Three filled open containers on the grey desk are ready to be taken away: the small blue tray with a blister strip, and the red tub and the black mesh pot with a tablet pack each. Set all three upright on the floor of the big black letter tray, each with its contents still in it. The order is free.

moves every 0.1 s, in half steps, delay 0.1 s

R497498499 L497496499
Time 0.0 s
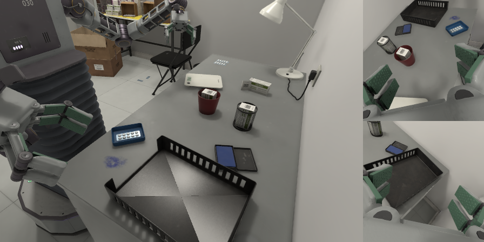C537 R454560311582557503506496400112e369604363 L500562489508560420401496487112e411576560

R496504509
R494512526501498502500
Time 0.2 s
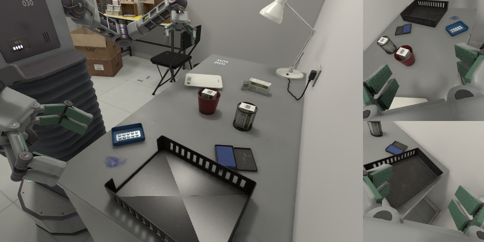C537 R454560311582557503506496400112e369604363 L500562489508560420401495487112e411576560

R490526549500494504500e474518523
R486540571501492506500e447528515
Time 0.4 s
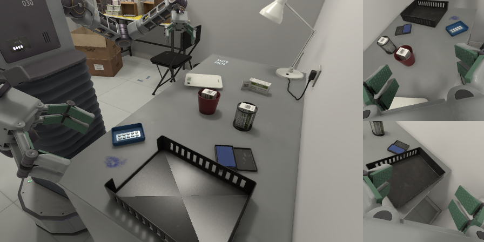C537 R454562315582557504507497400112e368605365 L500562489508560420401495487112e411576560

R484550588500492509500e436532525
R482552594500492509500e434528529
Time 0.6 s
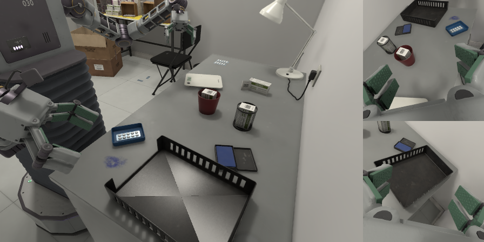C537 R452567323580560506510497401112e363608367 L500562489508560420401495487112e411576560

R483554595501490511500e437524534
R483556595501490511500e438520533
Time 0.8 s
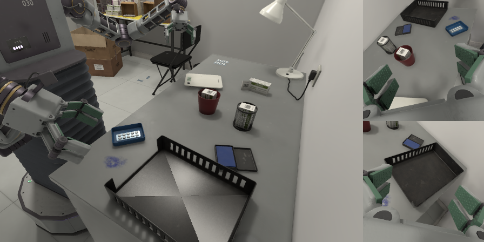C537 R451573333578563508513497401112e356611370 L500562489508560420401495487112e411576560

R482556598501490511500e436518530
R482556598502490508500e439514530
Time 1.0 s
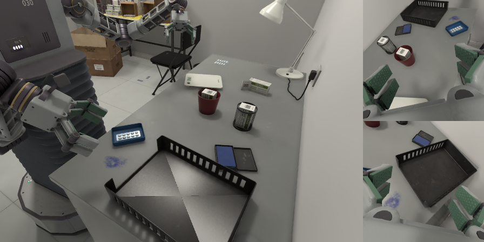C537 R450579344575566511516497401112e349613374 L500562489508560420401495487112e411576560

R481554596500490509500e442510527
R483554595500490509500e443506517
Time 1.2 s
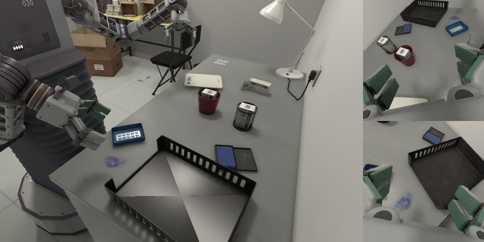C537 R448585354572568513520498402112e341615378 L500562489508560420401495487112e411576560

R483554595500490509500e446504518
R482556598501490511500e449502516
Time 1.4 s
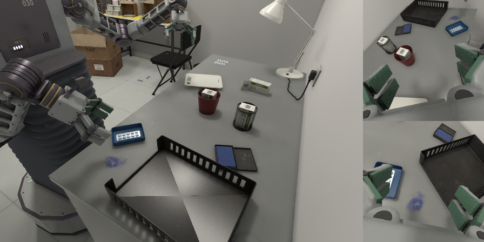C537 R447591365569571515523498403112e335616380 L500562489508560420401495487112e412576560

R482552594500490509500e456500507
R484550588500490509500e464500508
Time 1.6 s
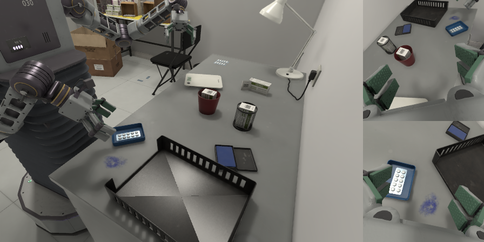C537 R445596373567573517525499403112e329616382 L500562489508560420401495487112e412576560

R484540572499492507500e474500511
R489526551500494504500e486498512
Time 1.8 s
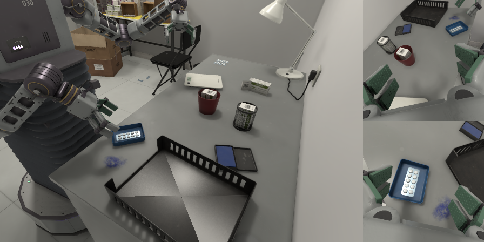C537 R444602382564575519529499404112e324616383 L500562489508560420401495487112e412576560

R493516529e493498508
R497506511501498502500e499500503
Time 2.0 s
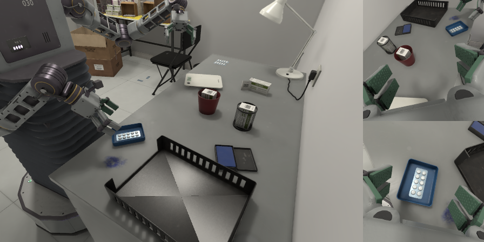C537 R443605388562576519531499405112e322616384 L500562489508560420401495487112e412576560

hold
hold
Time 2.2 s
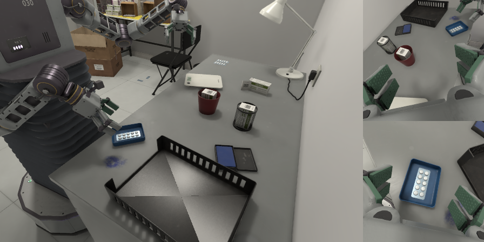C537 R443606390561577520531500405112e322616384 L500562489508560420401495487112e412576560

hold
R497496499
hold
R496494497
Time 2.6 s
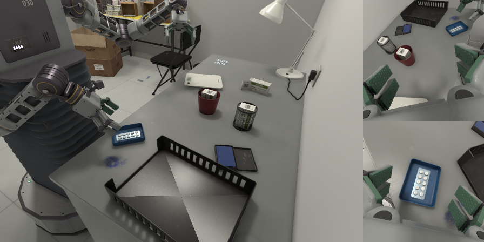C537 R443606390561577520531500405112e322616384 L500562489508560420401495487112e412576560

R496494497
hold
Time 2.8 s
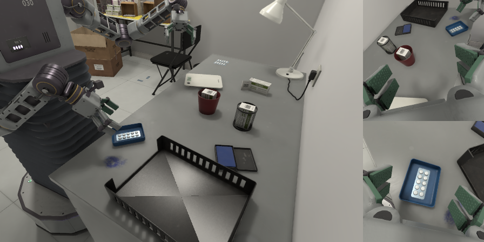C537 R443606390561577520531500405112e322616384 L500562489508560420401495487112e412576560

hold
R506508503
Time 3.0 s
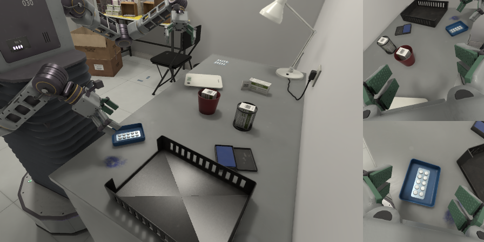C537 R443606390561577520531500405112e322616384 L500562489508560420401495487112e412576560

R517520507e507502483
R525532509e509502479
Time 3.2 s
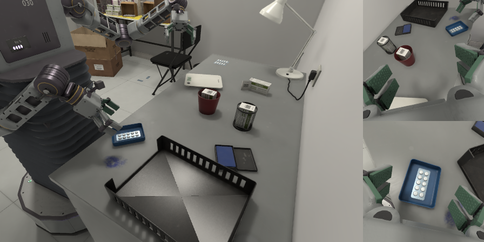C537 R444607390561577520531500405112e322616384 L500562489508560420401495487112e412576560

R530540509e509502486
R525538509e509502484
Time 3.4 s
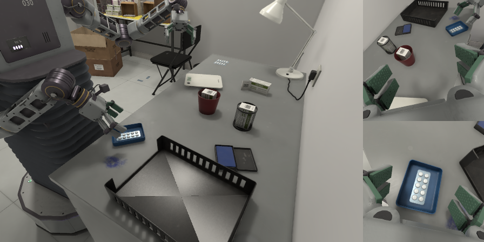C537 R447611391561577520531500405112e323616382 L500562489508560420401495487112e412576560

R517526507e507502483
R508512502e504500491
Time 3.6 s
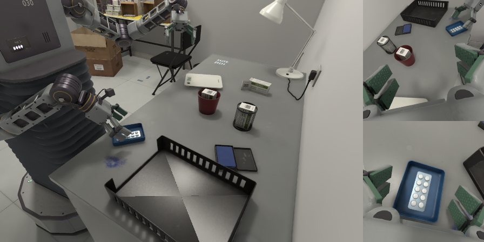C537 R450615392561577520531500405112e324616380 L501562489508560420401495487112e412576560

R500502500
hold
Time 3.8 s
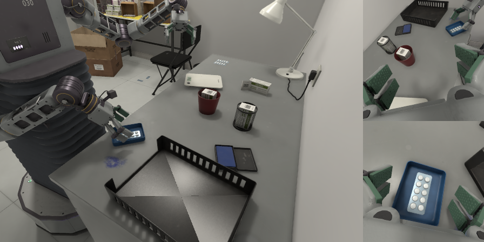C537 R451616392561577520531500405112e324616379 L500562489508560420401495487112e412576560

hold
R504508500e507502483
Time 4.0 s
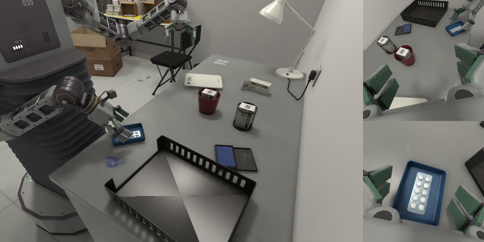C537 R451616392561577520531500405112e324616379 L500562489508560420401495487112e411576560

R513518502e508502477
R515520503e510500481
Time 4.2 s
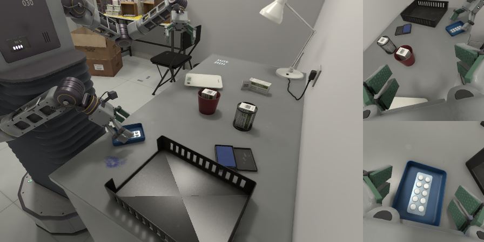C537 R452618392561577520531500405112e324616378 L500562489508560420401495487112e411576560

R513516502500500500480e510500481
R505510502e506500486
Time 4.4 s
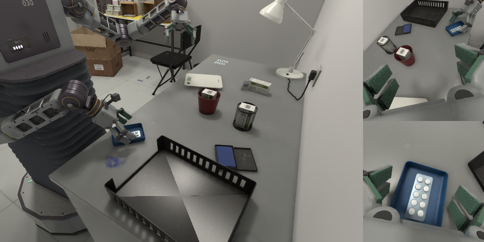C537 R454620393561577520531500405112e325616376 L500562489508560420401495487112e412576560

R500504500
hold
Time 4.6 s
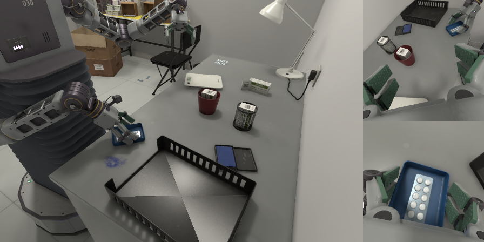C537 R454621393561577520531500405094e326616374 L500562489508560420401495487112e412576560

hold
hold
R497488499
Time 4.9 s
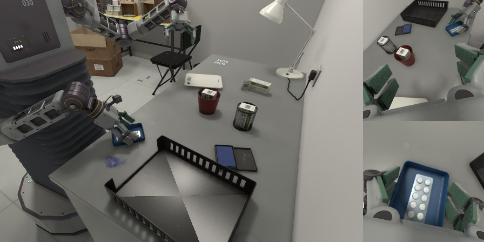C537 R454621393561577520531500405094e326616374 L500562489508560420401495487112e411576560

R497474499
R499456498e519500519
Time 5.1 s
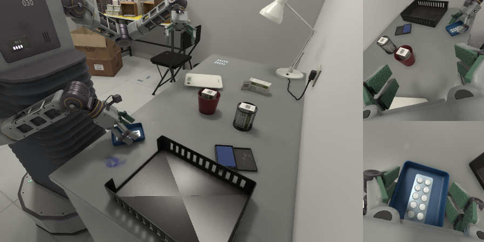C537 R454620393561577520531500405094e326616374 L500562489508560420401495487112e411576560

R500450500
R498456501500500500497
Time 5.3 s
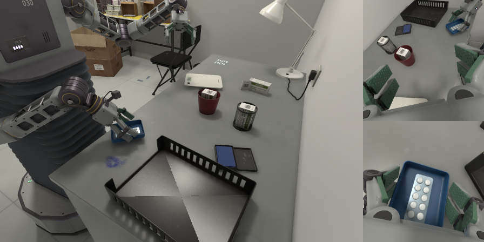C537 R454616393561577520531500405094e328616376 L500562489508560420401495487112e411576560

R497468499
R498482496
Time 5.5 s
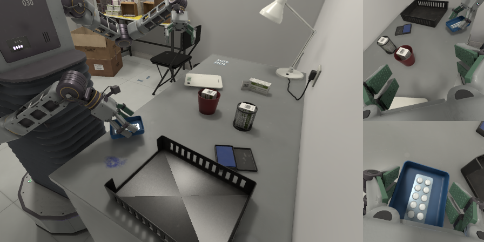C537 R454612393561577520531500405095e330616377 L500562489508560420401495487112e411576560

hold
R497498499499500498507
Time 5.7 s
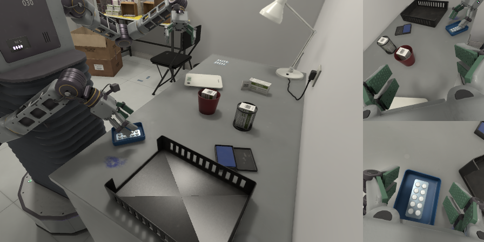C537 R454610393561577520531500405095e331616377 L500562489508560420401495487112e411576560

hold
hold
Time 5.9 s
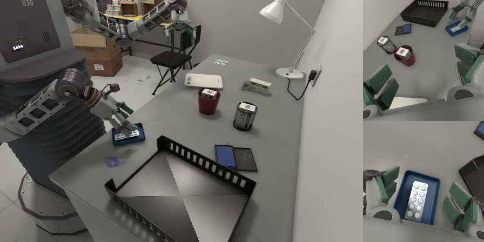C537 R454610393561577520531500405095e331616377 L500562489508560420401495487112e411576560

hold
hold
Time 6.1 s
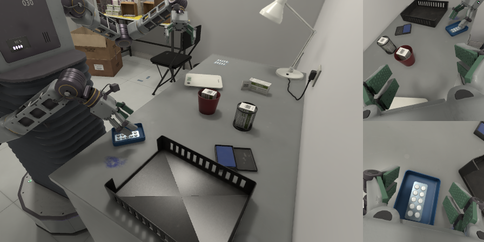C537 R454610393561576520531499405091e330616377 L500562489508560420401495487112e411576560

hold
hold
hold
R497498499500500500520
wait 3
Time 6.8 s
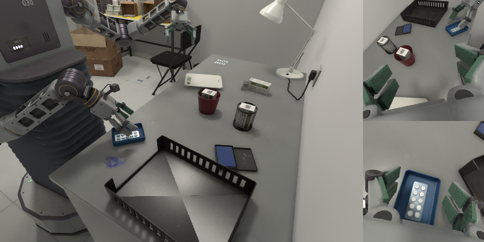C537 R454611393561577520531499405092e330616377 L500562489508560420401495487112e411576560

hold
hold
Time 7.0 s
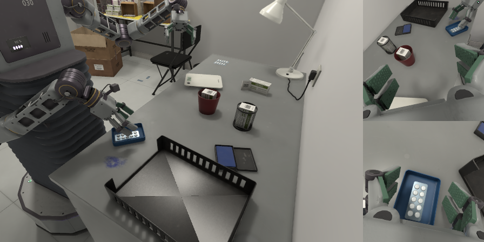C537 R454611393561577520531499405092e330616377 L500562489508560420401495487112e411576560

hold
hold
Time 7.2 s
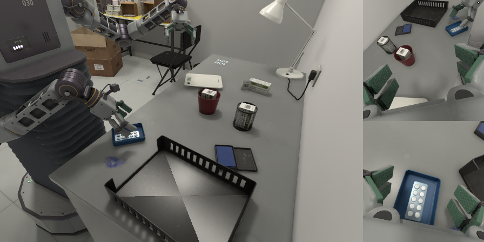C537 R454611393561577520531499405112e330616377 L500562489508560420401495487112e411576560

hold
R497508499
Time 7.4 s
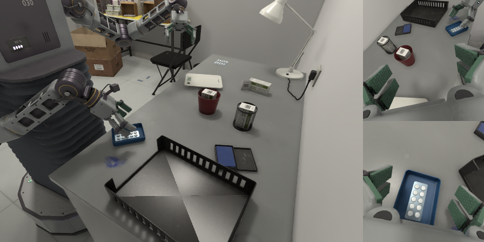C537 R454611393561577520531499405112e330616377 L500562489508560420401495487112e411576560

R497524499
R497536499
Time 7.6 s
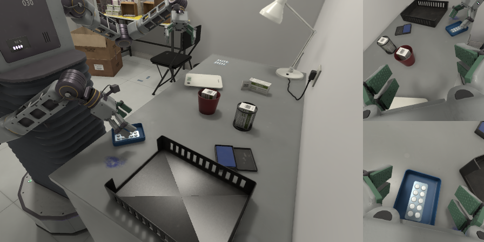C537 R454612393561577520531499405112e330616377 L500562489508560420401495487112e411576560

R497542499e483500482
R498538501e487500475
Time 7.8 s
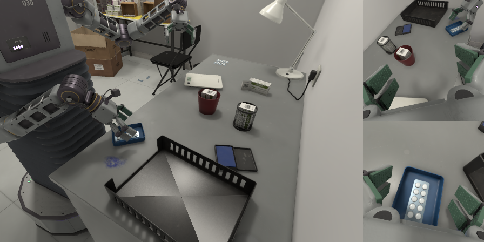C537 R454617393561577520531499405112e328616377 L500562489508560420401495487112e411576560

R500528500502500499500e492500486
R500514500
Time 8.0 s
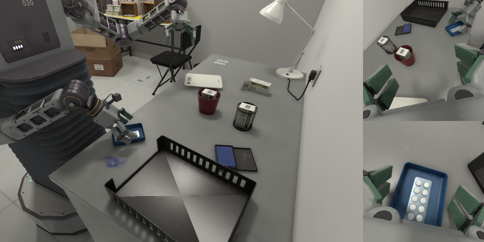C537 R454621393561577520531499405112e326616374 L500562489508560420401495487112e411576560

hold
R497498499500500500500
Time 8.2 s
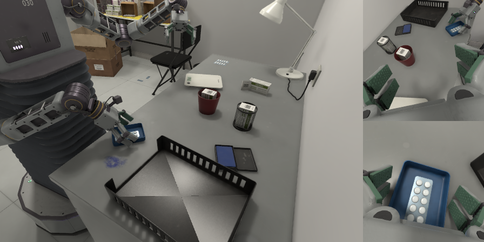C537 R454622393561576520531500405112e325616374 L500562489508560420401495487112e411576560

R497498499500500500479
hold
hold
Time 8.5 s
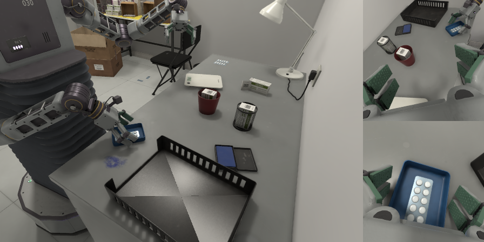C537 R454622393561577520531500405111e325616374 L500562489508560420401495487112e411576560

hold
hold
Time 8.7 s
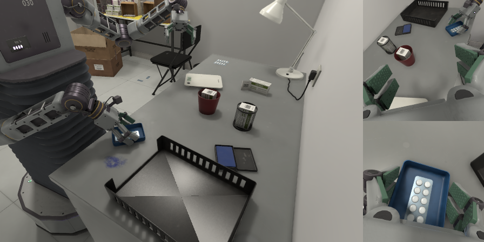C537 R454622393561576520531500405094e325616374 L500562489508560420401495487112e411576560

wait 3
R498484501
R498470501
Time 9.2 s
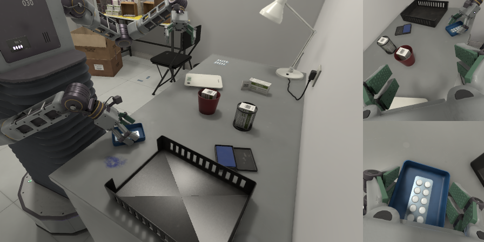C537 R454622393561576520531500405094e325616374 L500562489508560420401495487112e411576560

R499458498
R499452498e526500518
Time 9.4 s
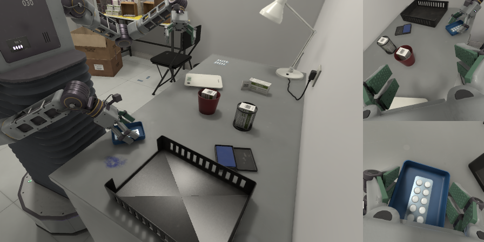C537 R454619393561576520531500405094e326616374 L500562489508560420401495487112e411576560

R499456498e524498519
R497468499
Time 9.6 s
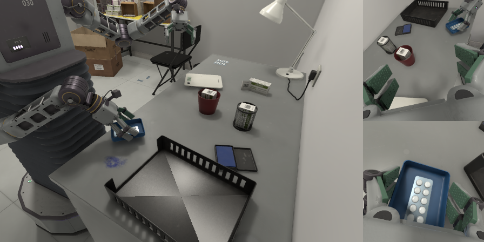C537 R454615393561576520531500405094e329616376 L500562489508560420401495487112e411576560

R497482499
hold
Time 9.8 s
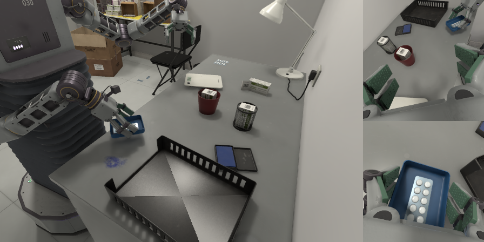C537 R454612393561576520531500405094e330616377 L500562489508560420401495487112e411576560

R499496498
hold
hold
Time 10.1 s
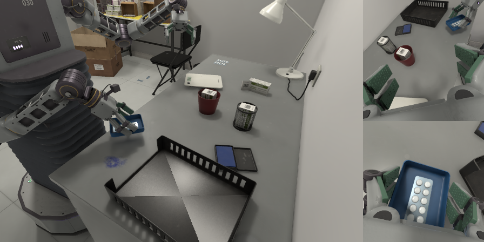C537 R454611393561576520531500405094e331616377 L500562489508560420401495487112e411576560

hold
R499478498
R503456494
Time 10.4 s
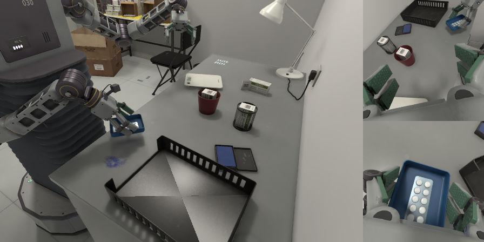C537 R454611393561577520531500405094e331616377 L500562489508560420401495487112e411576560

R515434481
R530424468e582490472
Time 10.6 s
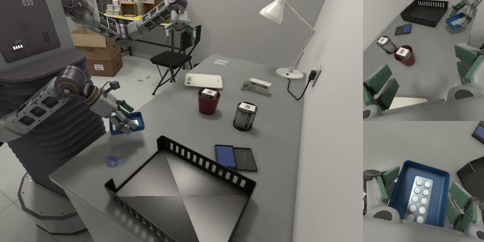C537 R455607393561576520531500405094e333616377 L500562489508560420401495487112e411576560

R550430449e595482456
R565450431e590476461
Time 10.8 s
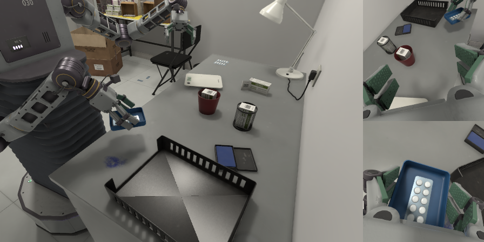C537 R458599390561576520531500405094e341615375 L500562489508560420401495487112e411576560

R577468423500502500500e582474483
R577486420499506498500e572474491
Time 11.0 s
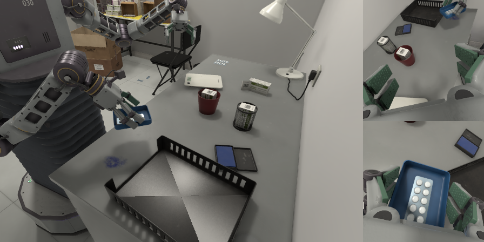C537 R465593383561577521531501405094e351612371 L501562489508560420401495487112e412576560

R577494420499510498500e564474497
R576496418499512498500e562472492
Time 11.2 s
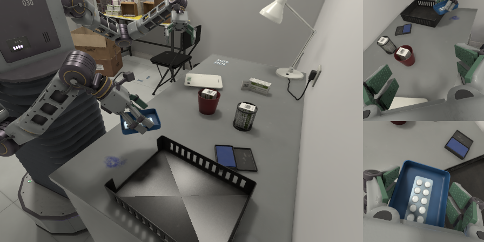C537 R474592374561577520530501405094e359609370 L501562489508560420401495487112e411576560

R578496417499516498500e562468489
R578498417497518499500e561464490
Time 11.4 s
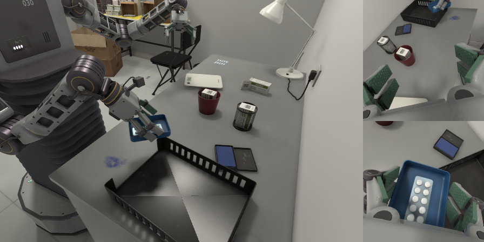C537 R482591366562577518526501404094e366606369 L500562489508560420401495487112e411576560

R578500417497518499500
R577500420499518498500
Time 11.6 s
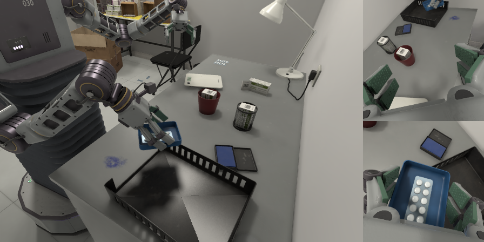C537 R491591357562577514521501402094e372603368 L500562489508560420401495487112e411576560

R578500417498520496500
R576502418498520496500
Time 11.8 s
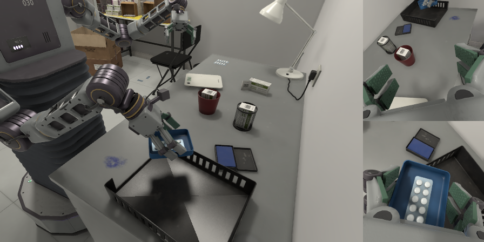C537 R500592348563577510515501401094e379598365 L500562489508560420401495487112e411576560

R575512419497518499500e550448466
R569526425497516499500e543450466
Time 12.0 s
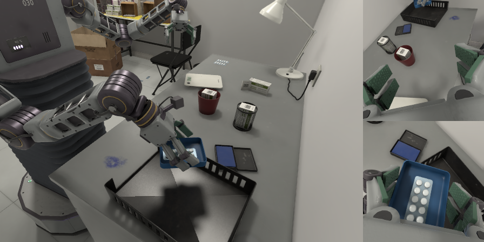C537 R508592340564577506508501400094e384593363 L500562489508560420401495487112e411576560

R559546432499514498500
R548564445499512498500
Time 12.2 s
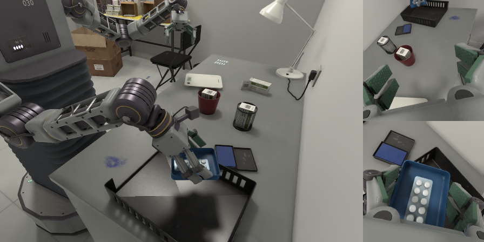C537 R516594332564577502502500400094e389587359 L500562489508560420401495487112e411576560

R530578463499510498500
R516586475
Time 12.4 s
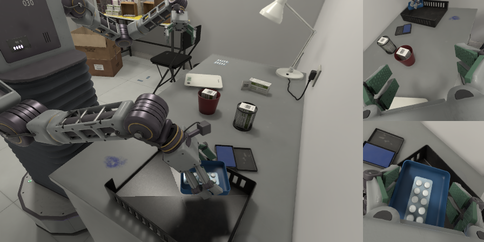C537 R522601326564577500498501400094e392583357 L501562489508560420401495487112e411576560

R505578488
R499562494497502499500
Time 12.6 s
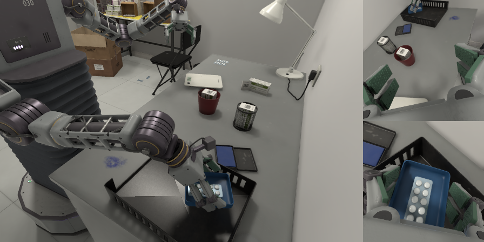C537 R524610324564577498496501400094e393583357 L501562489508560420401495487112e411576560

R495544498
R496530500
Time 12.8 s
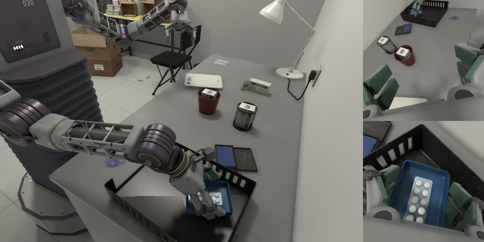C537 R525617323564577498496500400094e392583357 L500562489508560420401495487112e411576560

R496512500
hold
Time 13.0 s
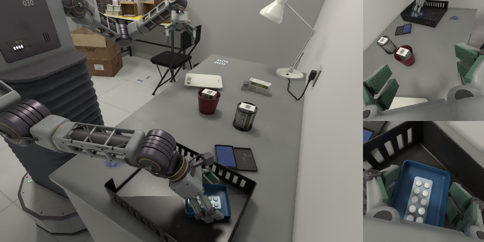C537 R525620323564577497495500400094e392584357 L500562489508560420401495487112e411576560

hold
hold
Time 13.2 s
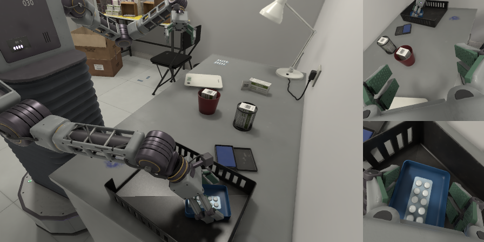C537 R525620323564576497495500400094e392584357 L500562489508560420401495487112e411576560

R497500499500500500513
R496496500
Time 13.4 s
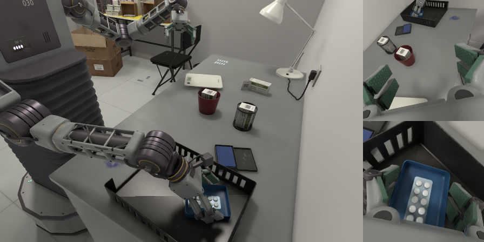C537 R525621323565576497495500400094e392584357 L500562489508560420401495487112e411576560

R491484500
R486466499
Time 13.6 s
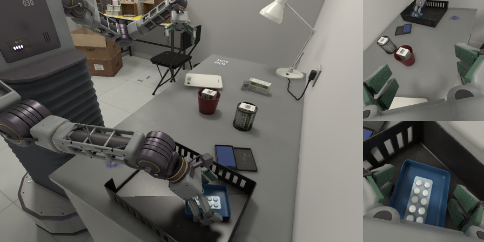C537 R524620323564576497495501400107e391584357 L501562489508560420401495487112e411576560

R477444499e492506493
R470424500500500500505e491508496
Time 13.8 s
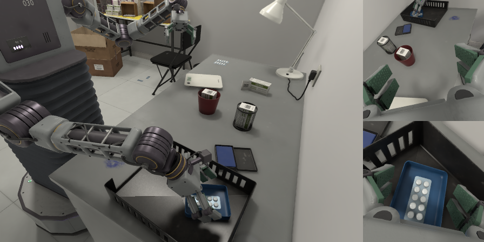C537 R523616323565576497495500400107e391585358 L501562489508560420401495487112e411576560

R458412498e495510516
R448410492500502500500e495512521 L498498496
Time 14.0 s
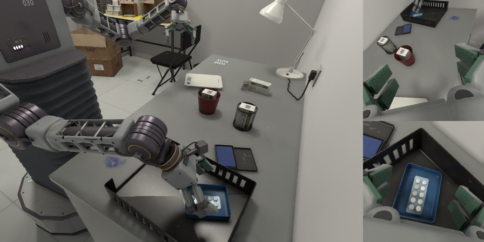C537 R519608323565576497495500400112e389587357 L500562489508560420401495487112e411576560

R434418483 L505506488502496499500
R426430476499504498500 L515518476504490500500
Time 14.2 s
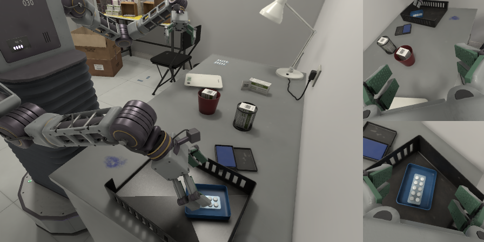C537 R513599322565576496494500400112e388589360 L501562489508560420401495486112e411576560

R418444469501506497500e474526511 L526530459509484500500
R410454464501506497500e476526522 L535542447511480499500
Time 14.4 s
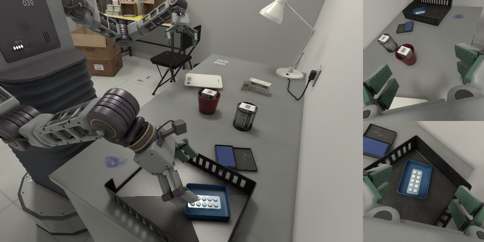C537 R507593320565576495493500400112e385592360 L502564487510561421401496483112e412576560

R406464460501506497500e472528515 L541550442512476501500
R402472457499508498500 L544552438512474501500
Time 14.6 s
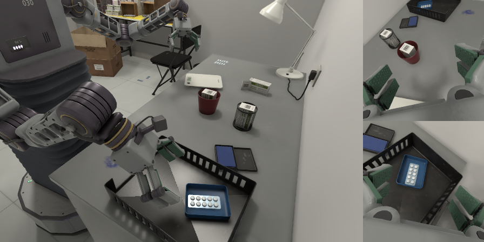C537 R495588316566574493490500400112e382595363 L507570479517565426403496474112e413575559

R403476454499508498500 L545552435512474501500
R403478454501508497500 L545552435512474501500
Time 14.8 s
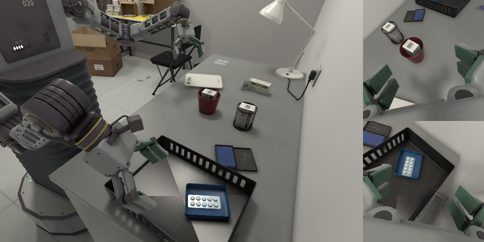C537 R485585311567574491487500401112e378598363 L512576473523568431406497465112e416574558

R403478454501508497500 L545554435512474501500
R404478456501508497500e462520489 L543552436513474502500
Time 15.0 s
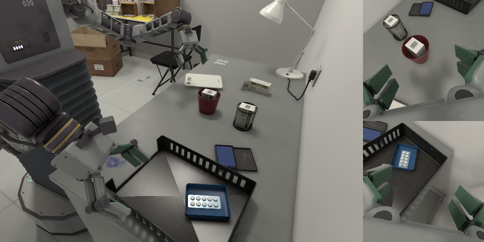C537 R475583307568573489484500401112e374601363 L517582466529572436410498457112e420574556

R409478458498508496500 L542550439511476503500
R418480462499506498500 L537544446510478502500
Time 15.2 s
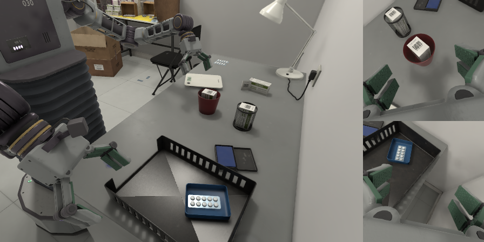C537 R465581302569572487481500402112e370604363 L522588459533575443414499449112e425575551

R437484470499504498500 L527536458508482502500
R458488481500504500500 L519522472505488502500
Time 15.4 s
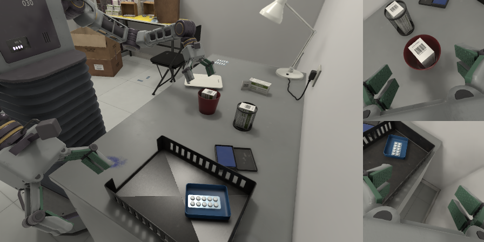C537 R457579298569571485479500402112e366605362 L526594454536577448418500443112e429577545

R476494490500502500500 L509508484
L502500495
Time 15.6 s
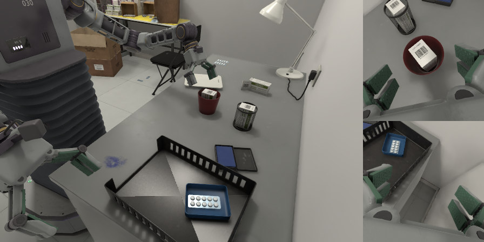C537 R454578297569571484478500402112e365606362 L528596451537578450420500440112e431579542

hold
hold
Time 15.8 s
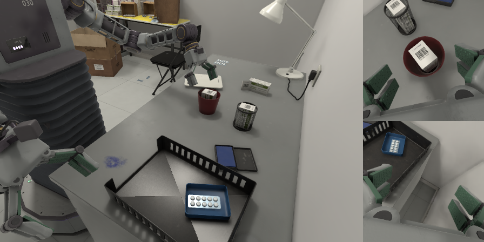C537 R453578297569571484478500402112e364606361 L528596451537578450420500440112e432579541

L497496499500498500500
hold
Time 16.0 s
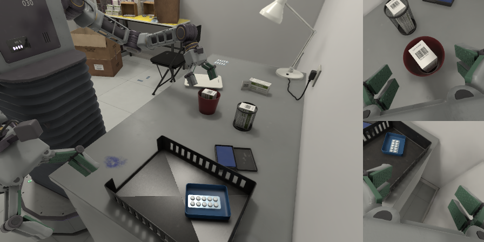C537 R453578297569571484478500402112e364606361 L528596451538578450420500440112e431579541

hold
hold
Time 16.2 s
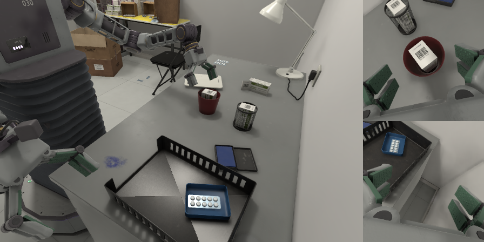C537 R453578297569571484478500402112e364606361 L528596451538578451421500439112e431579541

hold
L503512494
R499498498 L510528488
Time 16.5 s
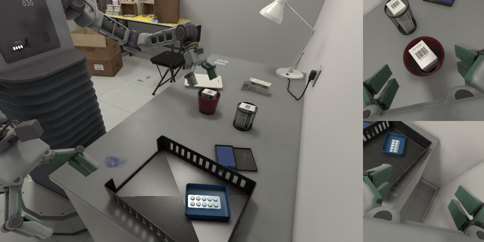C537 R453578297569571484478500402112e364606361 L528596451538578451421500439112e431579541

L515542481
L518548474
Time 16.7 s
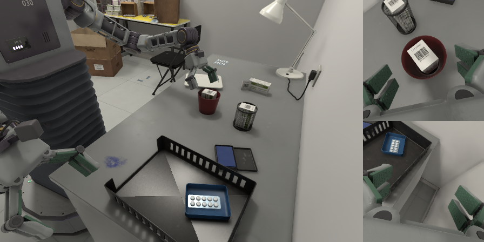C537 R453578297569571484478500402112e364606361 L530600449538578451421500439112e432580539

L516546475
L514536479
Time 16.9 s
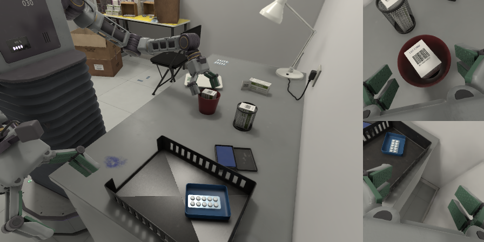C537 R454578297569571484478500402112e365606361 L532606446537578450420500439112e432582536

L509526484
L506520486499500498485
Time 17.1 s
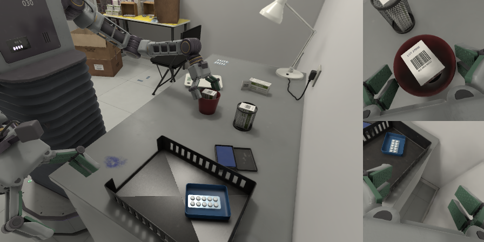C537 R454578297569571484478500402112e365606361 L534610444537578450420500439112e433584533

L503510494
R498498501 L501502497500500500500
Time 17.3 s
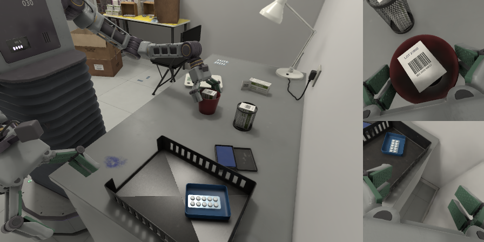C537 R453578297569571484478500402112e364606361 L534612443538578450420500439110e433584532

hold
hold
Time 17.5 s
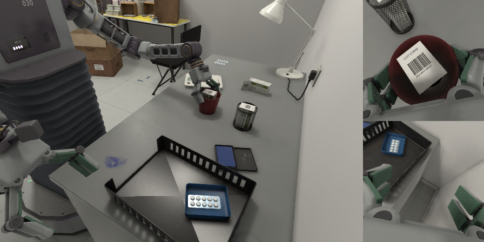C537 R453578297569571484478500402112e365606361 L535612443538578450420500439100e433585531

hold
L498498501500500500497
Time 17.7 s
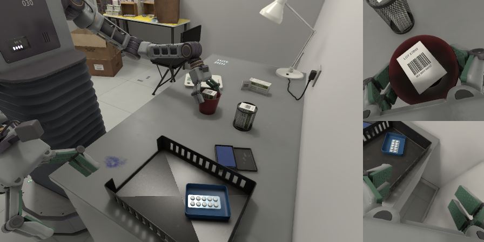C537 R454578297569571484478500402112e364606361 L535612443538578450420500439099e433585531

hold
hold
L497486499
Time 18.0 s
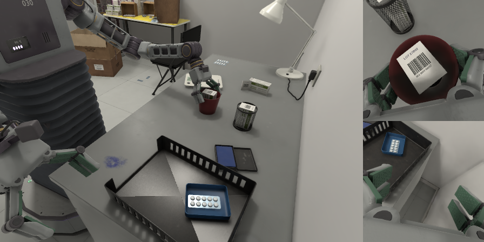C537 R454578297569571484478500402112e364606361 L534612443538578450420500439099e433585531

L497472499
L497454499
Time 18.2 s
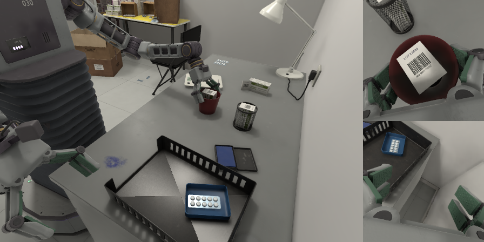C537 R454579297569571484478500402112e364606361 L534611443538578450420500439099e433585531

L497446499
L498450501
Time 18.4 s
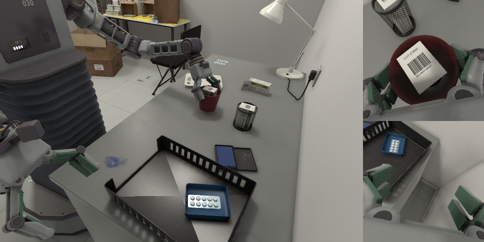C537 R454579297569571484478500402112e365606361 L534608443538578450420500439099e434584531

L498464501
L497480499
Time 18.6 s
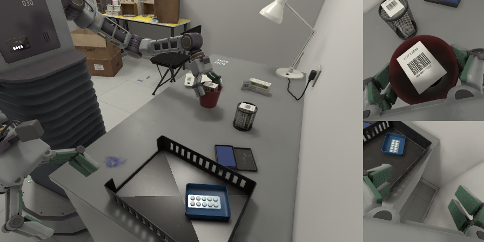C537 R454578297569571484478500402112e365606361 L534602443538578450420500439099e435583531

hold
hold
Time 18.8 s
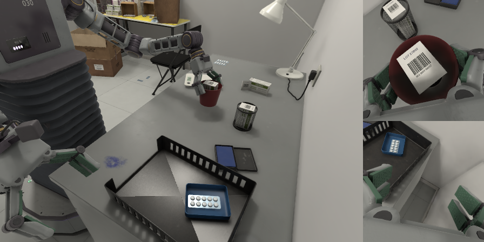C537 R454578297569571484478500402112e364606361 L534601443538578450420500439099e435582531

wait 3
L496492500
hold
hold
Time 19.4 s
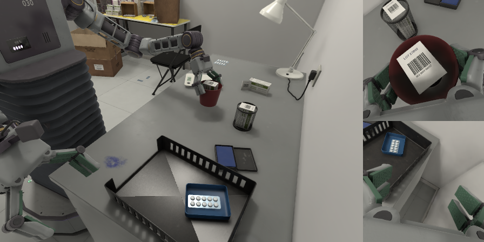C537 R454578297569571484478500402112e364606361 L534601443538578450420500439099e435582531

hold
L495478496
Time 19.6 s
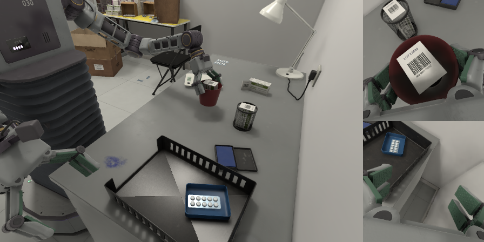C537 R454578297569571484478500402112e364606361 L534601443538578450420500439099e435582531

L492460486500502500500
L484448461500508500500e524486478
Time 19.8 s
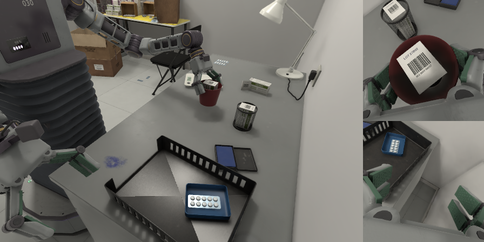C537 R454578297569571484478500402112e364606361 L534600443538578450420500439099e436582531

L474448435502514499500e530486463
L467454413502516499500e530492450
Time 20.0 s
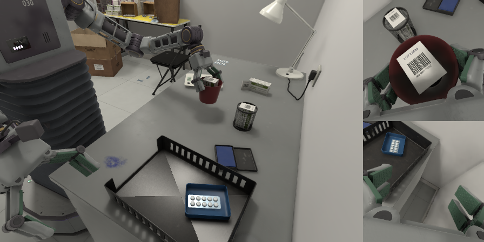C537 R454578297569571484478500402112e364606361 L533595439536578449419500441099e438580530

L462468404500518500500e528498442
L461480398500518500500e525502437
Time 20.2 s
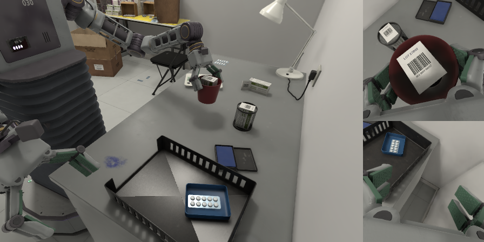C537 R454578297569571484478500402112e364606362 L530590430534578448416500446099e441579525

L461486398500518500500e521502434
L460490396497516499500e518502431
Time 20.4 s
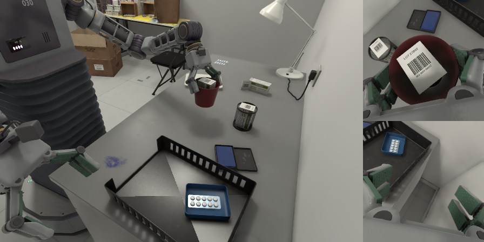C537 R454579297569571484478500402112e364606361 L526588420530579446412500452099e443580519

L461492398497514499500e515500431
L460496399500514500500e514498429
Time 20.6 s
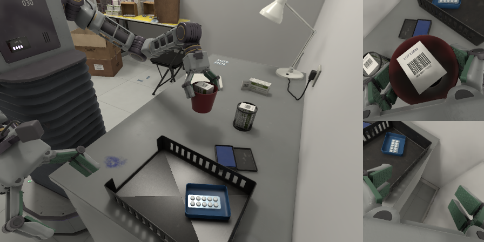C537 R454578297569571484478500402112e364606361 L522588408526578444409500458099e445580512

L461494398500514500500e513496427
L461496398500512500500e510494426
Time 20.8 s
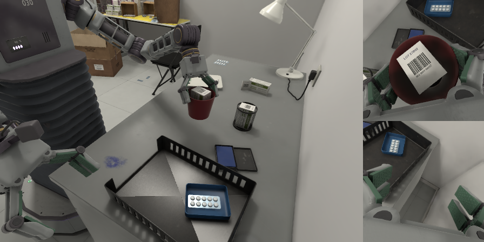C537 R454578297569571484478500402112e364606362 L518588397523578442407500462099e447580504

L461494398499510498500e507492424
L460494399499510498500e504490423
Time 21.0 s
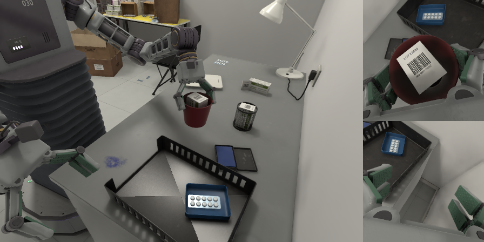C537 R454579297569571484478500402112e364606361 L514588386520579442406500467099e448579497

L460494399498510501500e503486421
L462496400498508501500e500484420
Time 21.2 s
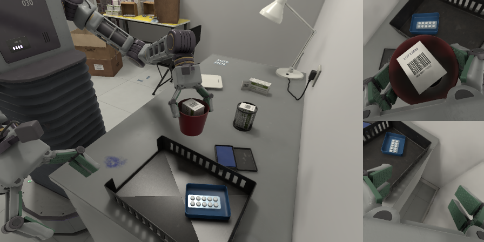C537 R454579296569571484478500402112e364606361 L510588375519578441404500470099e448578489

L462496400497506499500e496482420
L461498401499506498500e493478420
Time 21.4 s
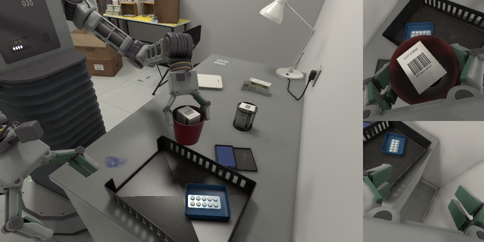C537 R453579296569571484478500402112e364606361 L506588364516578440404500474099e448576480

L463500402499506498500e490474417
L465506405500504500500e484474420
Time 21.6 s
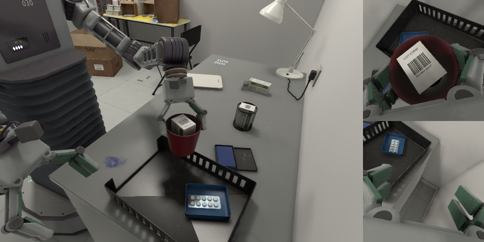C537 R454579296569571484478500402112e364606361 L502588353515578440403500476099e448574472

L464514408e481474422
L465526414498502501500
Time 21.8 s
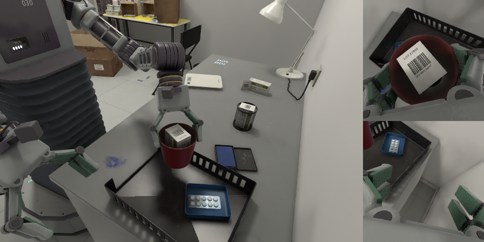C537 R453579296569571484478500402112e364606361 L498589342514579440403500478099e446572464

L471538425
L477554440
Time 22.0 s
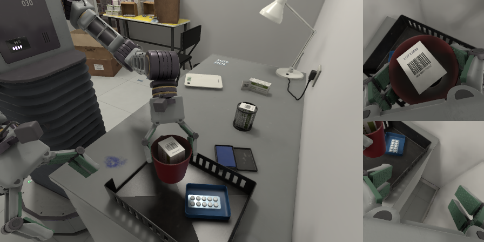C537 R453579296569571484478500402112e364606361 L495592332513579440402500479099e444569456

L484564457
L491562480
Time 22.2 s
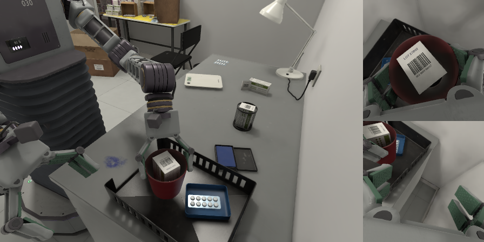C537 R453579296569571484478500402112e364606361 L492598325513579439402499479099e440568450

L495552496
L499536503
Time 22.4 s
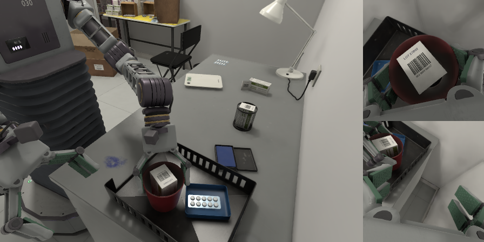C537 R453579296569571485478500402112e364606362 L491605322513579439402500479099e438569447

L500524504499500498500
hold
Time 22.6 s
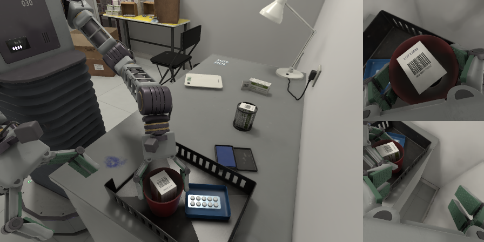C537 R453579296569571485478500402112e364606362 L491610322513578439402500479099e437570446

L498502505
hold
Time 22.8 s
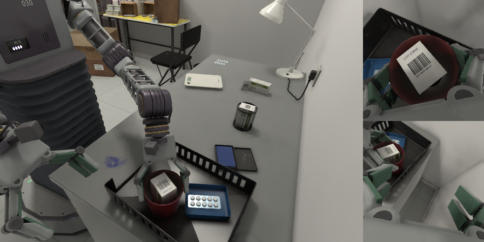C537 R453579296569571485478500402112e364606362 L491611322513578439402500479099e436571447

hold
L498498501500500500513
L496494500
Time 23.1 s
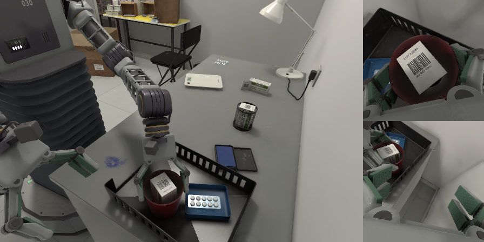C537 R453579296569571485478500402112e364606362 L491611322513578439402500479099e436571447

L494478506
L494458514e514494513
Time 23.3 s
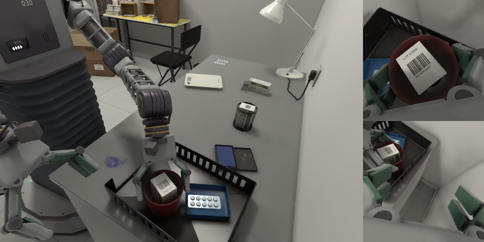C537 R453579296569571485478500402112e364606362 L491611321513578439402500479111e436571446

L499440528e521494523
L504426541e525496530
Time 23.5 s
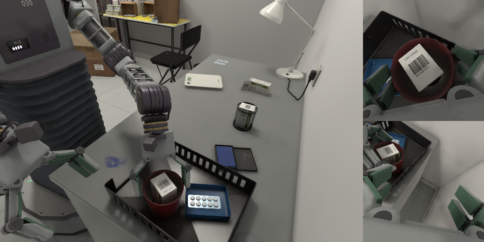C537 R453579296569571485478500402112e364606361 L490608322513578439402500479112e438571448

L521434561498498501500e528504544
L541450580498496501500e528508557
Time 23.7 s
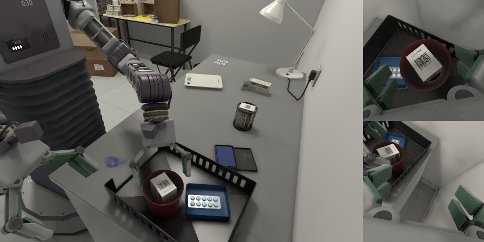C537 R453579296569571485478500402112e364606362 L491600326514578439402501479112e440571452

L556468592498496501500e523512565
L560478595497494499500e521512564
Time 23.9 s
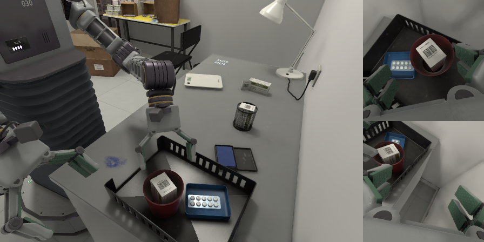C537 R453579296569571485478500402112e365606361 L495595334515578439403500477112e443572459

L563488593497492499500e516512564
L566492594497490499500e515510562
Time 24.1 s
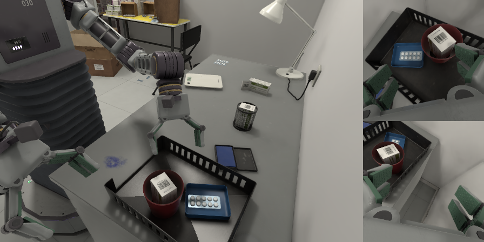C537 R453579296569571485478500402112e364606361 L501593344516577438403500475112e446574466

L565496592497490499500e512508557
L565496592497488499500e509506554
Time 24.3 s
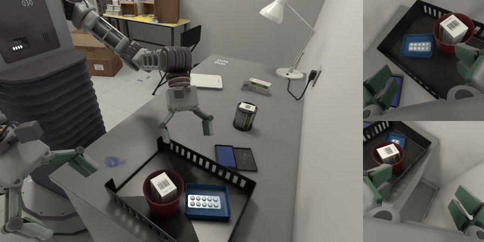C537 R453579296569571485478500402112e364606361 L508592354519576438404500472112e447575473

L565496592497486499500e508504553
L562496590497486499500e506502549
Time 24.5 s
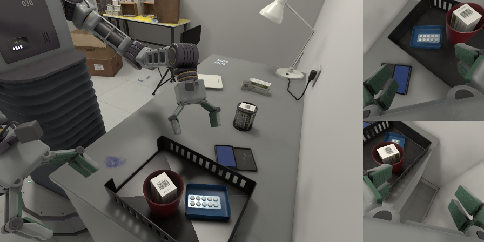C537 R453579296569571485478500402112e364606361 L516592364522575438405500468112e448576480

L564496590497486499500e505502547
L563498589497486499500e505500543
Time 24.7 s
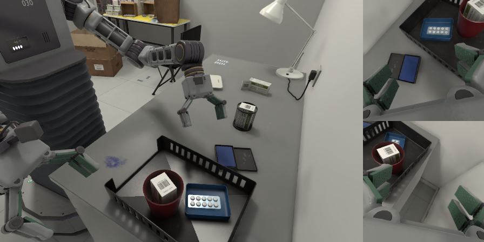C537 R453579296569571485478500402112e364606362 L523592373525575438407500463112e449577486

L565498592497484499500e505498543
L564496590497482499500e503496539
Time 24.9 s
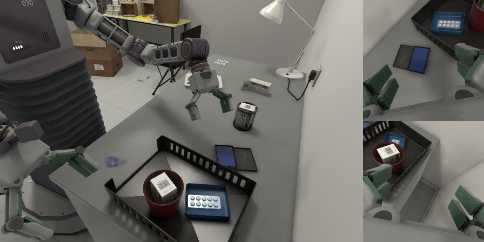C537 R453579297569571485478500402112e364606361 L530592383528574439409500458112e449577491

L563496589498482496500e503494535
L563498589498482496500e502494533
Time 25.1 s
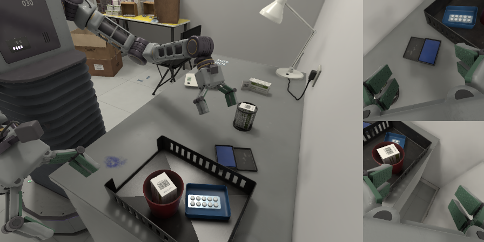C537 R454579297569571485478500402112e364606361 L537592392532573440412500452112e449577496

L564500590497482499500e503492530
L565502588497482499500e504492525
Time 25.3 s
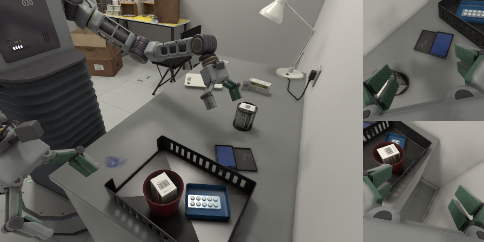C537 R453578297569571484478500402112e364606361 L544592402537572442416500447112e449576500

L562504582498480496500e503492519
L557506572498482496500e502492512
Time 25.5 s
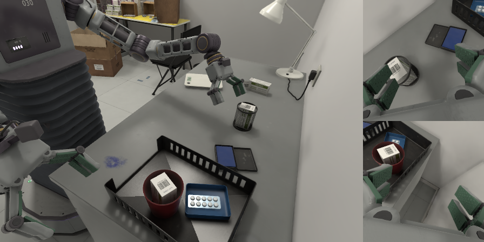C537 R453579297569571484478500402112e364606361 L551593411541572443419499441112e450576503

L543512550499488498500
L528514531499492498500
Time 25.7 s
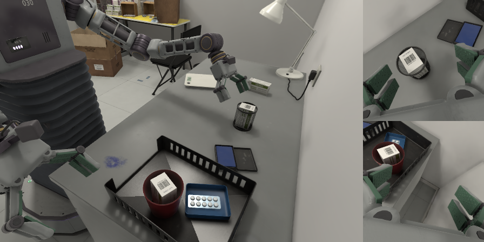C537 R454578297569571484478500402112e364606362 L558594419545571446423500436112e450575505

R497498499 L513508511
hold
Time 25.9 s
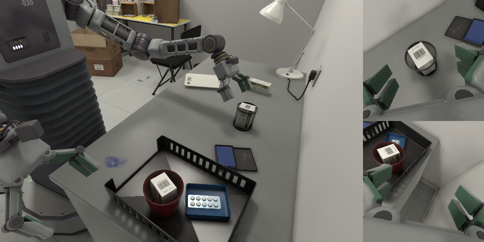C537 R454578297569571484478500402112e364606362 L561596423547571447425500434112e450575506

hold
hold
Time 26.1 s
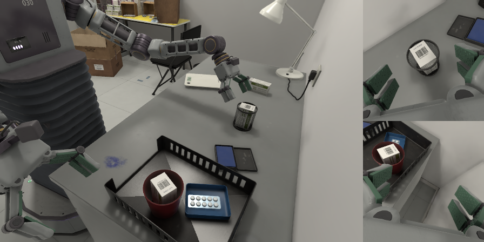C537 R454579297569571484478500402112e364606362 L562596423547570447426500433112e450575506

L504512491
L513528482
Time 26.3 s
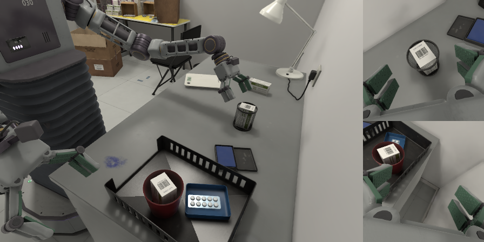C537 R453579297569571484478500402112e364606362 L562596423547570447426500433112e450575506

L522544473
L524548469500498500500
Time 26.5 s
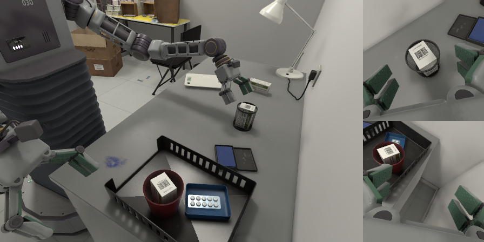C537 R453578297569571484478500402112e364606362 L563599421547570447426500433112e450575503

L523546472
L519534476
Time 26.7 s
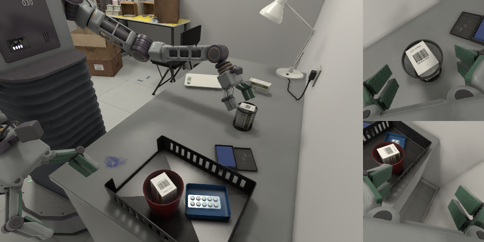C537 R453579297569571484478500402112e364606362 L566605418547571447426500433112e451574498

L516526483
L512518484502500499463
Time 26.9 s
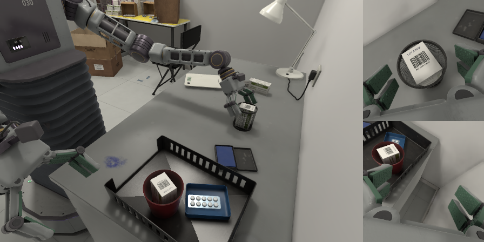C537 R454579296569571484478500402112e364606362 L568609416547571447426500433112e452573493

L505510493
hold
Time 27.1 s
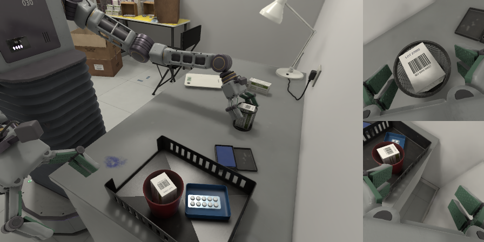C537 R453579297569571484478500402112e364606362 L570612413547571448426500433111e453571489

L496500502
hold
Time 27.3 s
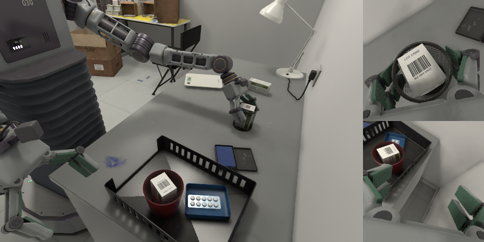C537 R453579296569571484478500402112e364606362 L571613413547571448426500433079e453571489

hold
L496486500
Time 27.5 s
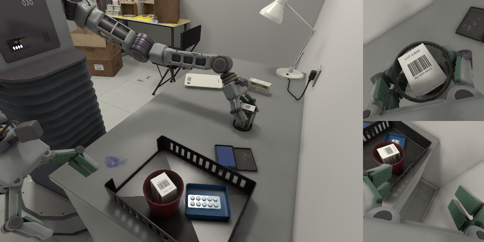C537 R453578297569571484478500402112e364606362 L571613413547571448426500433078e453571489

L496472500
L498452501
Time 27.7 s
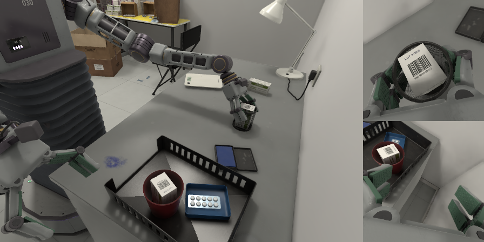C537 R454579297569571484478500402112e364606362 L570612413547571448426500433078e453571489

L498442501
L496448502
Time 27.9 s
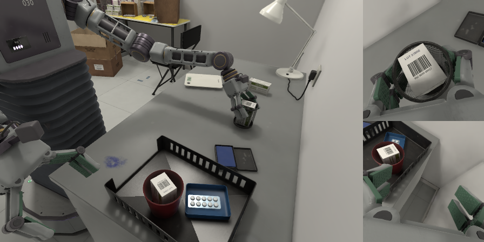C537 R454579297569571484478500402112e364606362 L571607413547571448426500433078e453570490

L496462502
L498476501
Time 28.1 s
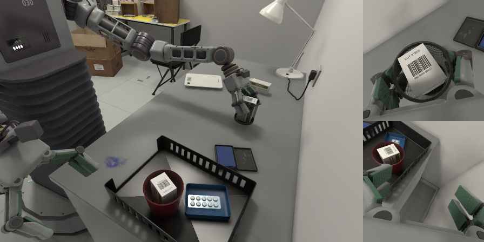C537 R453578297569571484478500402112e364606362 L571603413547571448426500433078e454569490

Le506488499
hold
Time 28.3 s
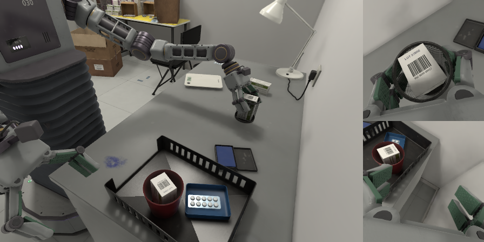C537 R453579297569571484478500402112e364606362 L571602413547571448426500433078e454569490

hold
L493474499
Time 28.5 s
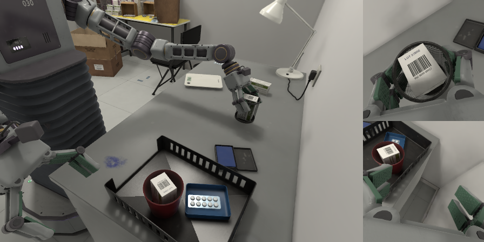C537 R454579297569571484478500402112e364606361 L571602413547571448426500433078e454568491

L486456494500502500500
L468438479499508498500
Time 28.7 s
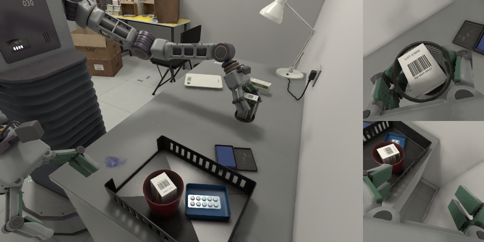C537 R454579297569571484478500402112e364606361 L570599413547571448426500433078e454568492

L445434461500514500500
L425444445500520500500
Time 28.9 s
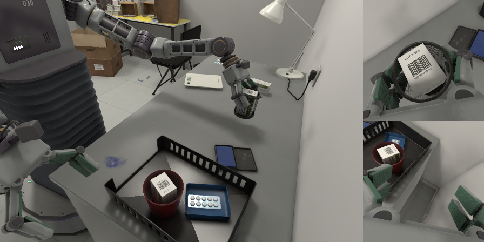C537 R454579297569571484478500402112e364606361 L566593410546571446424500436078e455568493

L416460436500522500500
L408474429500524500500
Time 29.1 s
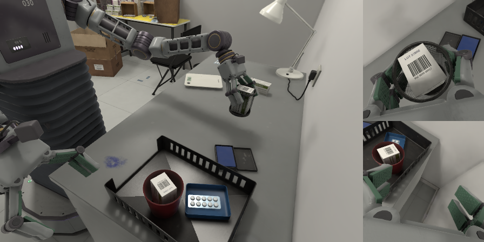C537 R453579297569571484478500402112e364606361 L558588404542571443419501441078e454569493

L407482427500524500500e492514489
L407490427498524501500e491514487
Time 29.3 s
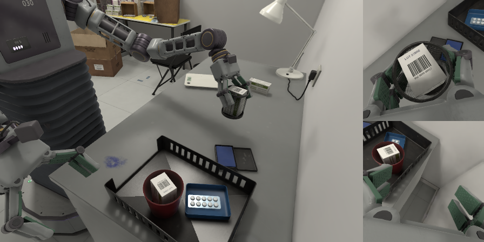C537 R453579297569571484478500402112e364606361 L549586396537571440414501448078e453572493

L408494429498522501500e491514482
L406496430500522500500e490514478
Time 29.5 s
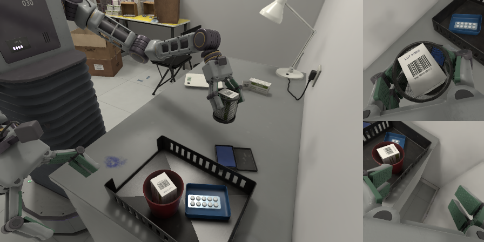C537 R453579296569571484478500402112e364606361 L539585389532570437410500456078e452574492

L406496430500522500500e490514473
L405496428500522500500e490512469
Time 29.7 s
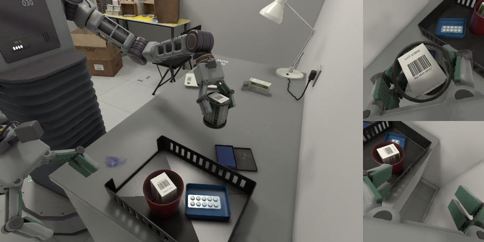C537 R453579296569571484478500402112e364606361 L532585383528571435408501461078e450575491

L407498432500520500500e490510469
L408498429500520500500e489510467
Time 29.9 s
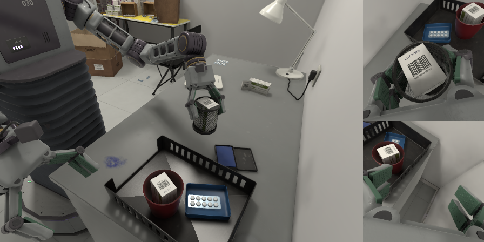C537 R453579296569571484478500402112e364606361 L520585374522571433405501470078e449577489

L410502433500518500500e490510464
L413508435498516501500e486512465
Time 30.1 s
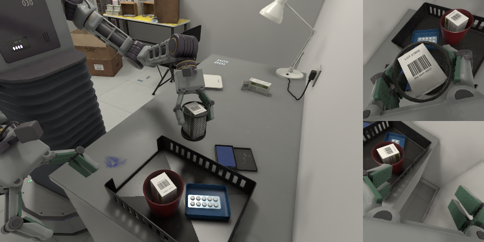C537 R453579296569571485478500402112e364606362 L510586366517571431403501477078e448578485

L415518439498514501500e484512466
L422532444500512500500
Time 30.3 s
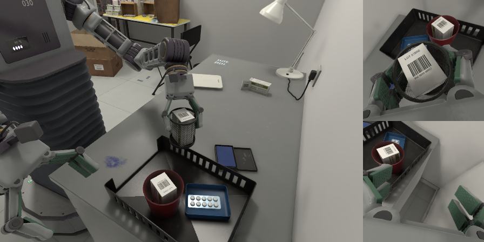C537 R453579296569571484478500402112e364606361 L501588359513571430402500482078e446580482

L431544451500510500500
L446560463500506500500
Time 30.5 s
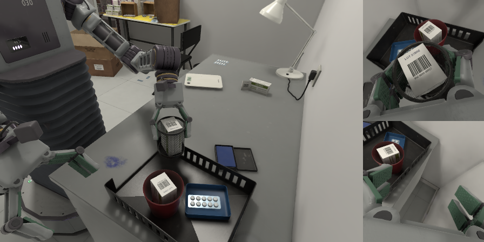C537 R453579296569571484478500402112e364606362 L493592353510571430401501486078e444582479

L461570473500504500500
L480566488
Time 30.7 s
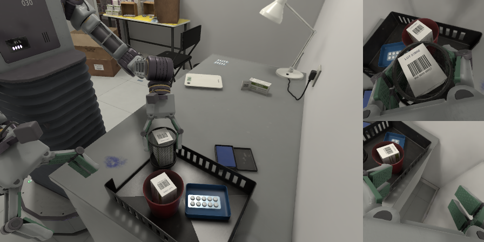C537 R453579296569571485478500402112e364606362 L488599349509571430401501488078e441585477

L492554498e488514499
L497538504e495508503
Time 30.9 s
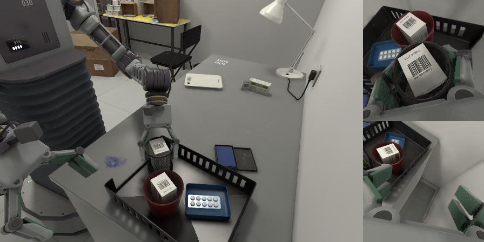C537 R453579296569571485478500402112e364606362 L486607347508571430401501489078e438587476

L497524504
L499508503
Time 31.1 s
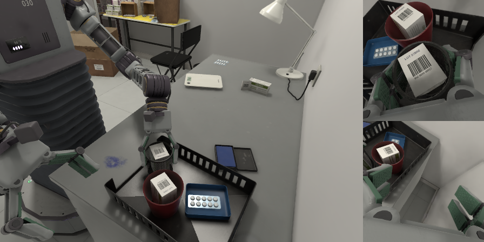C537 R453579296569571485478500402112e364606361 L486611347508571430401501489078e438589477

hold
hold
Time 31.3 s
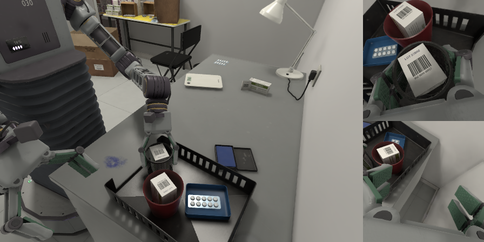C537 R453579296569571484478500402112e364606361 L486611347508571430401500489078e437589477

L499500503500500500500
L499502503500500500516
L498500501
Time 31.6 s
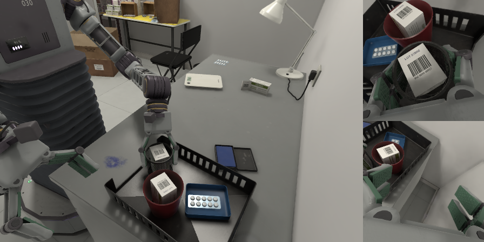C537 R453579296569571485478500402112e364606361 L486611347508571430401500489078e437589477

L496494502
L495476507
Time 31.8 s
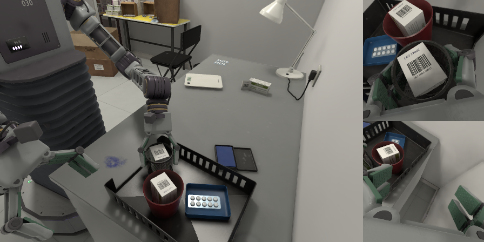C537 R453579296569571485478500402112e364606361 L486612347508571430401500489090e437589477

L496458518
L496434527
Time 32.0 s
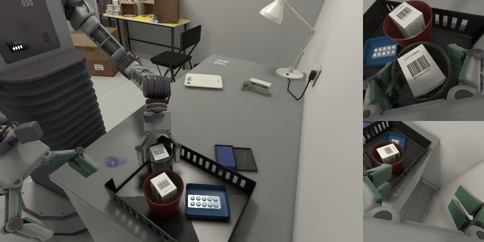C537 R453579296569571485478500402112e364606361 L486610347508571430401500489094e438589477

L496416534500500500518e520484521
L496406543e525480525
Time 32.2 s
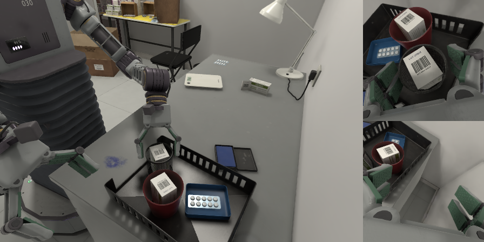C537 R453579296569571485478500402112e364606361 L485604350508571430401500489094e439588479

L496410548e523480526
L495426541
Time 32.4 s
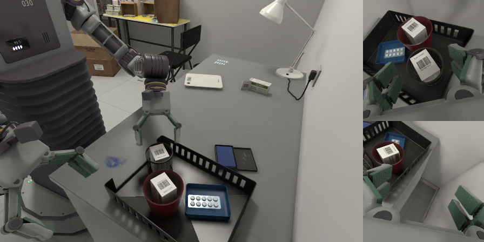C537 R453579296569571485478500402112e364606361 L485595354509571430401500488102e441586482

L495446530
L497470515
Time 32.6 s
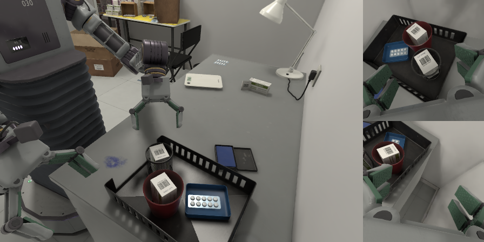C537 R453579296569571485478500402112e364606361 L485587359509571430401500488112e443585485

L498488505
hold
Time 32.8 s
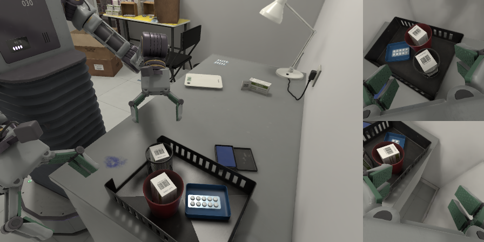C537 R453579296569571485478500402112e364606361 L484583361508571430401500488112e444584485

hold
hold
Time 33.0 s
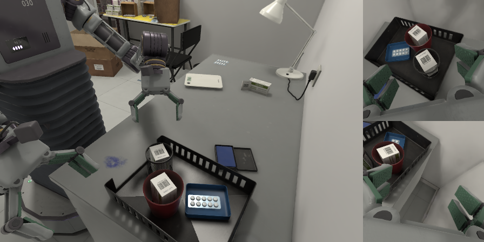C537 R453579296569571485478500402112e364606361 L485583360508571430401500488112e444584485

hold
L497498504
L498498505
hold
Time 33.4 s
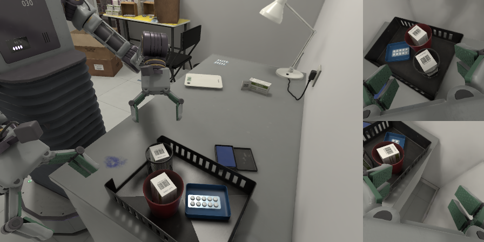C537 R453579296569571485478500402112e364606361 L484583361508571430401500489112e444584485

hold
hold
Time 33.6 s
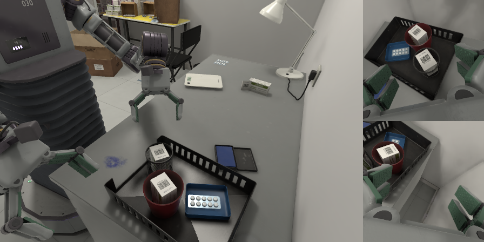C537 R453579296569571485478500402112e364606361 L485583361508571430401500488112e444584486

hold
hold
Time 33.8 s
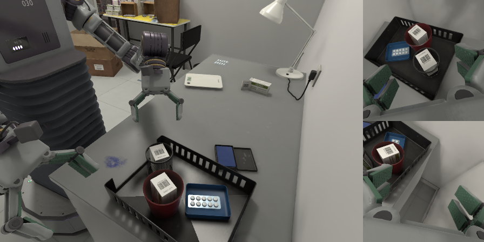C537 R453579296569571485478500402112e364606361 L485583361508571430401500489112e444584486

hold
hold
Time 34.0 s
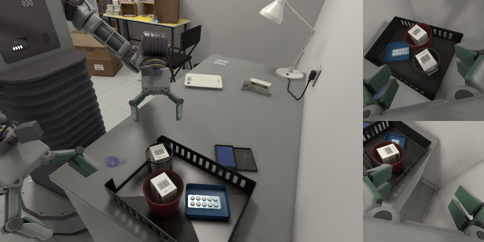C537 R453579296569571485478500402112e364606361 L485583361508571430401500489112e444584486

hold
hold
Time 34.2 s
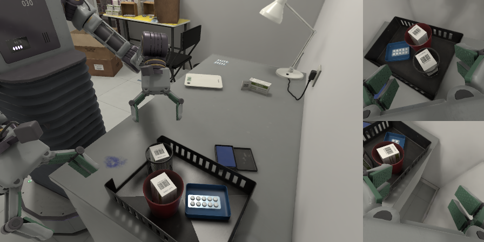C537 R453579296569571485478500402112e364606361 L485583361508571430401500488112e444584486

done
